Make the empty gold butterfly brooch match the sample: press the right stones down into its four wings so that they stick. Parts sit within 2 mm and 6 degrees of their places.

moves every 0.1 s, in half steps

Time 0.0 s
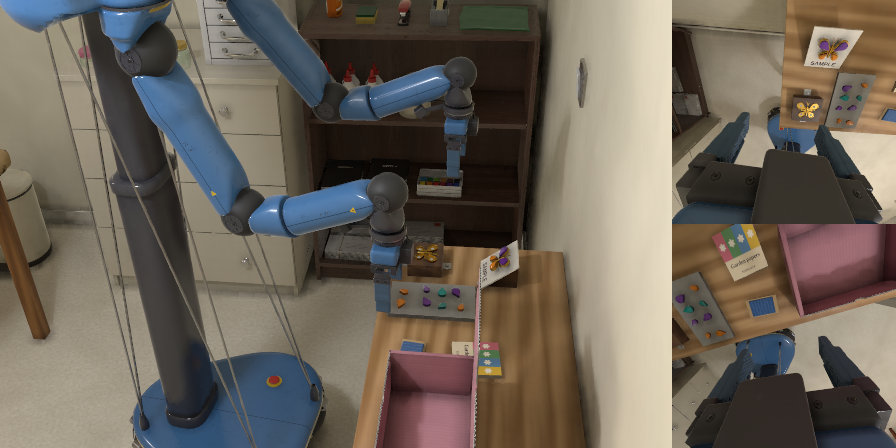C534 R513749560500600500473500404094e442715588 L559742670500600500473500404094e486707691

hold
B502497495
B508490482
B515480466
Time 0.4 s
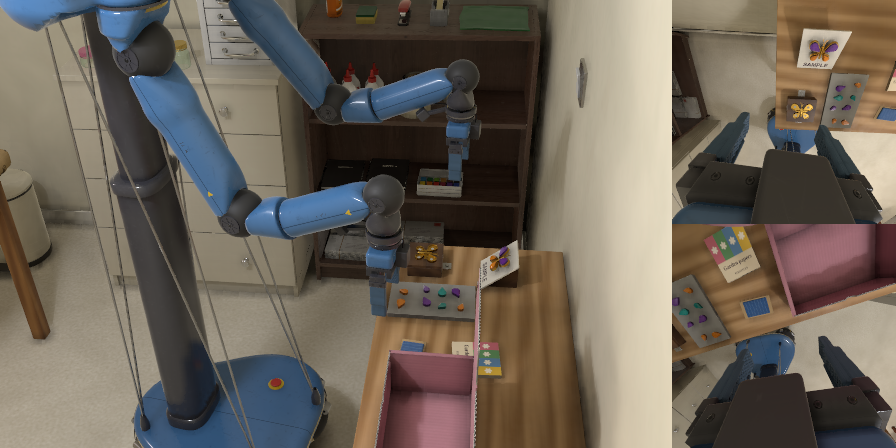C534 R510748554500600499469499405094e441715585 L560741662500600499469499405094e488707687

B520472452
B523467443
B524465440
B523467443
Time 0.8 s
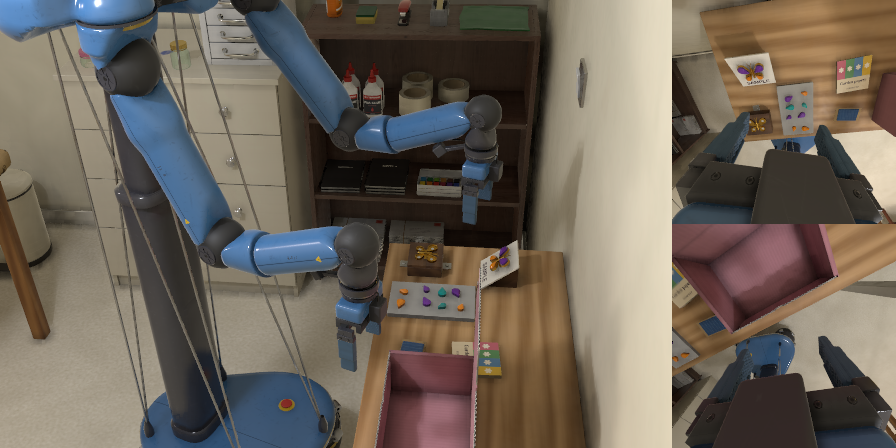C534 R495750516500600500453500412094e433715563 L564742614499600500453500412094e496707656

B519472452
B513480465
B507490481
hold
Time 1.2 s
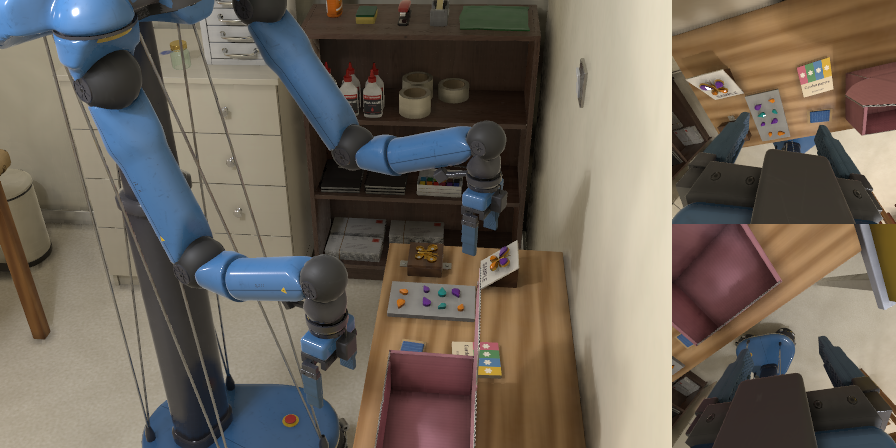C534 R484750500500600501445501416094e426715549 L561742591500600501445501416094e498707635

hold
hold
hold
hold
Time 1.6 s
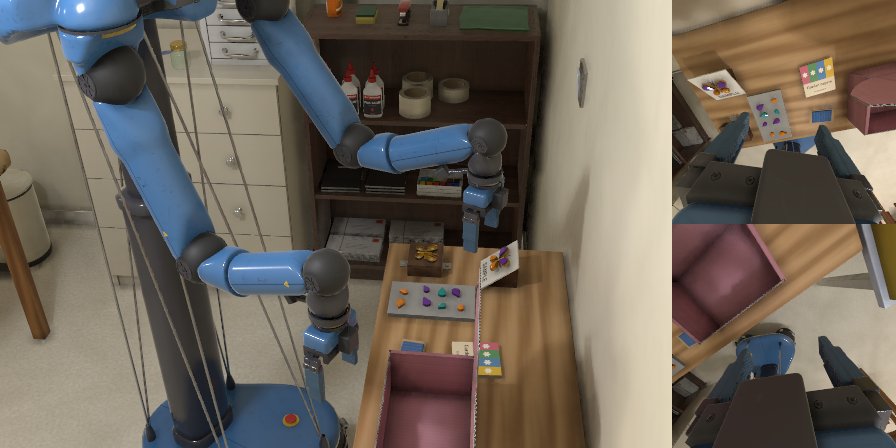C534 R485749502500600500445500416094e426715549 L562742593500600500445500416094e499707635

hold
hold
hold
hold
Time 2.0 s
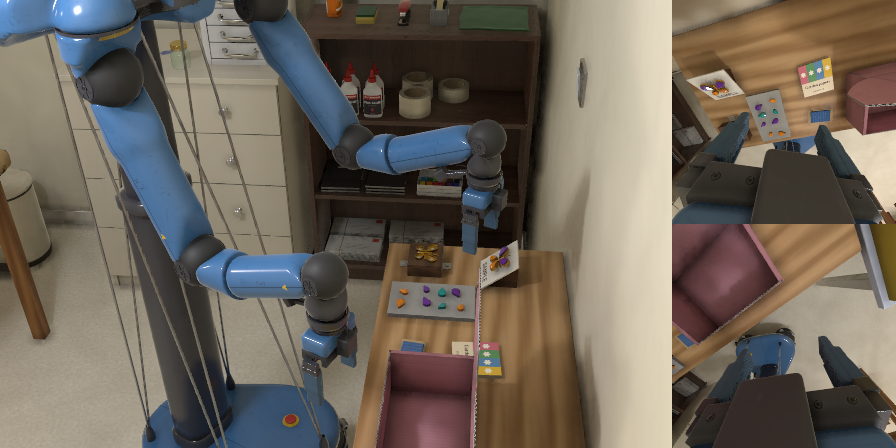C534 R485749501500600500445500416094e426715549 L562742592500600500445500416094e498707635

L499502504500502500460
R500500500 L493518510500516500460
L486538519500534500460
L482560528500552500500
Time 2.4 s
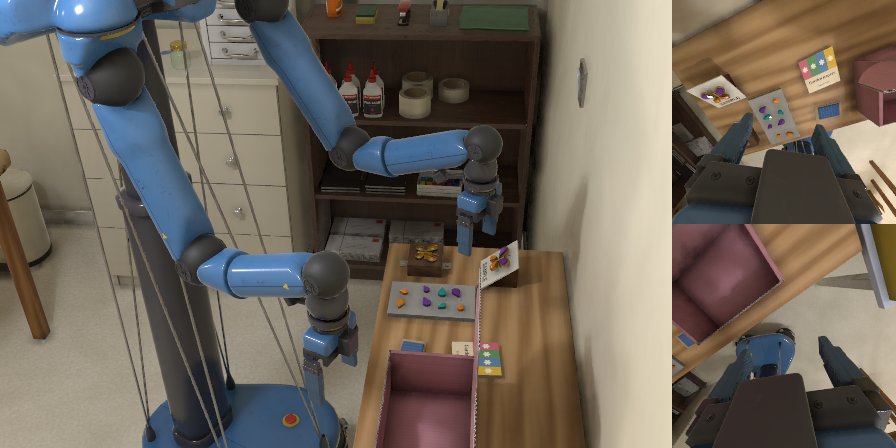C534 R485749501500600500445500416094e426715549 L561746595500600500435500424084e496709637

L481580532500566500460
L481592530500572500460
L484600527500572500470
L488604521500572500500
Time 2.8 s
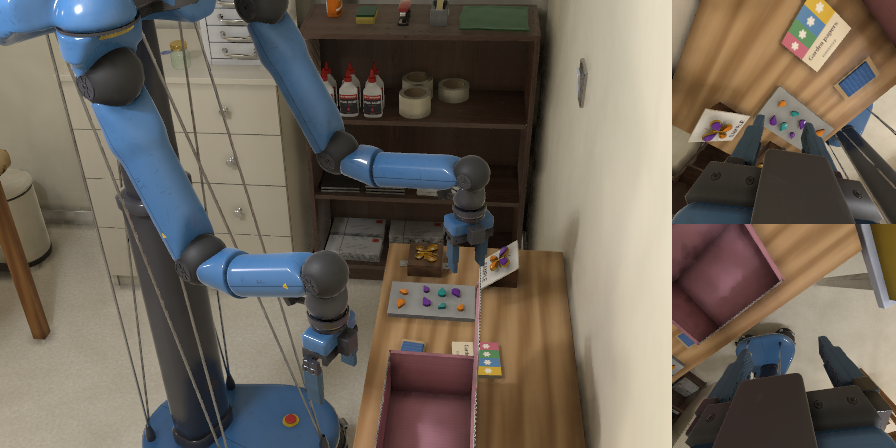C534 R485749502500600500445500416094e426715549 L556769602499600500403499474054e489714643

L491602516501572498500
L493590510499572498500
L496576505498568499500
L497556503500554500500
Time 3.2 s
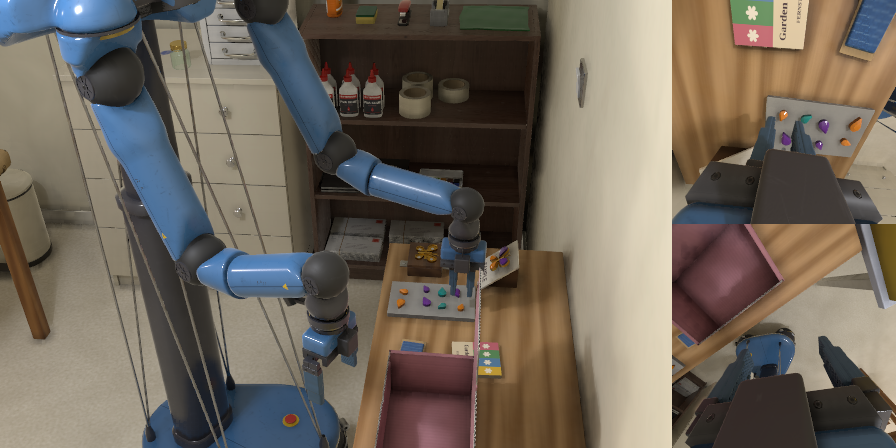C534 R485749501500600500445500416094e426715549 L555788604499600500404499526026e488715644

L499536502501540498500
L500518500501522498500
hold
hold
hold
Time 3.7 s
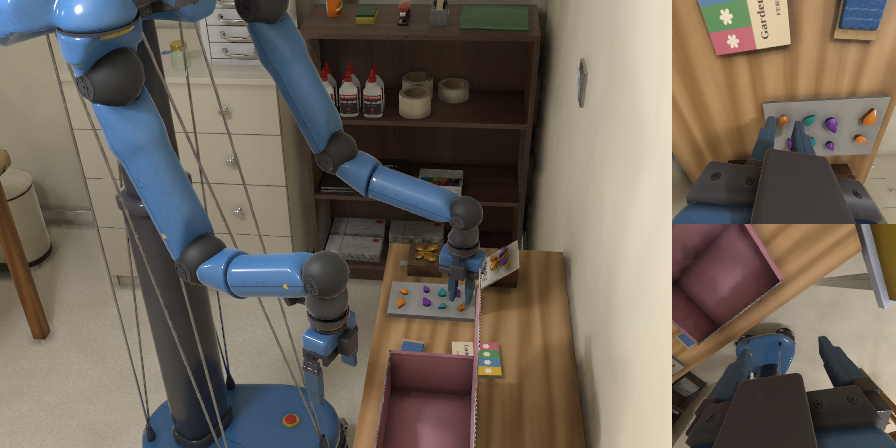C534 R485749501500600500445500416094e426715549 L555792604500600500408500540026e488715644

hold
hold
L498514499498504499500
L497528497498506499500
L499530498
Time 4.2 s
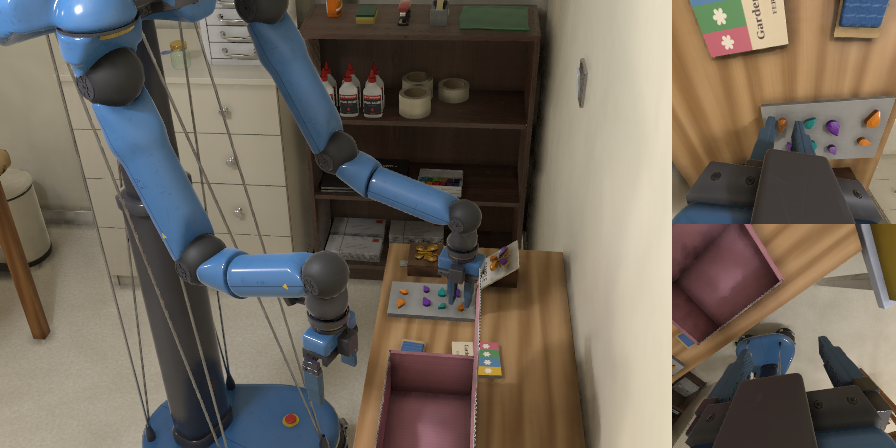C534 R485749501500600500445500416094e426715549 L554795604500600500409500542026e488715644

L501524498
L500516500
L499508502
L500502500
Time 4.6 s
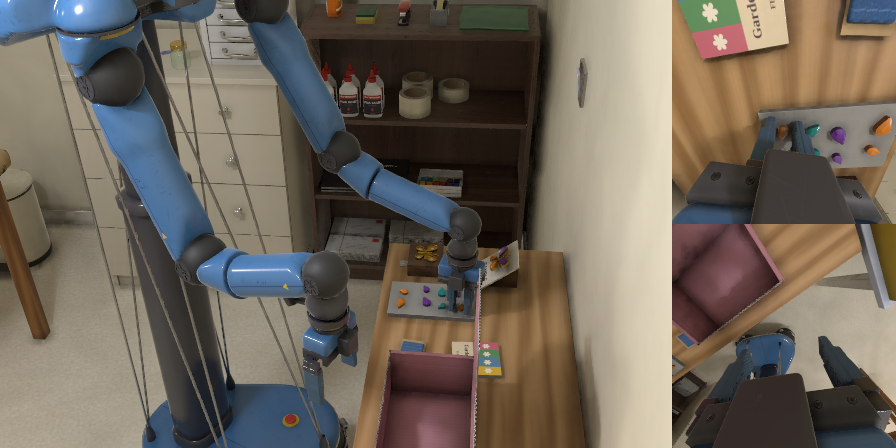C534 R485749501500600500445500416094e426715549 L555799604500600500409500542026e490714643

hold
hold
L500500500500500500474
hold
hold
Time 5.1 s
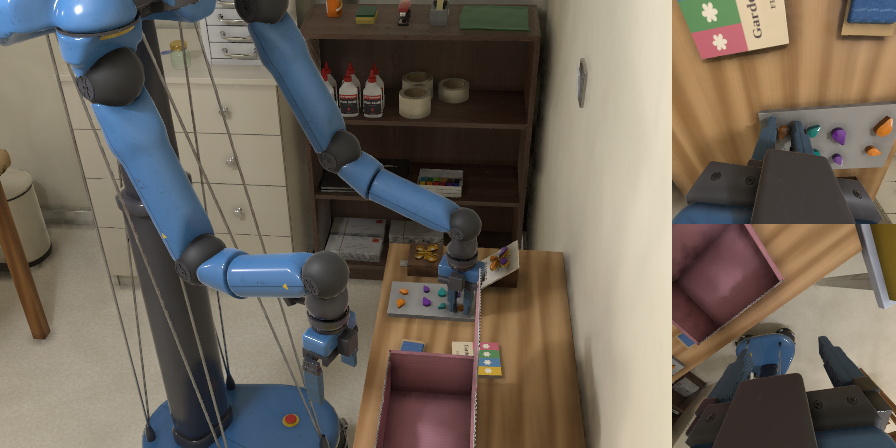C534 R485749501500600500445500416094e426715549 L555799604500600500409500542016e490714643

hold
hold
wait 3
L498482501
L497464503500502500500
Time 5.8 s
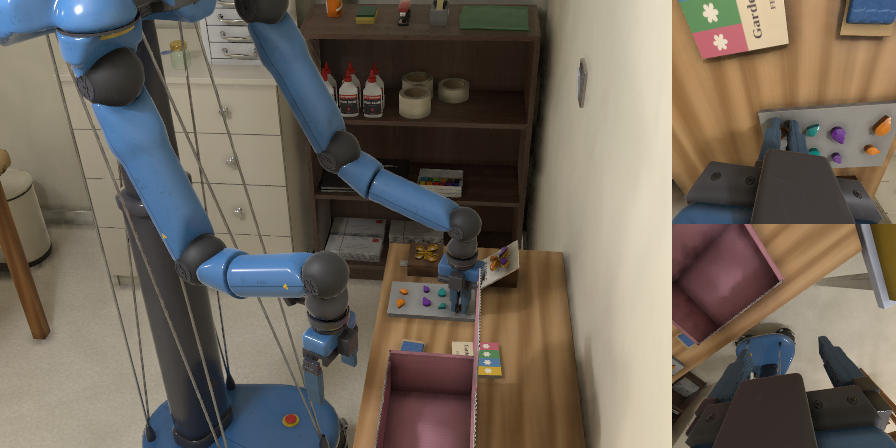C534 R485749501500600500445500416094e426715549 L555798604500600500409500542013e489714643

L492462514500508500500
L485468531500514500500
L474474555499520502500
L464478575501526502500
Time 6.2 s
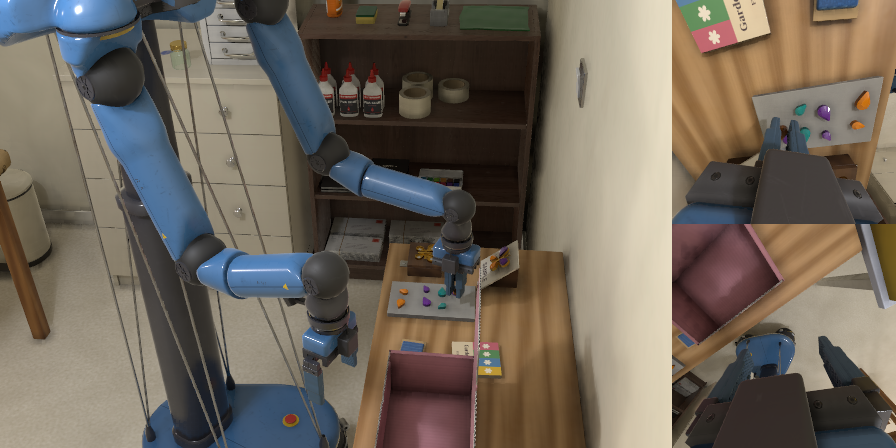C534 R485749501500600500445500416094e426715549 L552791609500600499413501549013e482718649

L458484588502528501500
L454488595500528500500
L454492597500530500500
L455496593502530501500
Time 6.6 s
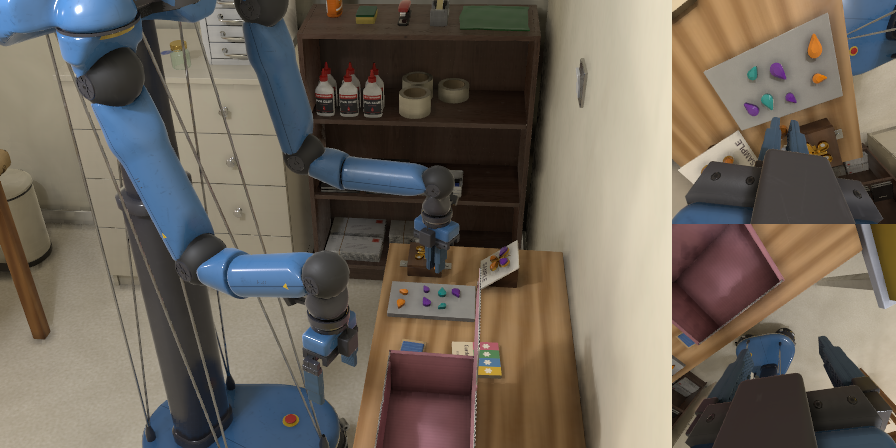C534 R485749502500600500445500416094e426715549 L543787628500600499425501566013e467723660

L459500584502528501500
L465504571502526501500
L475508551502522501500
L485510531500516500500
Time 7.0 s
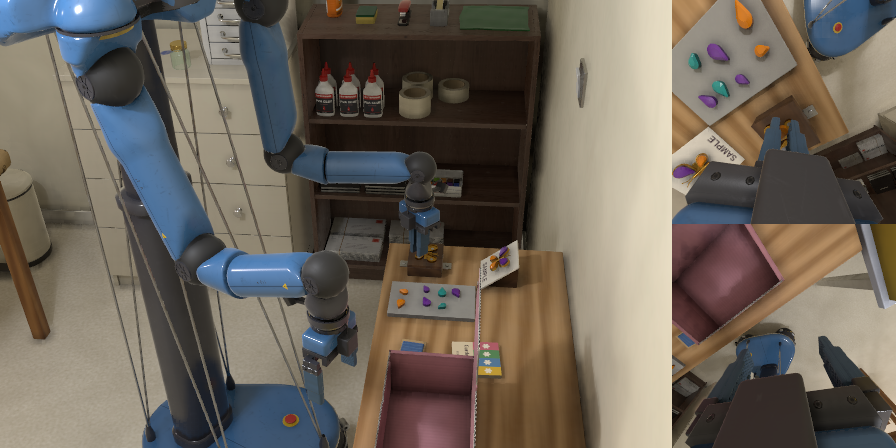C534 R485749501500600500445500416094e426715549 L535788646500600499442500582013e457725664

L494508515500508500500
hold
hold
hold
hold
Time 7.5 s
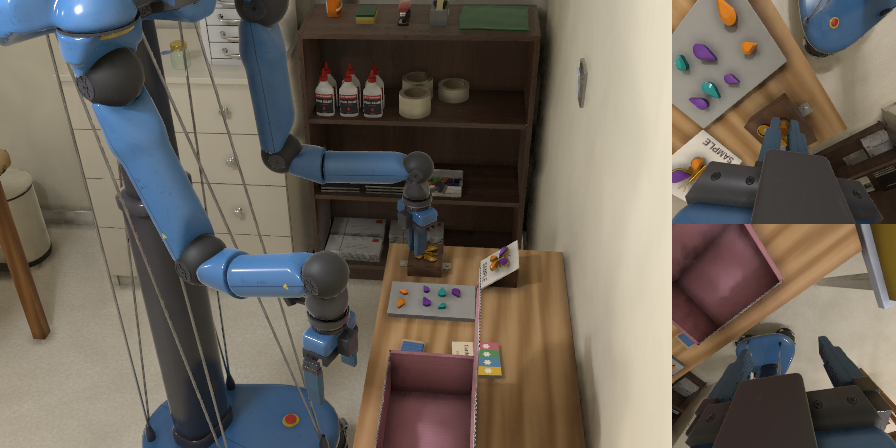C534 R485749501500600500445500416094e426715549 L534789648500600500445500584013e456725664

hold
L500508500
L500516500500502500500
L500518500
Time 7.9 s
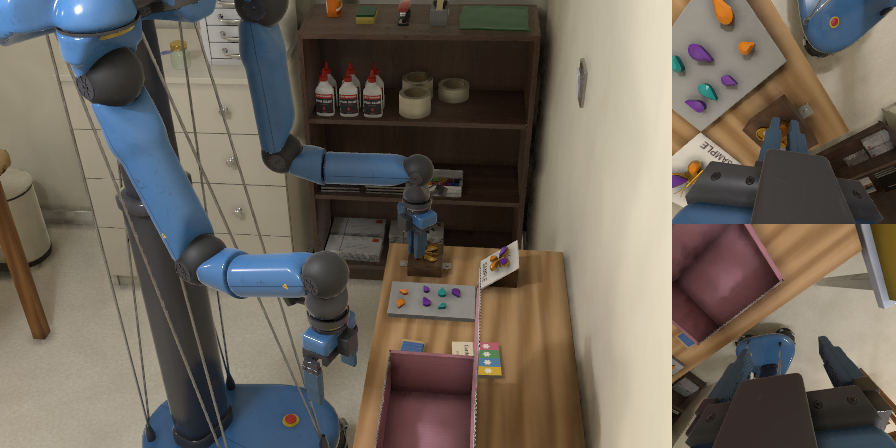C534 R485749501500600500445500416094e426715549 L534791648500600500446500584013e456725664

L500514500
L500508500
L500504500501500498514
L500502500501500498507
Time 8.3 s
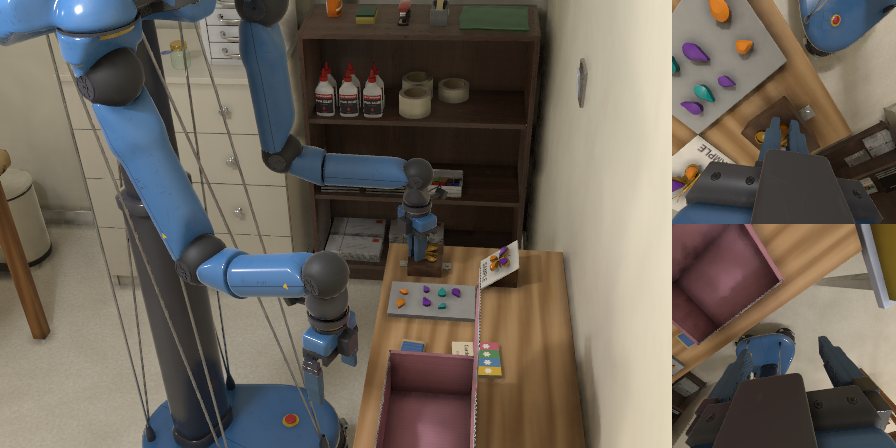C534 R485749501500600500445500416094e426715549 L534793648500600500446500584013e456725664

hold
hold
L499498502
L499498502
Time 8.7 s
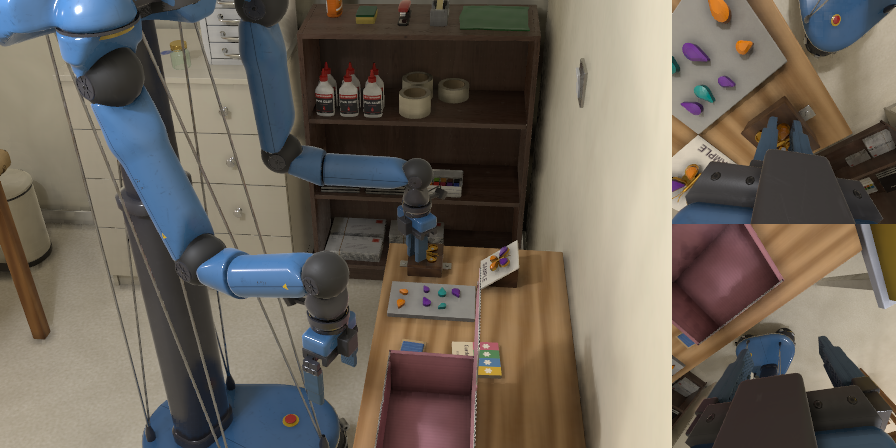C534 R485749501500600500445500416094e426715549 L534793648500600500446500584020e456725664

L499498502
L500488500
L500480500
L498486499
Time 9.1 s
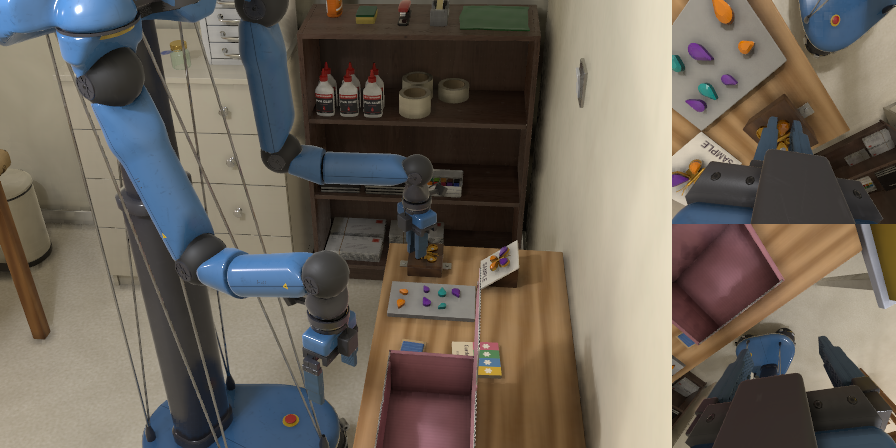C534 R485749502500600500445500416094e426715549 L534790648500600500446500584020e456725664

hold
hold
L502500501499500502480
hold
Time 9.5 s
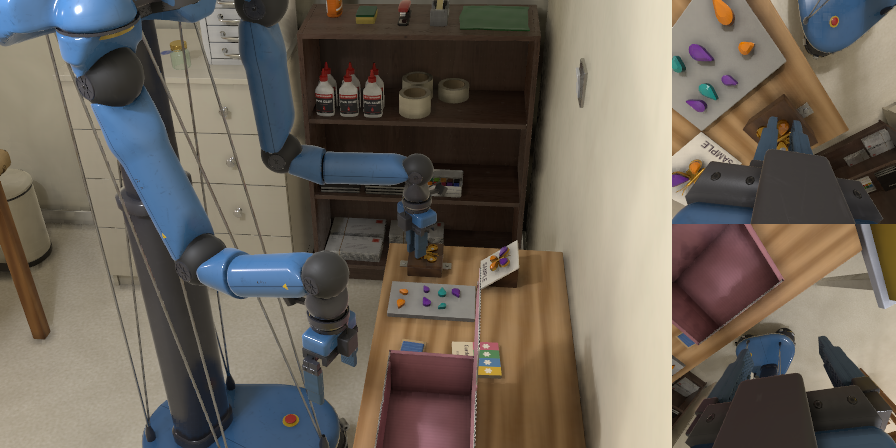C534 R485749501500600500445500416094e426715549 L534790648500600500446500584020e456725664

L500498500
hold
hold
hold
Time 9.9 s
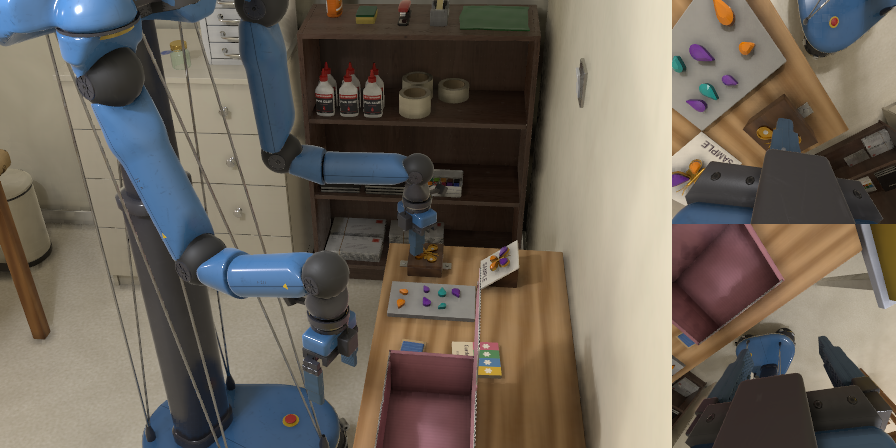C534 R485749501500600500445500416094e426715549 L534790648500600500446500584000e456725664

L500502500
L500506500
L500510500
L500512500
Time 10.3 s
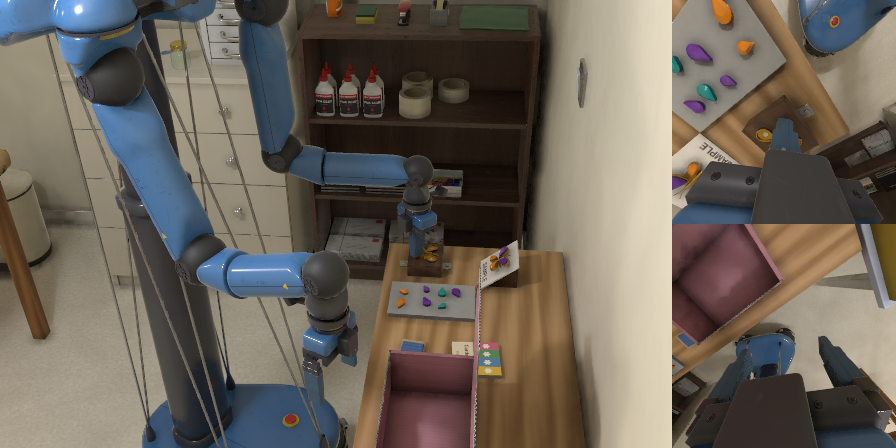C534 R485749501500600500445500416094e426715549 L534792648500600500446500584000e456725664

L500512500
L500512500
hold
hold
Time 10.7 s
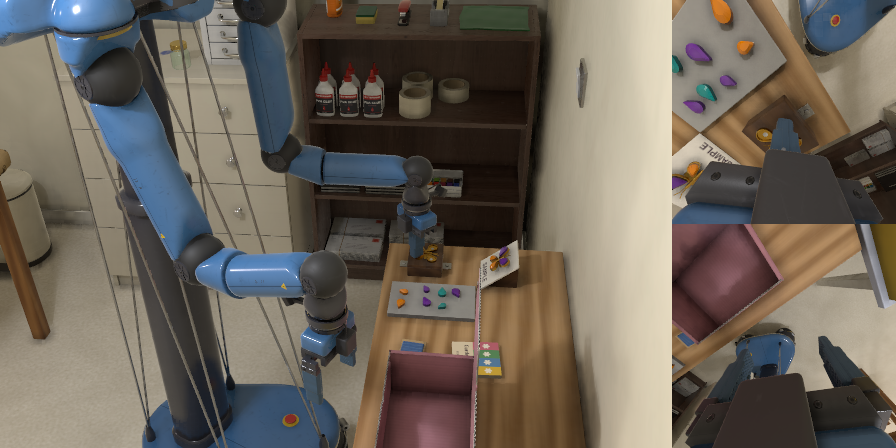C534 R484749501500600500445500416094e426715549 L534792648500600500446500584000e456724664

L500492500
L501474498500496500531
L502468480500478500500
L501478459500456500500
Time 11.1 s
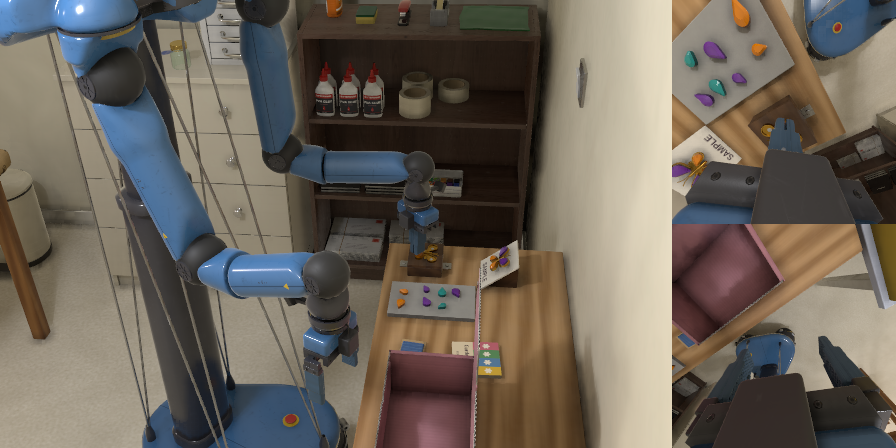C534 R485749502500600500445500416094e426715549 L534787645500600500436500577009e456725664

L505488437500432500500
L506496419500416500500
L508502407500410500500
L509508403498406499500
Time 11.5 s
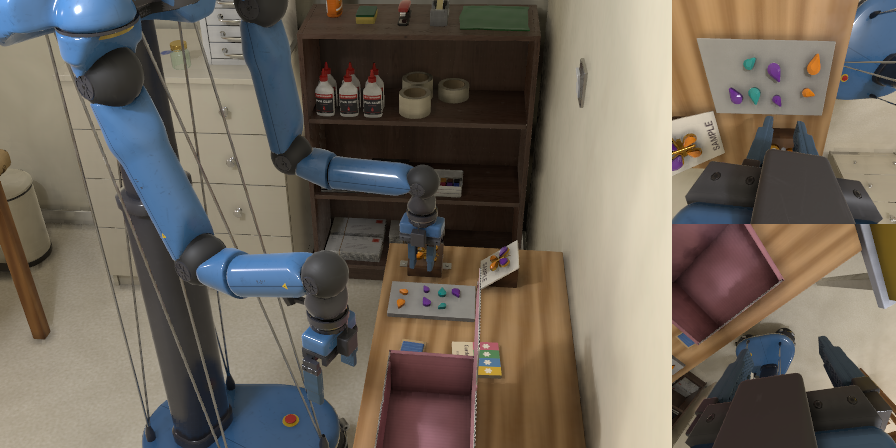C534 R485749501500600500445500416094e426715549 L535787626500600501403500523031e462724661

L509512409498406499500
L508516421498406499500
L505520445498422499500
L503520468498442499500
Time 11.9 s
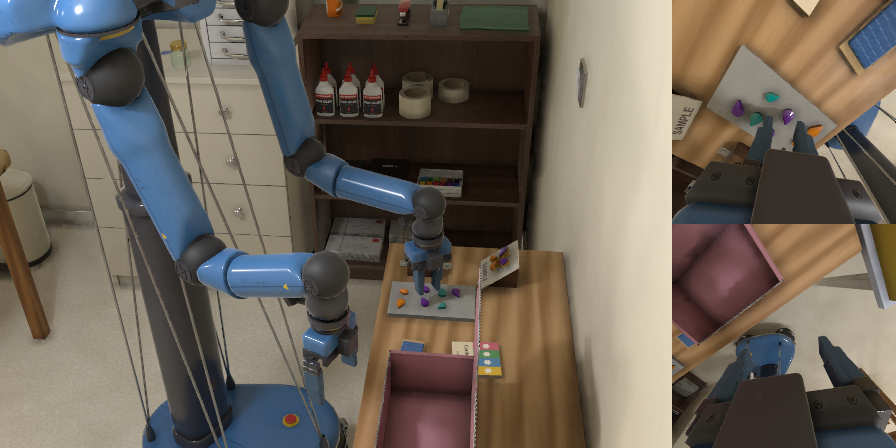C534 R485749501500600500445500416094e426715549 L537791612500600501408501461031e469723655

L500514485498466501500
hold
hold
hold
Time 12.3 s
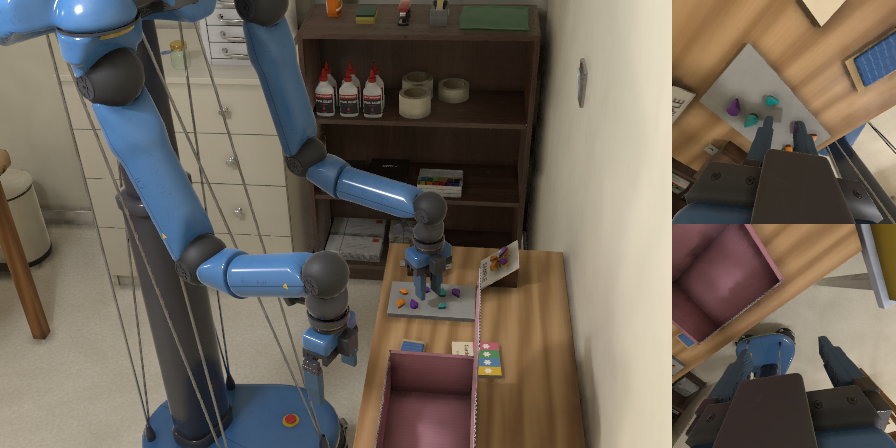C534 R485749501500600500445500416094e426715549 L537792610500600500412500452031e471722654

L483496493500514500497
L466494488500530500500
L464498488501534498500
L472504490500530500500
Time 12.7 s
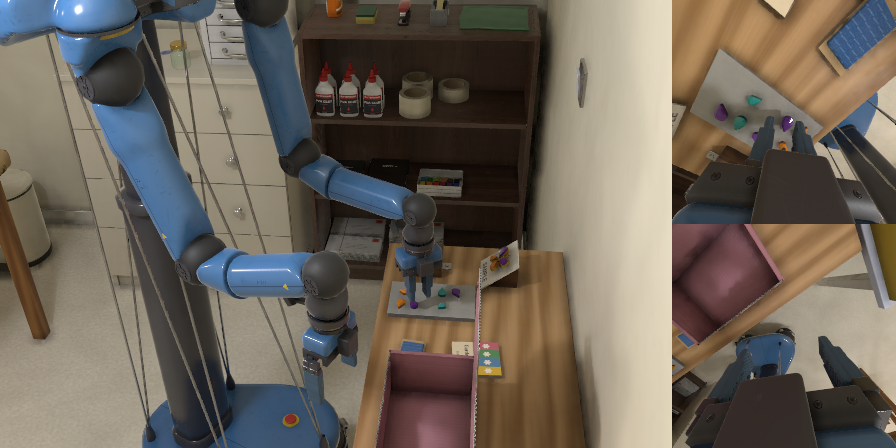C534 R485749501500600500445500416094e426715549 L531792608500600500404500471028e467723655

L485504496500518500500
hold
hold
hold
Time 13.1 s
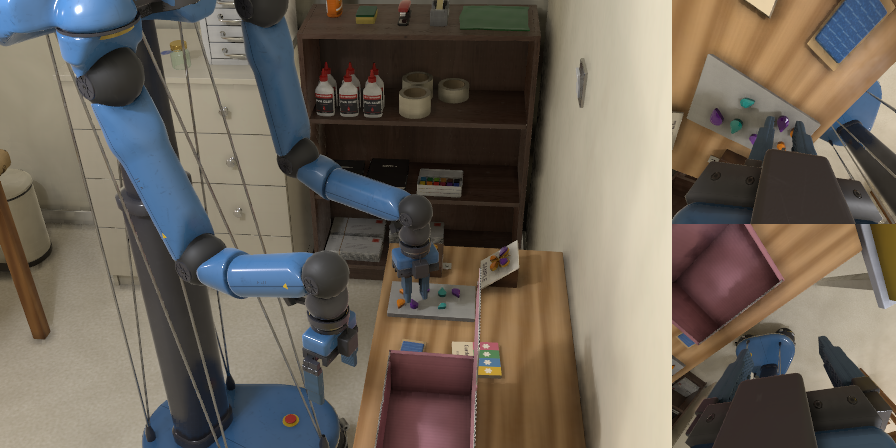C534 R485749501500600500445500416094e426715549 L530792608500600500403500476028e466723655

hold
hold
L500514500
L500528500
L500530500
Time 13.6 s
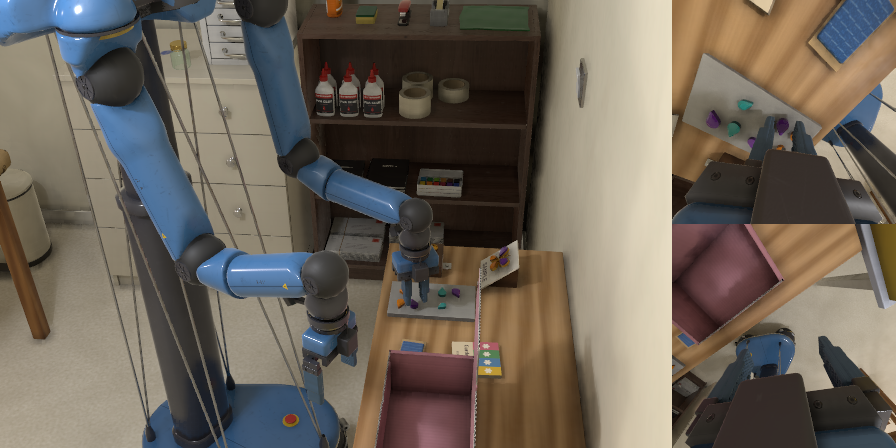C534 R485749501500600500445500416094e426715549 L529795608500600500403500476028e466723655

L500524500
L500516500
L500508500
L500502500
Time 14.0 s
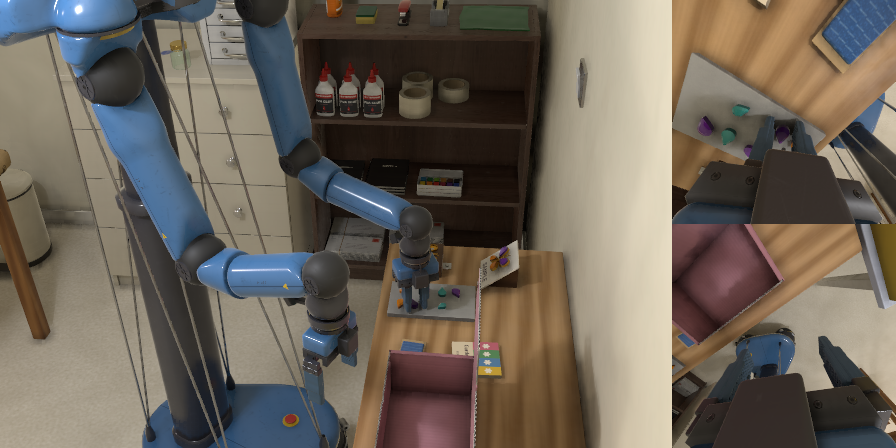C534 R485749501500600500445500416094e426715549 L530799608500600500403500476028e467723655

hold
L500500500500500500472
hold
hold
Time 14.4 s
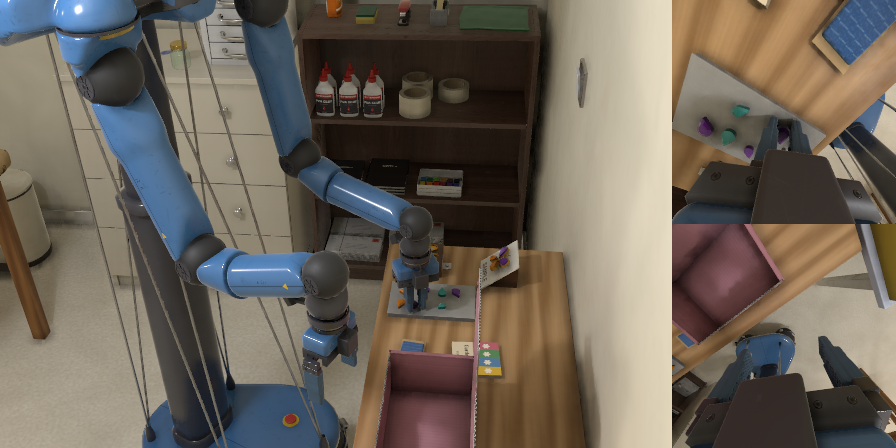C534 R485749501500600500445500416094e426715549 L530799608500600500403500476019e467723655

hold
hold
hold
L499482502
L499464504
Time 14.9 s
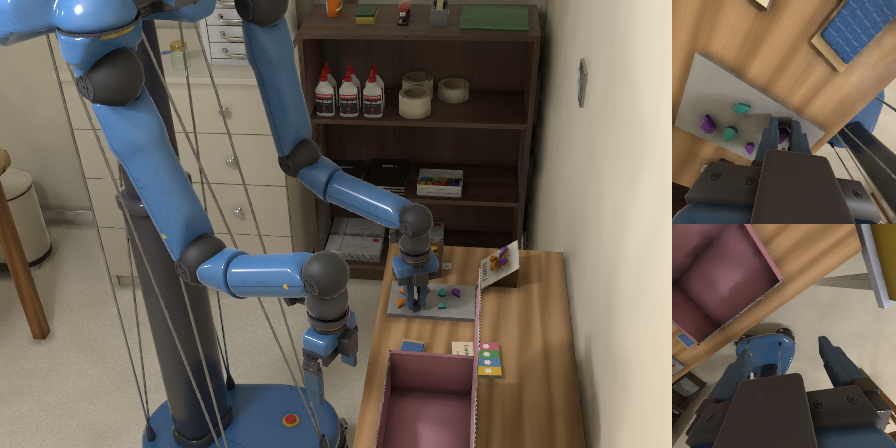C534 R485749501500600500445500416094e426715549 L530797608501600500403500476018e467723655

L506462514500496500500
L512466532499494502500
L521470558499490502500
L531476582500488500500
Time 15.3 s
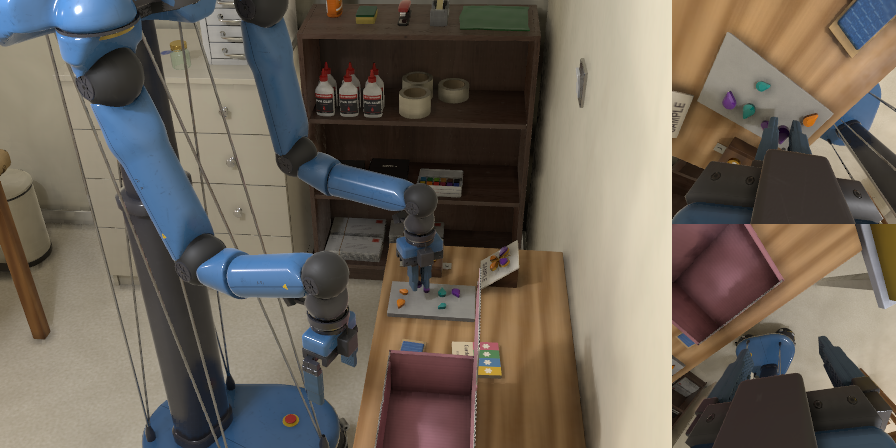C534 R485749501500600500445500416094e426715549 L533789617500600499405499470018e465724658

L537482596502488501500
L537488598502486501500
L533496588502486499500
L528502577502488499500
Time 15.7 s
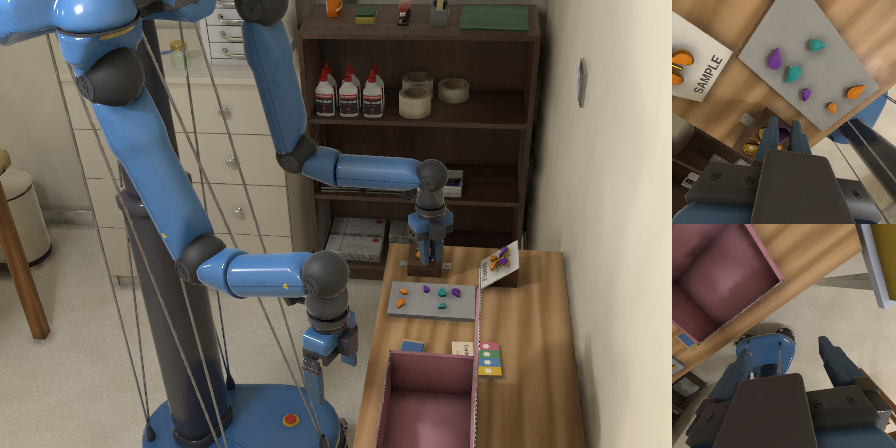C534 R485749502500600500445500416094e426715549 L540787636500600499408500462018e465724661

L522506556502490501500
L513510535500492500500
L506508516
hold
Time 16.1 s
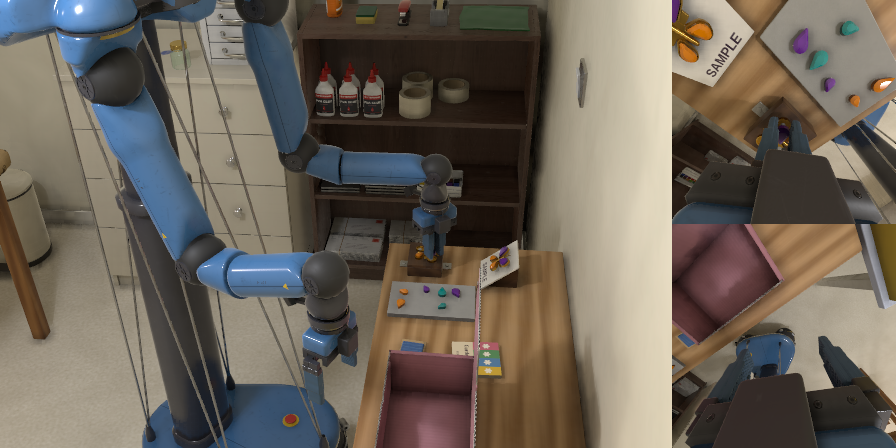C534 R485749501500600500445500416094e426715549 L544789644500600499410499457018e466724662

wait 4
L501498498
hold
hold
hold
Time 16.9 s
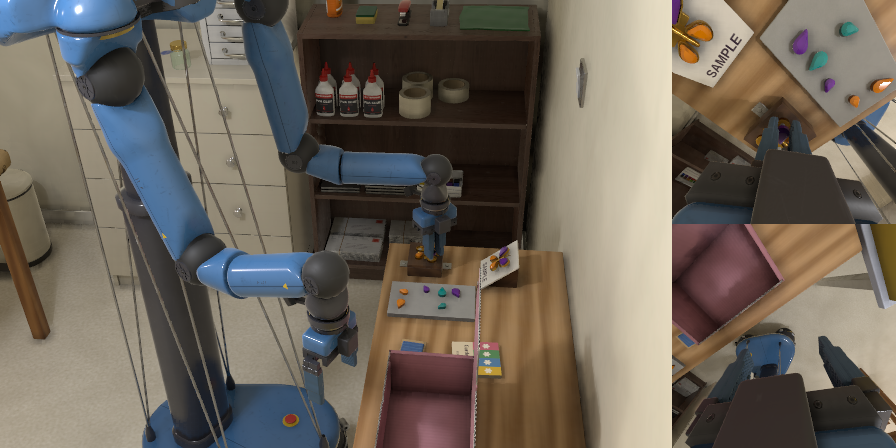C534 R485749501500600500445500416094e426715549 L544789644500600500410500457018e466724662

L500508500
L500518500
L500518500
L500512500
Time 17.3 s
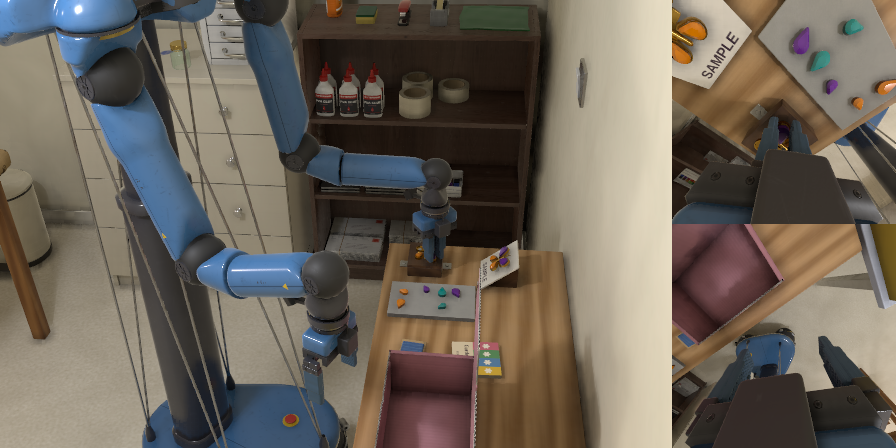C534 R485749501500600500445500416094e426715549 L544792644500600500410500457018e467724662

L500508500
L500504500501500498515
L498502499500500500507
L498500499
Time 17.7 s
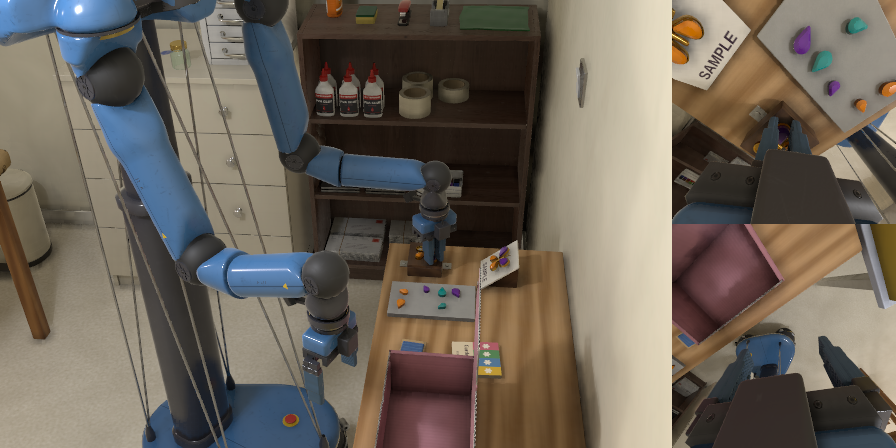C534 R485749501500600500445500416094e426715549 L544793644500600500410500457018e466724662

hold
hold
hold
L500498500
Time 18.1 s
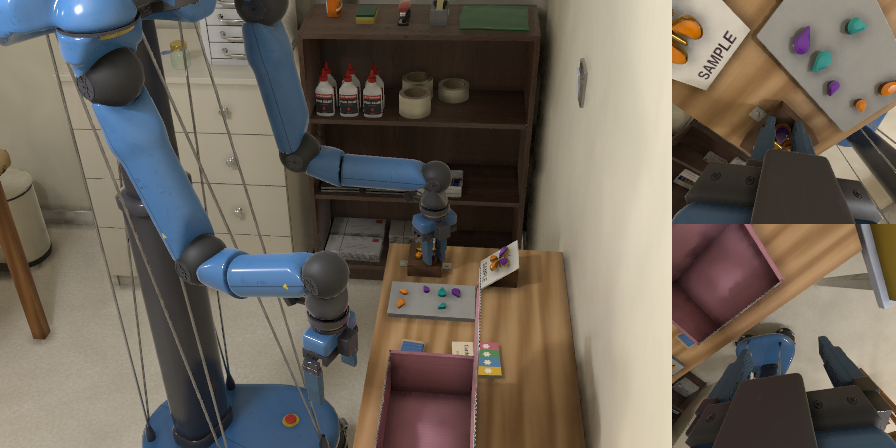C534 R485749501500600500445500416094e426715549 L544793644500600500410500457025e467724662

L500488500
L500478500
hold
L498496501
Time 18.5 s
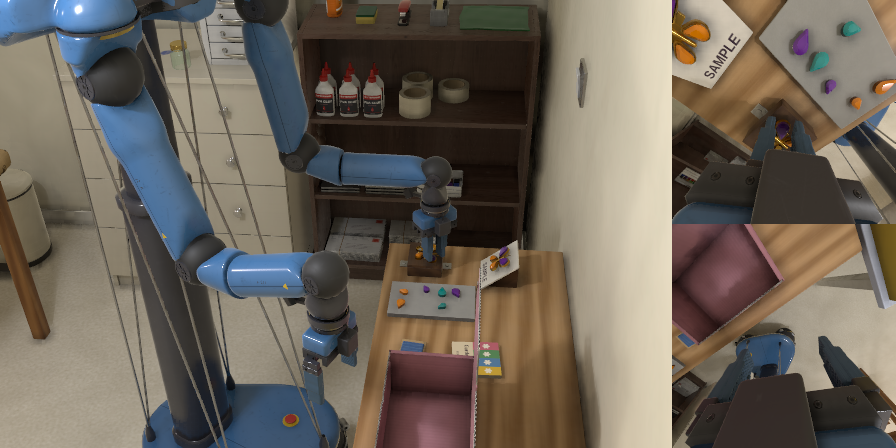C534 R485749501500600500445500416094e426715549 L544790644500600500410500457025e466724662

hold
L500498500500500500475
hold
hold
L500500500
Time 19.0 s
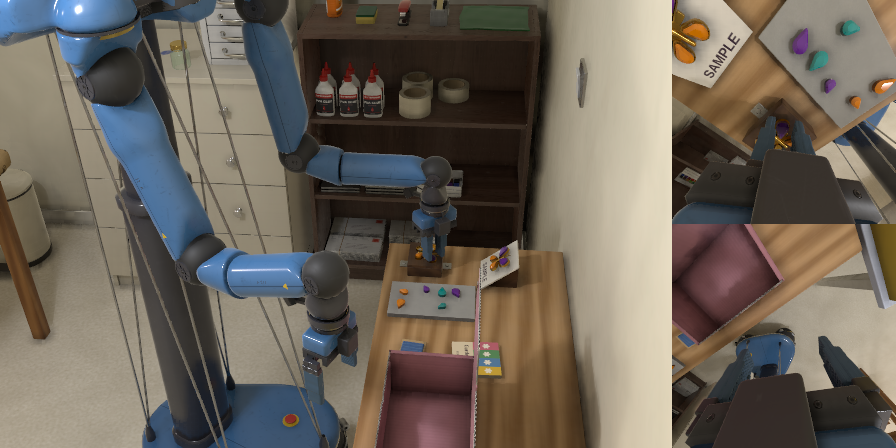C534 R485749501500600500445500416094e426715549 L544790644500600500410500457019e466724662

hold
hold
hold
hold
L500502500
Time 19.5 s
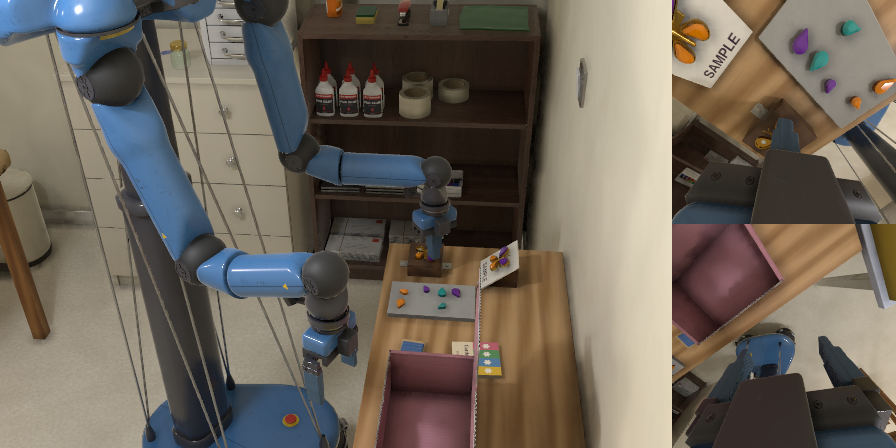C534 R485749501500600500445500416094e426715549 L544790644500600500410500457000e466724662

L500508500
L500512500
L500514500
L500510500
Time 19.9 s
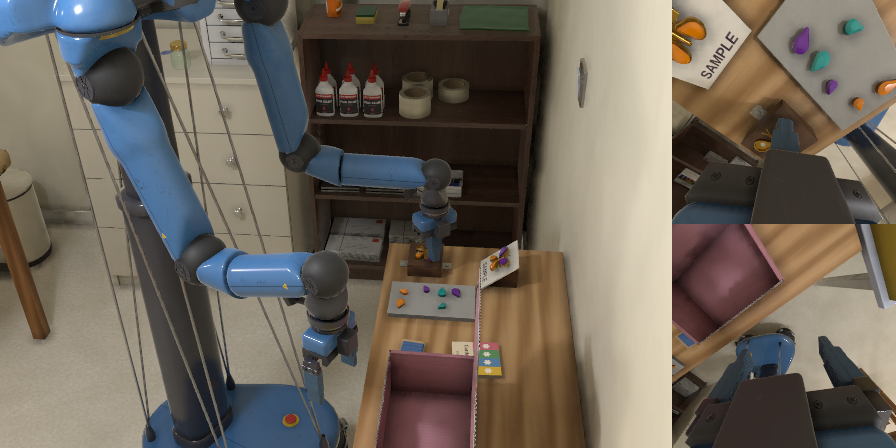C534 R485749501500600500445500416094e426715549 L544792644500600500410500457000e467723662

hold
L500512500500500500500
hold
hold
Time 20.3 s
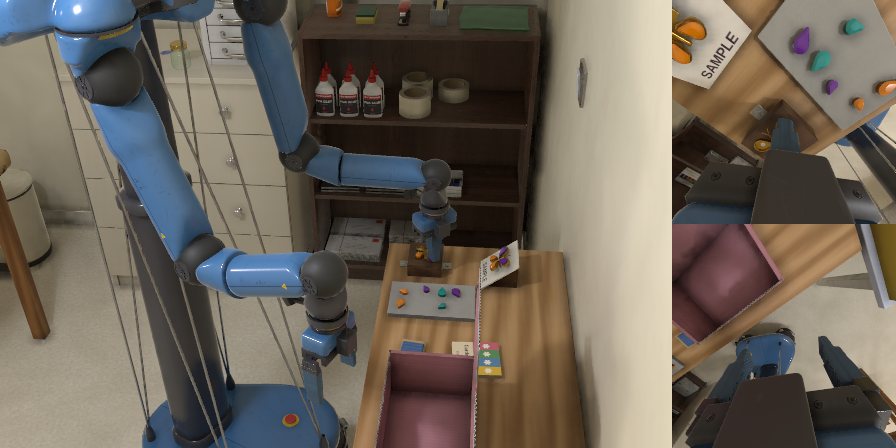C534 R484749501500600500445500416094e426715549 L544792644500600500410500457000e467723662

L500490500
L501472496500500500531
L512468480500496500500
L520478460500492500500
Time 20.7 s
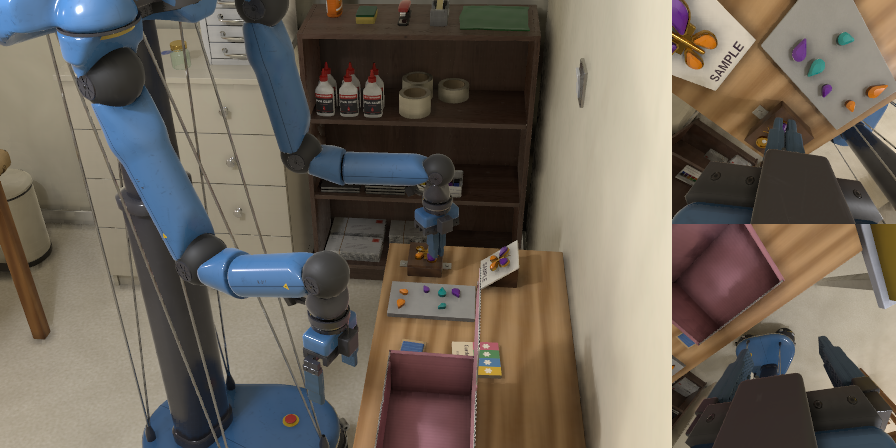C534 R485749502500600500445500416094e426715549 L546787641500600500411500455013e467724661

L531490436500488500500
L538502417500484500500
L541512416500482500500
L535518427498482499500
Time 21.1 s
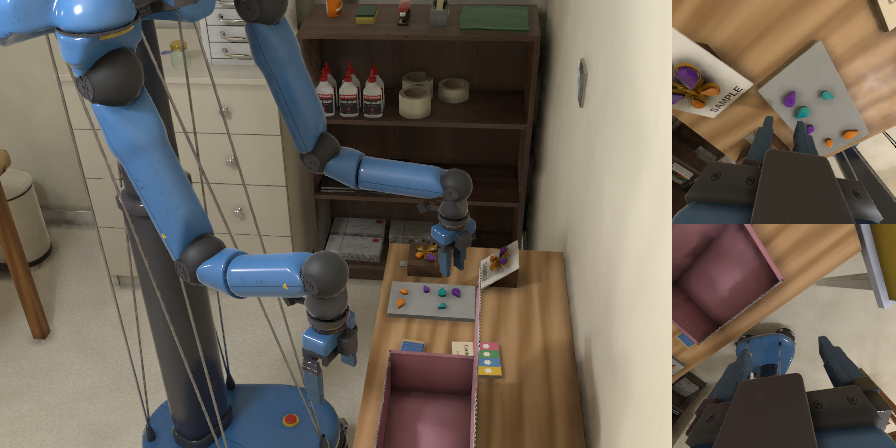C534 R485749501500600500445500416094e426715549 L553788624500600501417500444031e479720655

L524522453498486499500
L511522474498490499500
L503514490
hold
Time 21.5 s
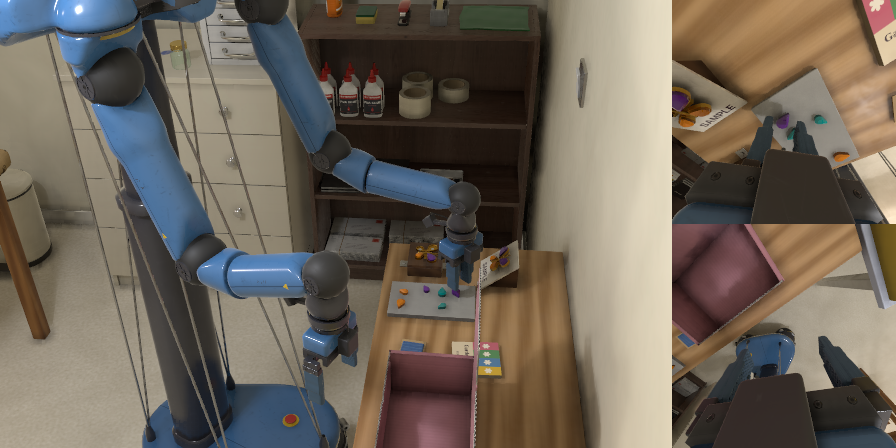C534 R485749501500600500445500416094e426715549 L556792618500600500421500439031e484718651

hold
L500500500
L500502500
L500514500
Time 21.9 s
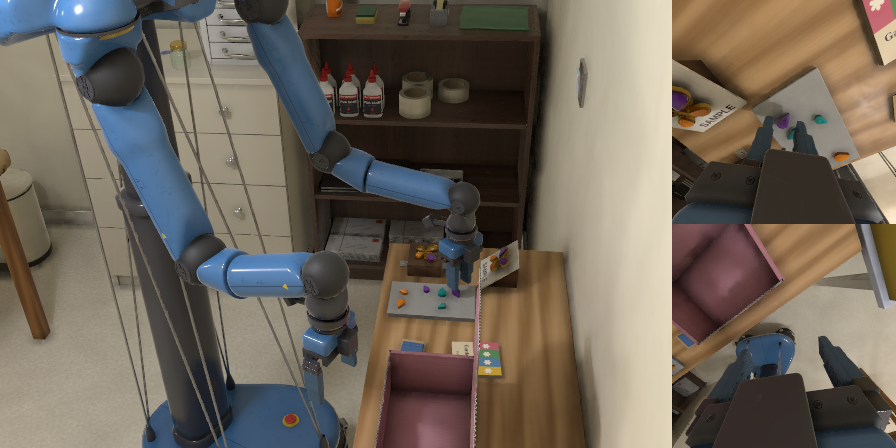C534 R485749501500600500445500416094e426715549 L556792618500600500421500439031e484718651

L499528502
L500528500
L500524500
L500516500
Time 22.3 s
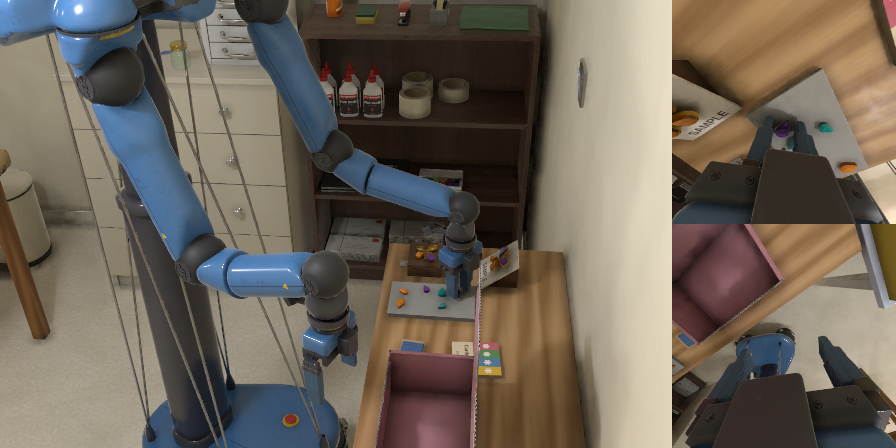C534 R485749501500600500445500416094e426715549 L556799618500600500421500439031e486717650

L500508500
hold
hold
L500500500500500500469
hold
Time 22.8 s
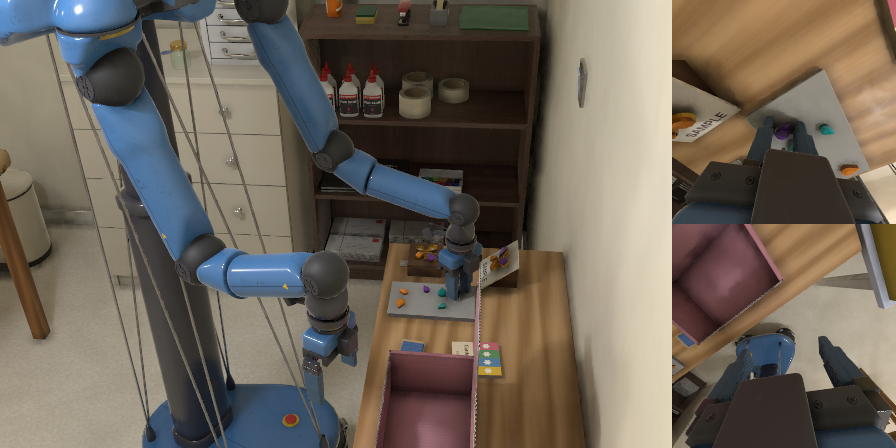C534 R485749501500600500445500416094e426715549 L556799618500600500421500439031e486717650

hold
hold
hold
hold
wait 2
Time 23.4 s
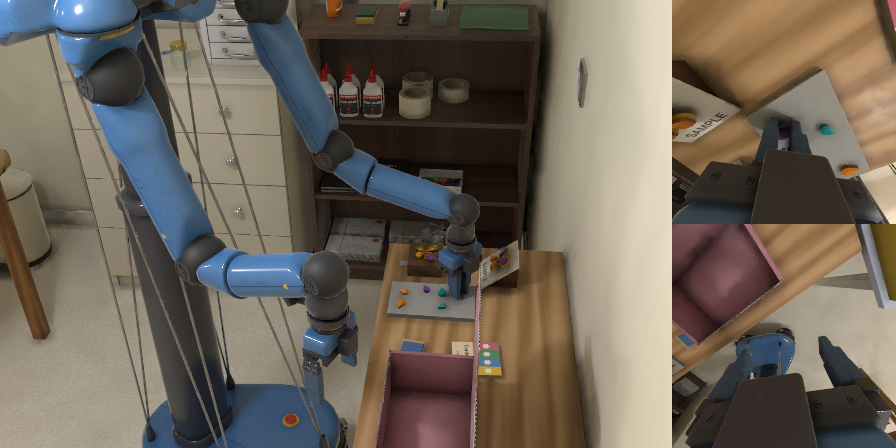C534 R485749501500600500445500416094e426715549 L556799618500600500421500439018e486717650

L499482502
L499464504500502500500
L494460515500516500500
L487466532502532501500
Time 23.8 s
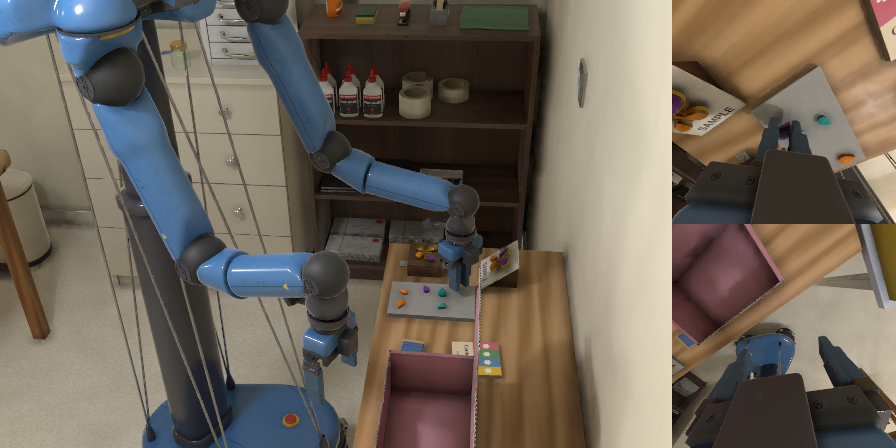C534 R485749501500600500445500416094e426715549 L555793620500600500417500444018e484718652

L479472559502548501500
L473476582500560500500
L466482596500566500500
L465488600502568501500
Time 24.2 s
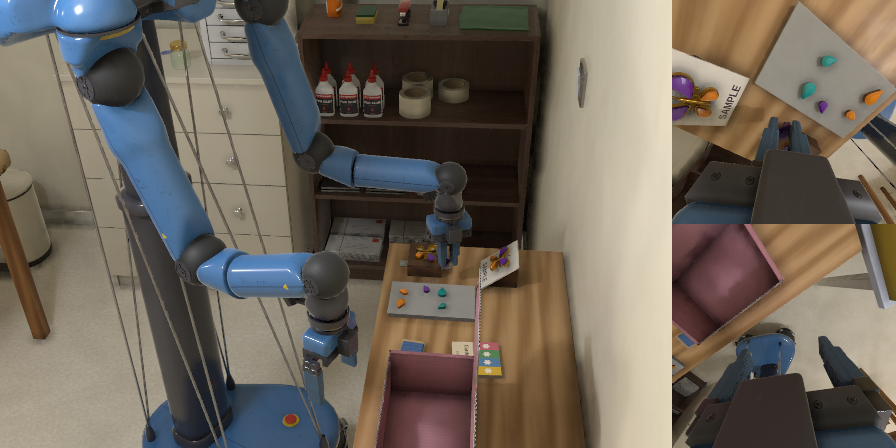C534 R485749501500600500445500416094e426715549 L550788636500600499401500483018e473722659

L470496591502568501500
L474502578502564501500
L480508555502552501500
L488512534500536500500
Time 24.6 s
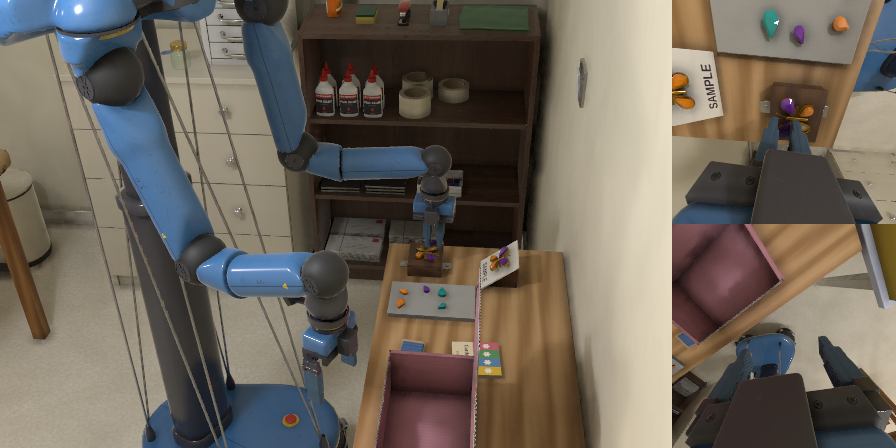C534 R485749502500600500445500416094e426715549 L544788653500600500405500530018e465724663

L495508517500520500500
hold
hold
hold
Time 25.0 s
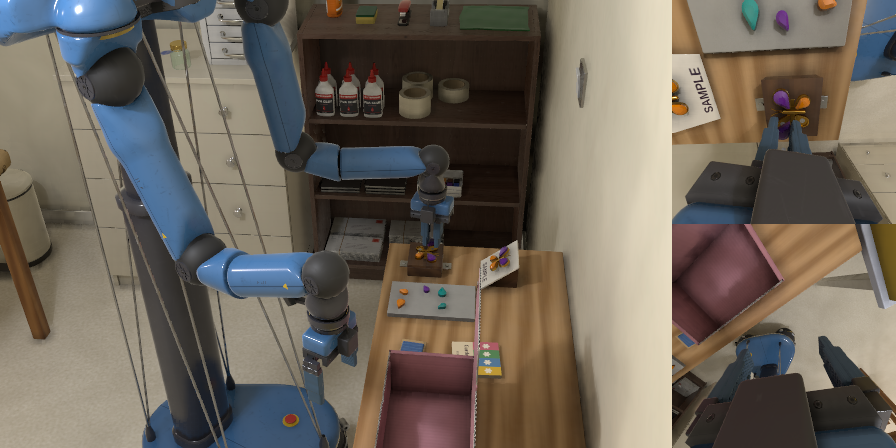C534 R485749501500600500445500416094e426715549 L544789655500600500408500538018e464724664

L501510498
L501518498
L502516501
L500514500
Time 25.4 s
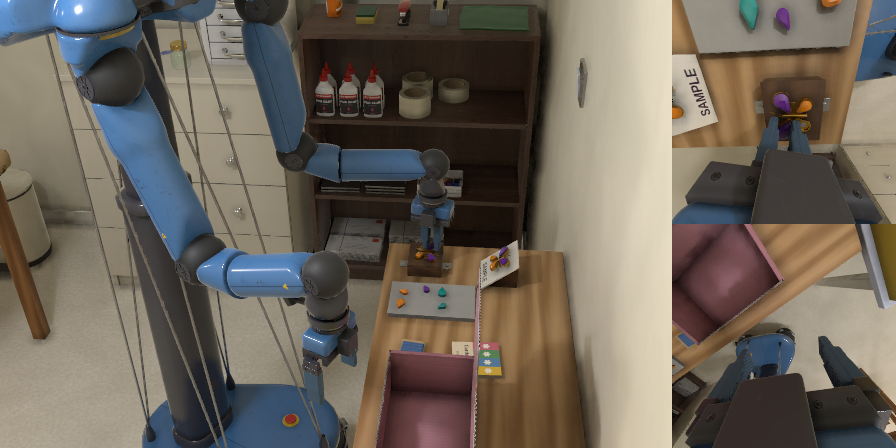C534 R485749501500600500445500416094e426715549 L544792655500600500408500538018e465724664

L500508500
L500504500500500500514
L500502500500500500507
hold
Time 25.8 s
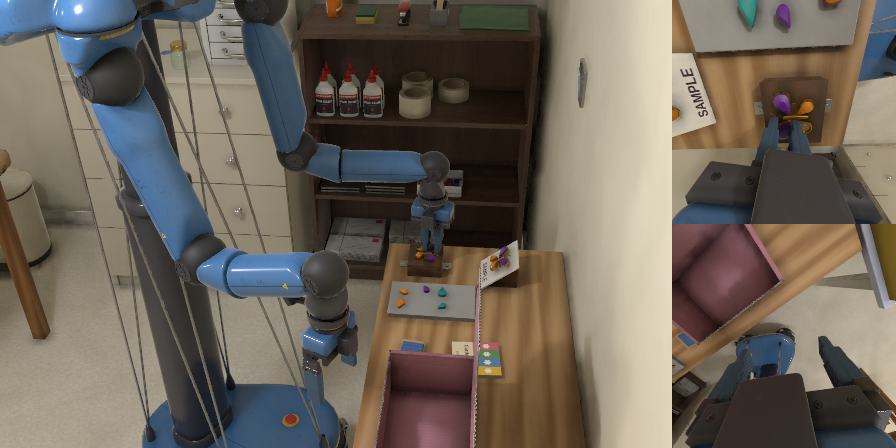C534 R485749502500600500445500416094e426715549 L544793655500600500408500538020e465724664

hold
hold
hold
L498498499
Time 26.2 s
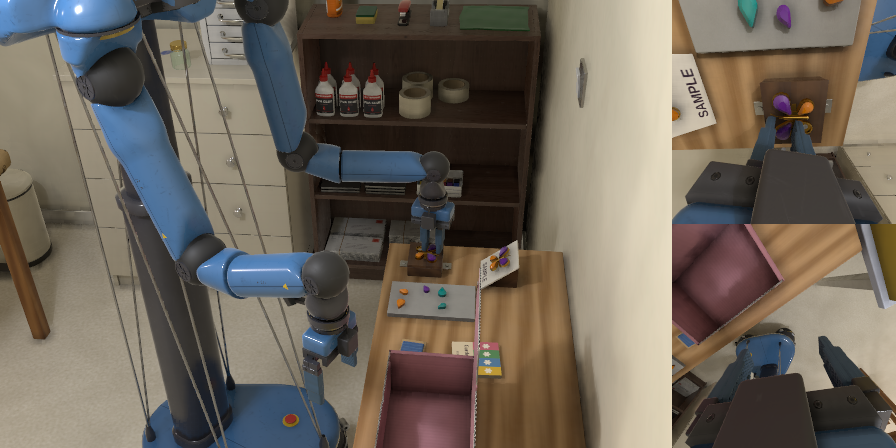C534 R485749501500600500445500416094e426715549 L544793655500600500408500538025e465724664

L498488499
L500480500
L500486500
hold
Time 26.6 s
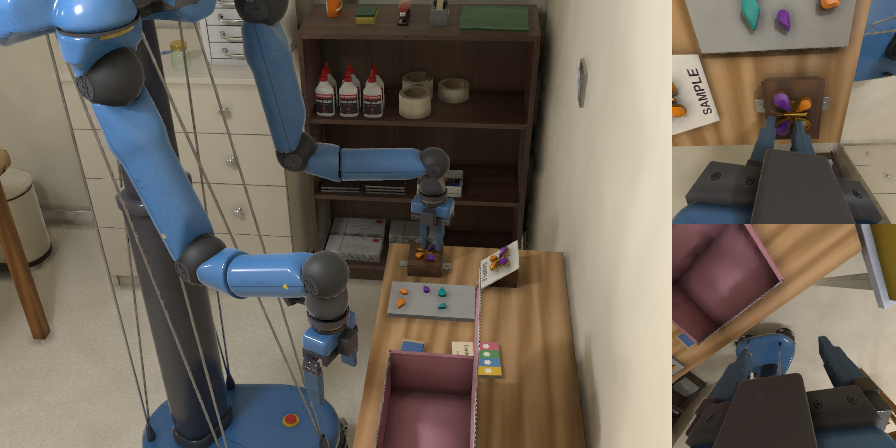C534 R485749501500600500445500416094e426715549 L544790655500600500408500538025e465724664

L499498502
L500498500500500500475
hold
L500500500
hold
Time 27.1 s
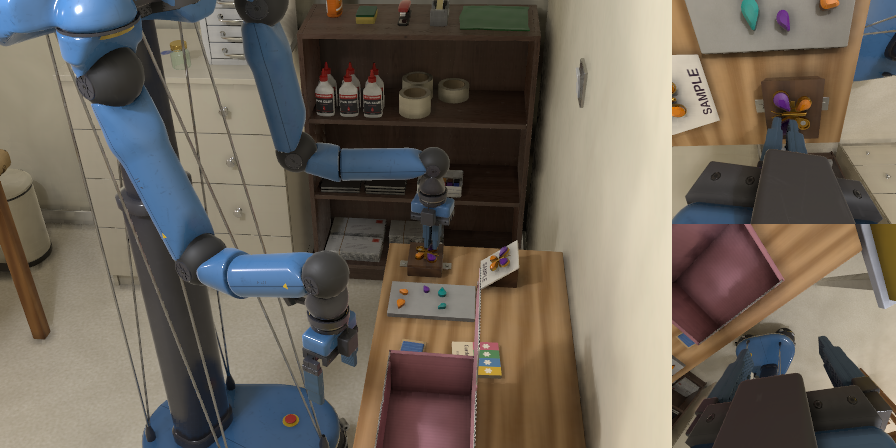C534 R485749501500600500445500416094e426715549 L544790655500600500408500538003e465724664

hold
hold
hold
L500506500
L500512500
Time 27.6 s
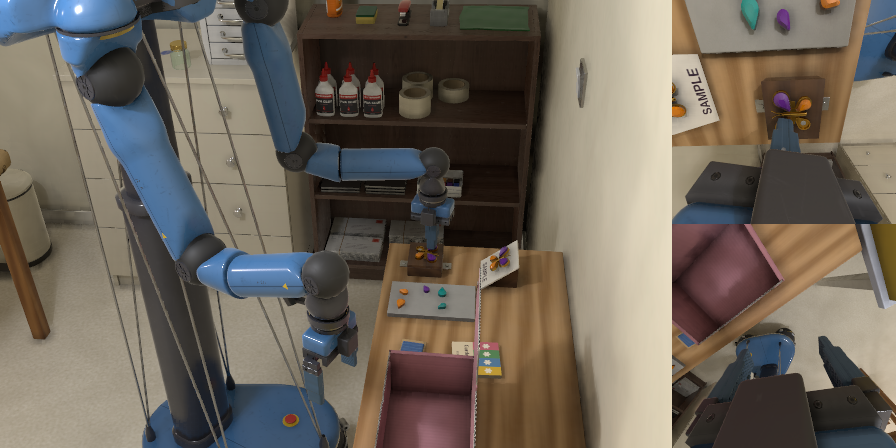C534 R485749501500600500445500416094e426715549 L544790655500600500408500538000e465724664

L500512500
L500510500
L500512500
hold
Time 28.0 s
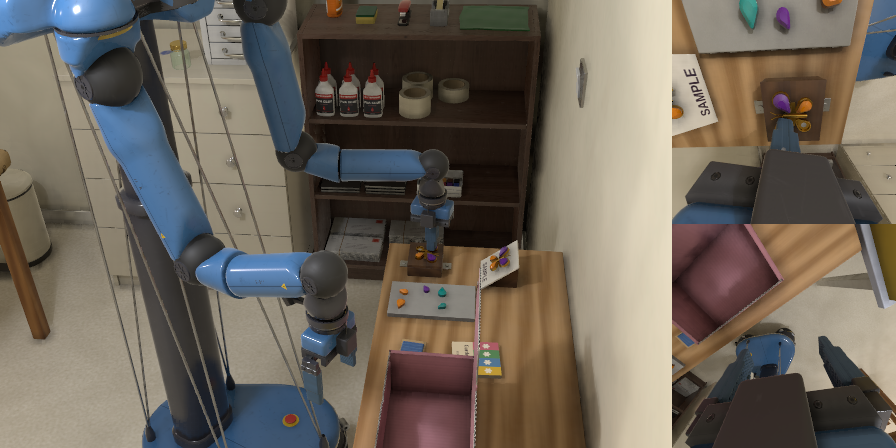C534 R484749501500600500445500416094e426715549 L544792655501600500408500538000e465724664

hold
L500492500
L499474498500496500526
L492468483500476500500
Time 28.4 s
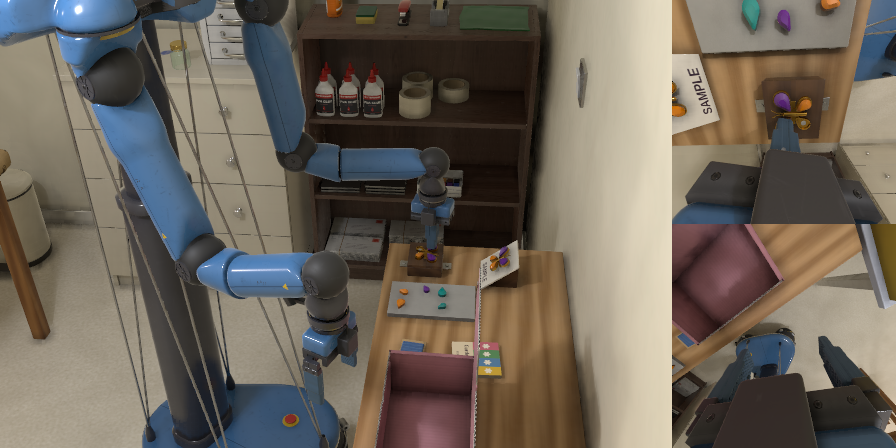C534 R485750501500600500445500416094e426715549 L544789655500600500407500537000e464724664

L481478463500454500500
L468488443500432500500
L462496429500416500500
L460502422500412500500
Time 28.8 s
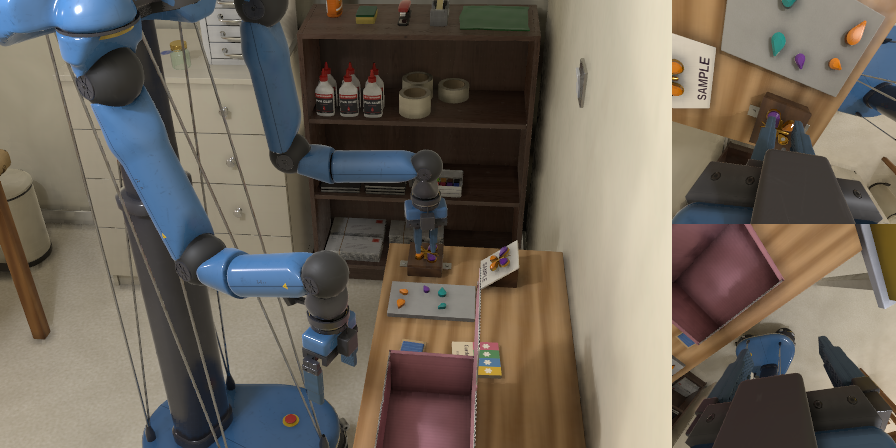C534 R485749501500600500445500416094e426715549 L539786645500600501400500497024e460724663

L458506420498412499500
L460512422498410499500
L466516430498408501500
L472518444498416501500
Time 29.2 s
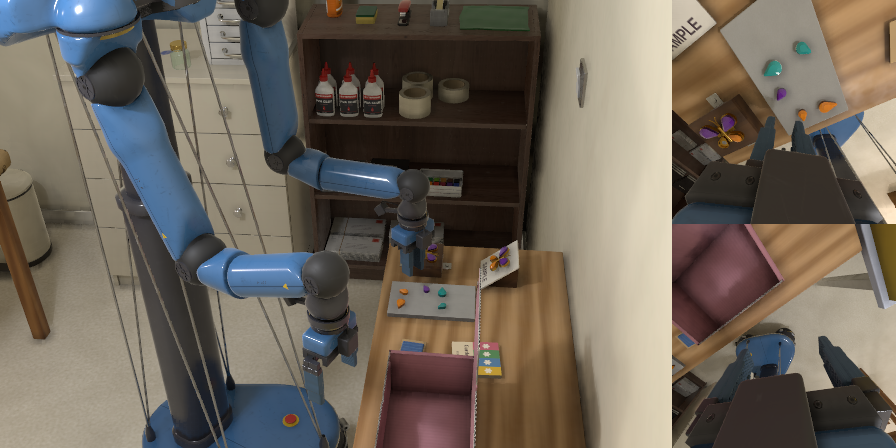C534 R485749501500600500445500416094e426715549 L529789626500600501431501428026e458724662

L481520463498432499500
L491518481498454499500
hold
L499502498500496500500
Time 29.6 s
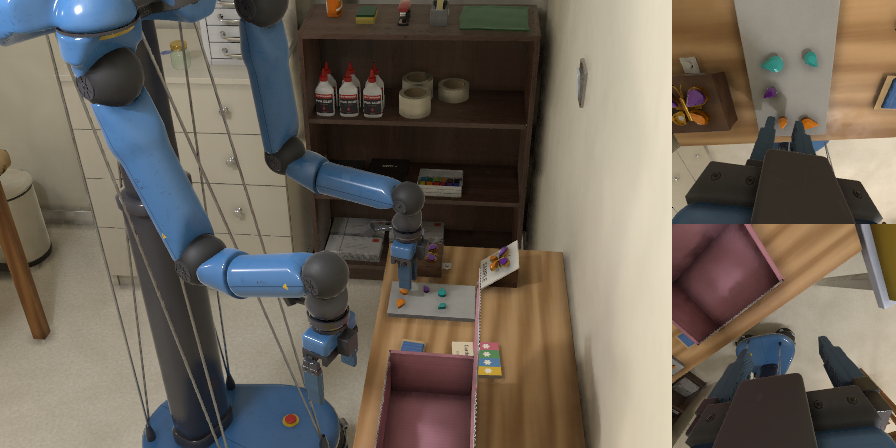C534 R485749501500600500445500416094e426715549 L526792621500600500460500408026e458724662

L500500500
hold
hold
L500514500
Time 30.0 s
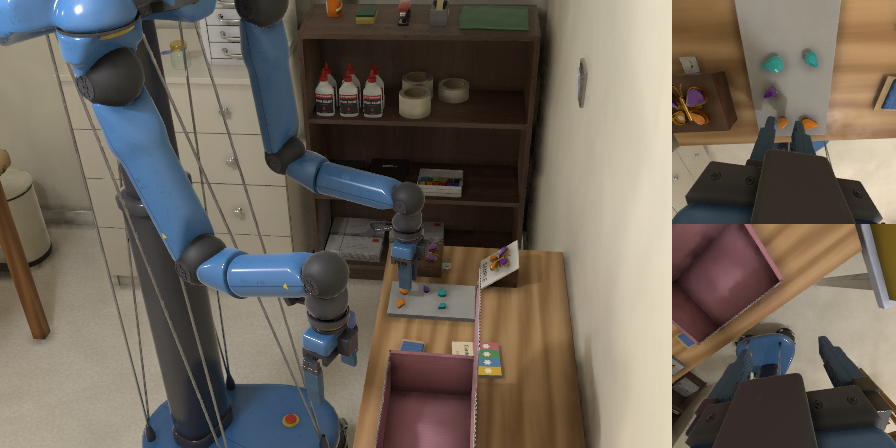C534 R485749501500600500445500416094e426715549 L526792621500600500460501408026e458724662

L499528502
L499530502
L500524500
L498516499
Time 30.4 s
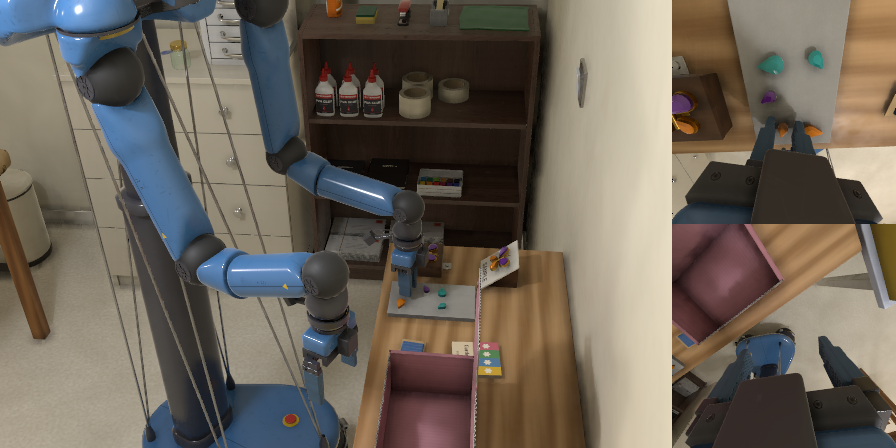C534 R485749501500600500445500416094e426715549 L526798621500600500460500408026e459724661

L498508501
hold
L500500500
L500500500499500502474
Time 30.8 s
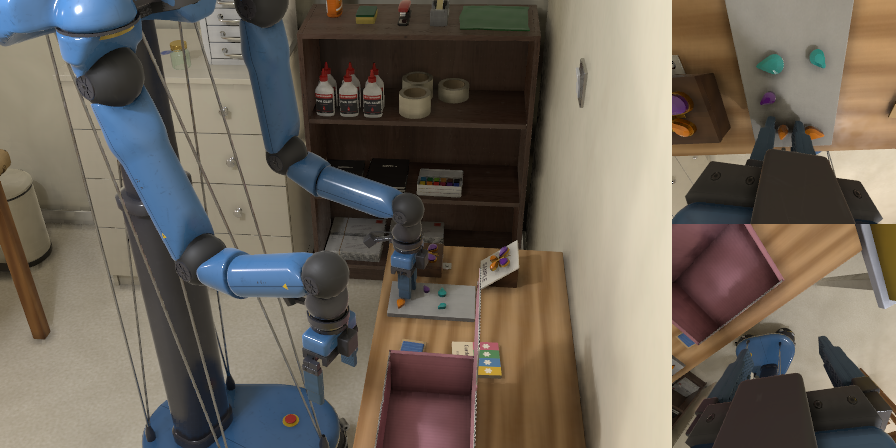C534 R485749501500600500445500416094e426715549 L526799621500600500460500408026e459724661

hold
hold
hold
hold
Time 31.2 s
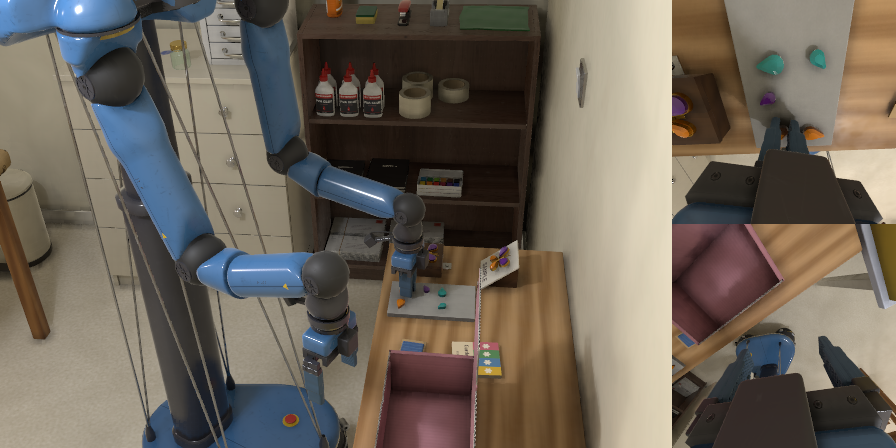C534 R485749501500600500445500416094e426715549 L526799621499600500460500408013e459724661

hold
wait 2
L500482500
L500466500500496500500
L500468506500476500500
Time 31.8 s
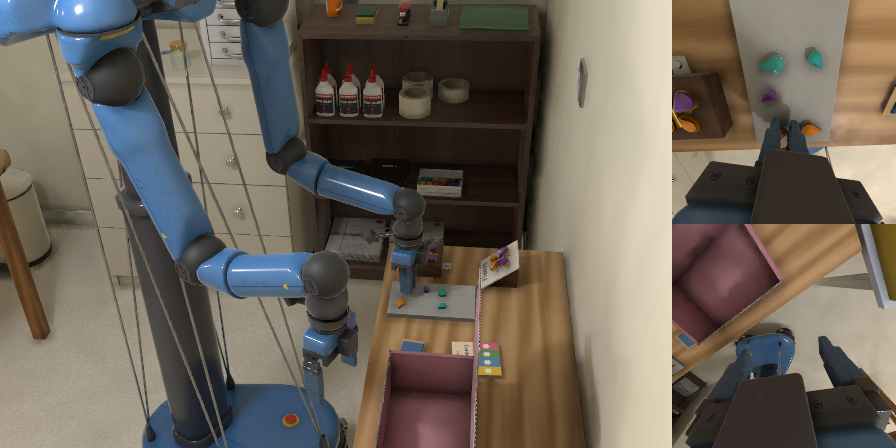C534 R485749501500600500445500416094e426715549 L526797621499600500461500408013e459724662

L502474515500454500500
L508478529500430500500
L511480541500412500500
L511482549500404500500
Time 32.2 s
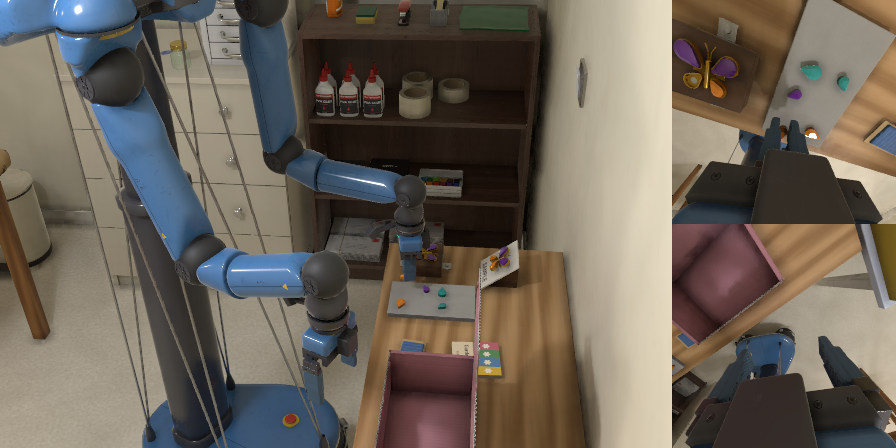C534 R485749501500600500445500416094e426715549 L527791626499600500502500400013e457725663

L512486553501402498500
L513490556501402498500
L513490556500402500500
L514492554500402500500
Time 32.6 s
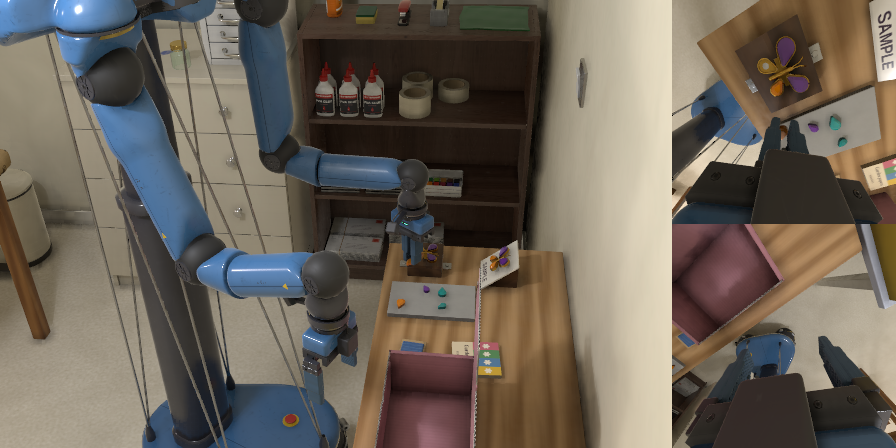C534 R485749501500600500445500416094e426715549 L531788639500600499577499436013e455725664

L513496556502402501500
L513498556502402501500
L514498554500402500500
L513502549500404500500
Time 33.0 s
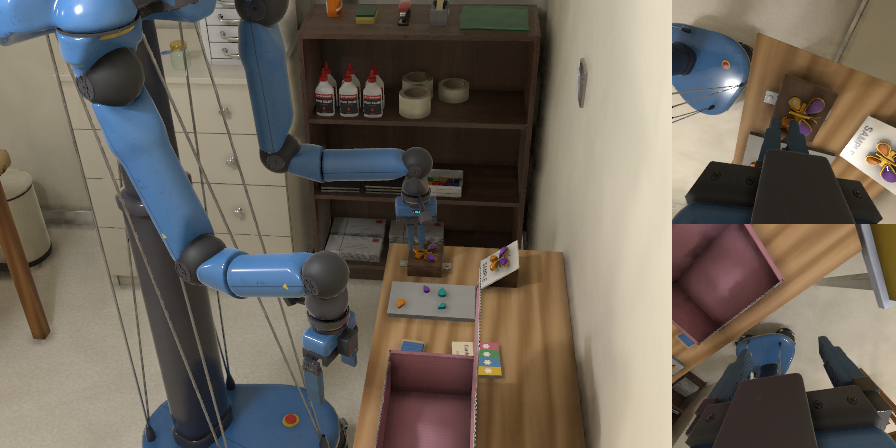C534 R485749501500600500445500416094e426715549 L533787650500600500600500497013e455725665

L511504543500408500500
L506506529502426499500
L504508516502448499500
L502506507500472500500
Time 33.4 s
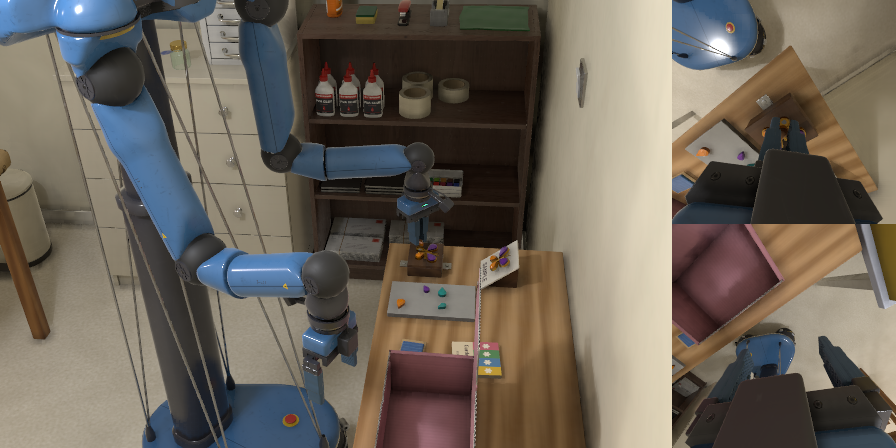C534 R485749502500600500445500416094e426715549 L535789658500600500581500559013e456725665

hold
hold
hold
L498508499
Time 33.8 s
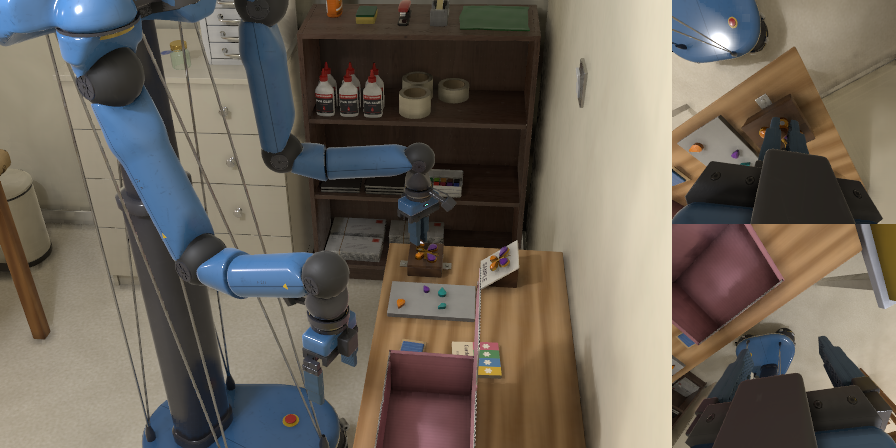C534 R485749501500600500445500416094e426715549 L536789659500600500578500562013e456725665

L498516499
L501516498
L501514498
L500510500
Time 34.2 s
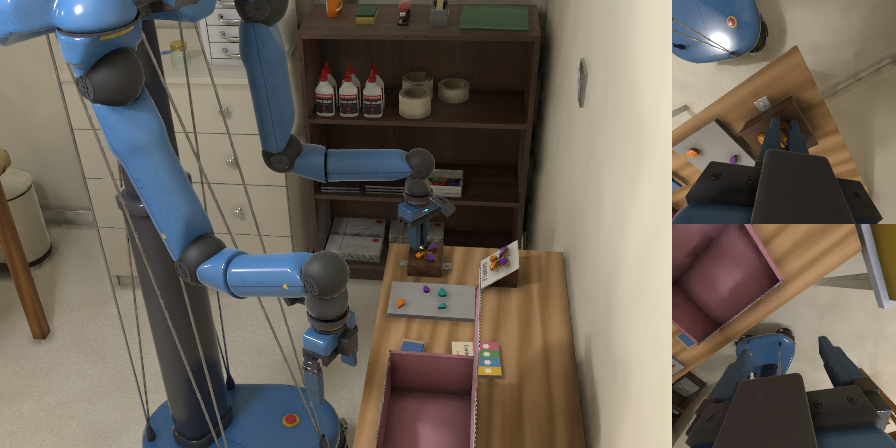C534 R485749501500600500445500416094e426715549 L536793658500600500578500562013e456725665

L499504502500500500515
L500502500500500500507
hold
hold
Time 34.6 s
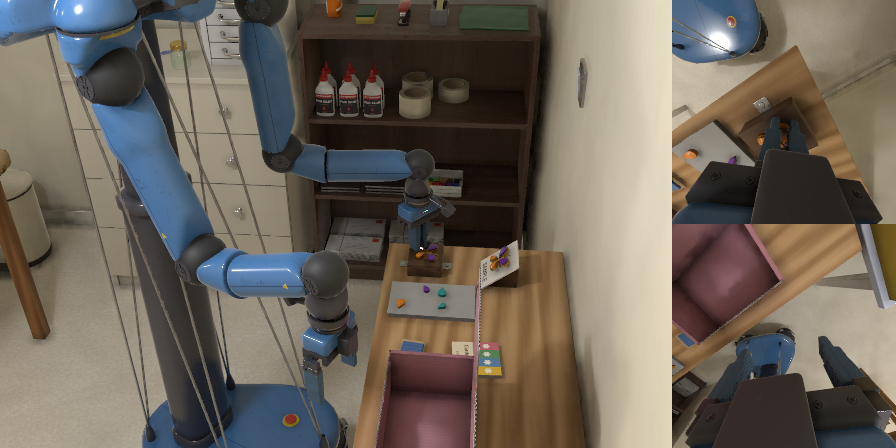C534 R485749502500600500445500416094e426715549 L536793659500600500578500562018e456725665

hold
hold
L498498499
L498488499
L500480500
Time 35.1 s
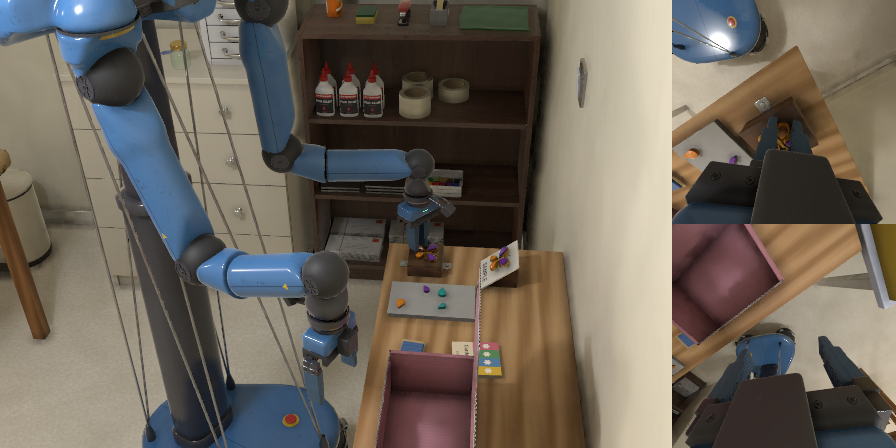C534 R485749501500600500445500416094e426715549 L535793658500600500578500562020e456725665

L500484500
hold
hold
L500500500500500500480
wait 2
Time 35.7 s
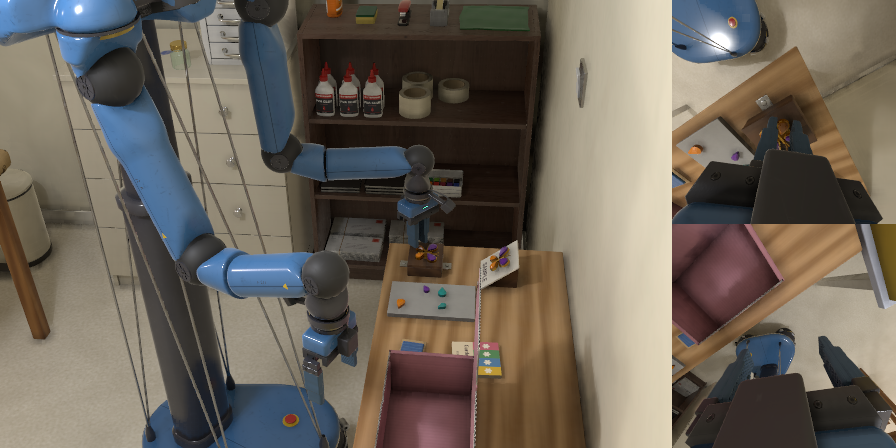C534 R485749501500600500445500416094e426715549 L535790658500600500578500562020e456725665

hold
hold
hold
hold
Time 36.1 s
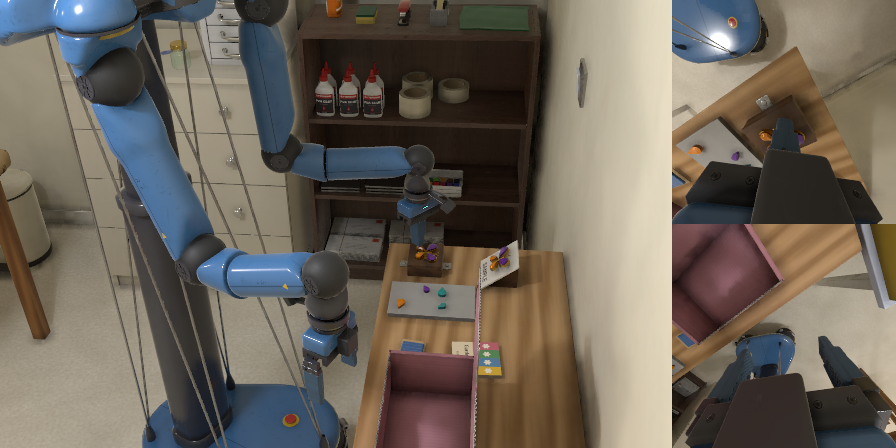C534 R485749501500600500445500416094e426715549 L535790658500600500578500562000e456725665

L502506501
L502512501
L499512502
L498512501
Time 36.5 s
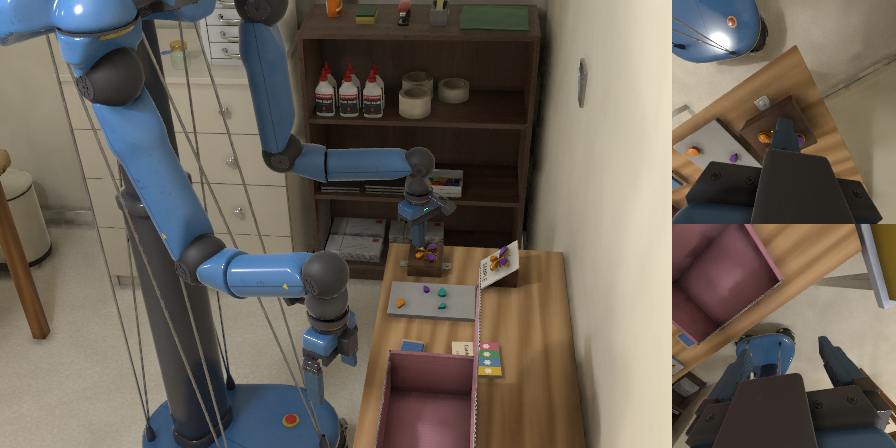C534 R485749501500600500445500416094e426715549 L536792658500600500578500562000e456724665

hold
hold
hold
L498492501
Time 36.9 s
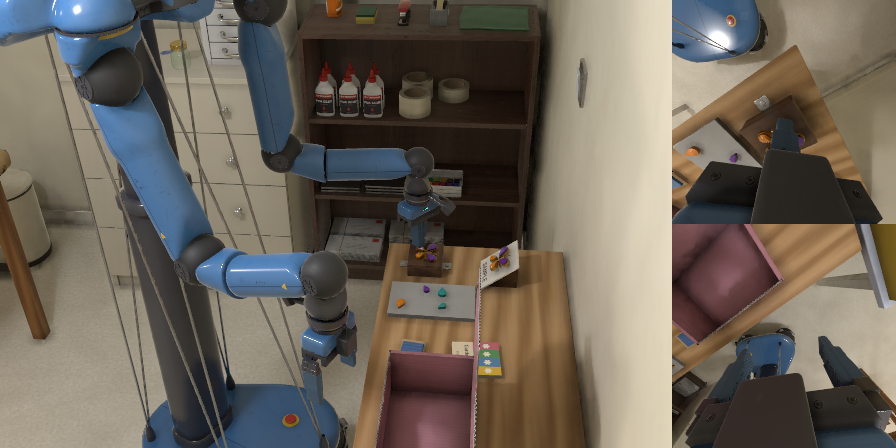C534 R484749501500600500445500416094e426715549 L536792658501600500578500562000e456724665

L498470501501500502540
L496452501500500500540
L485442500500500500540
L464432502500500500540
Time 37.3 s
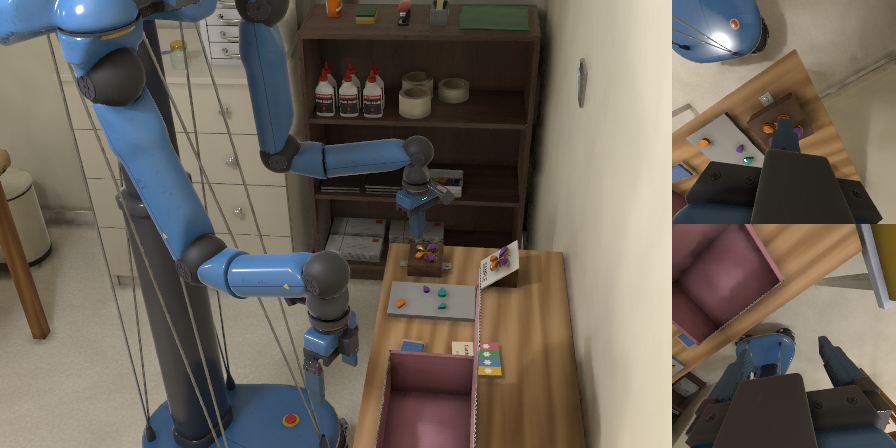C534 R485749502500600500445500416094e426715549 L535784659500600500578500562000e454725665

L443426503500500500540
L432434504500500500540
L432450506499500502540
L445468505499500502528
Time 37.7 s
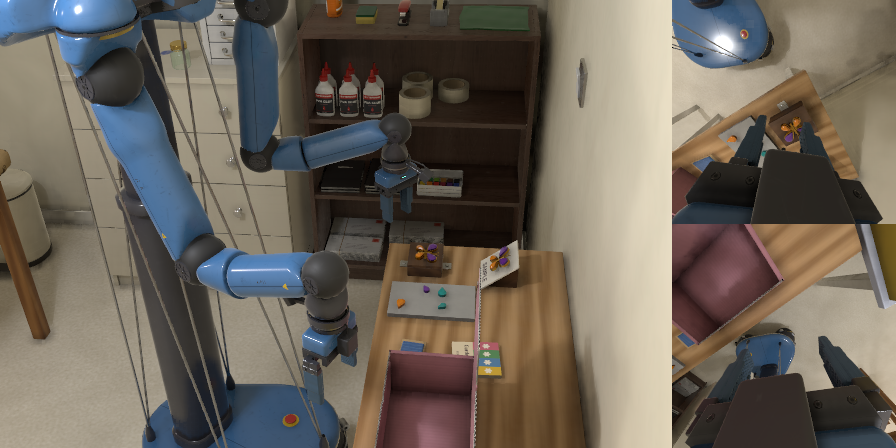C534 R485749501500600500445500416094e426715549 L523769659501600500578499562049e442724666

L462480502
L481490501
L496498501
hold
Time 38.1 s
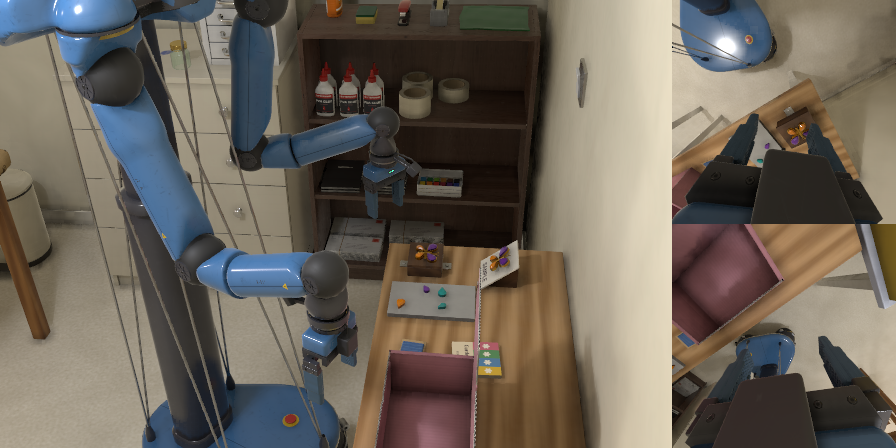C534 R485749501500600500445500416094e426715549 L516765660500600500578500562070e438723666

hold
hold
hold
hold
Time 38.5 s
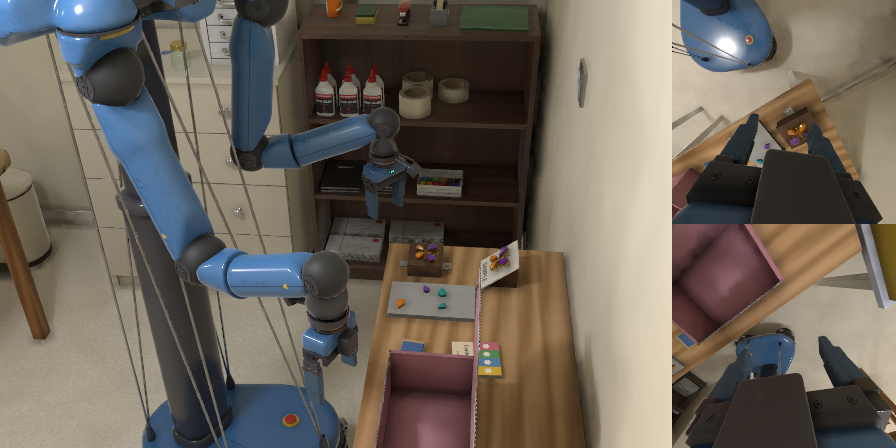C534 R485749501500600500445500416094e426715549 L516766660500600500578500562070e438723666

hold
hold
hold
hold
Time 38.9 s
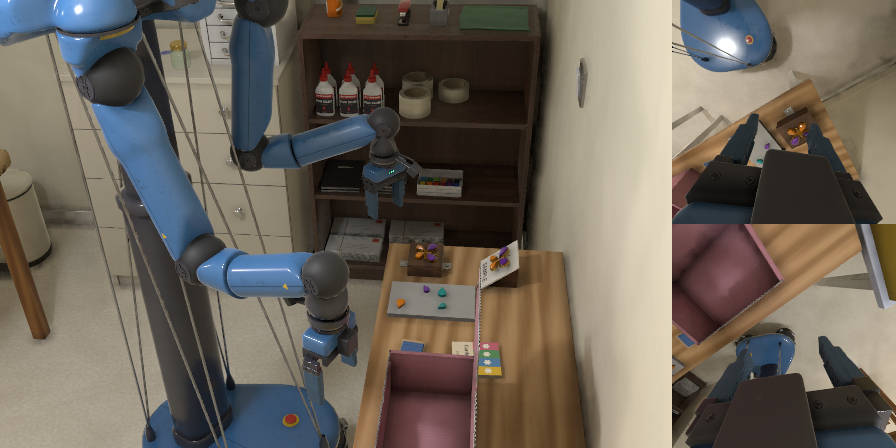C534 R485749501500600500445500416094e426715549 L516766660500600500578500562070e438723666

done
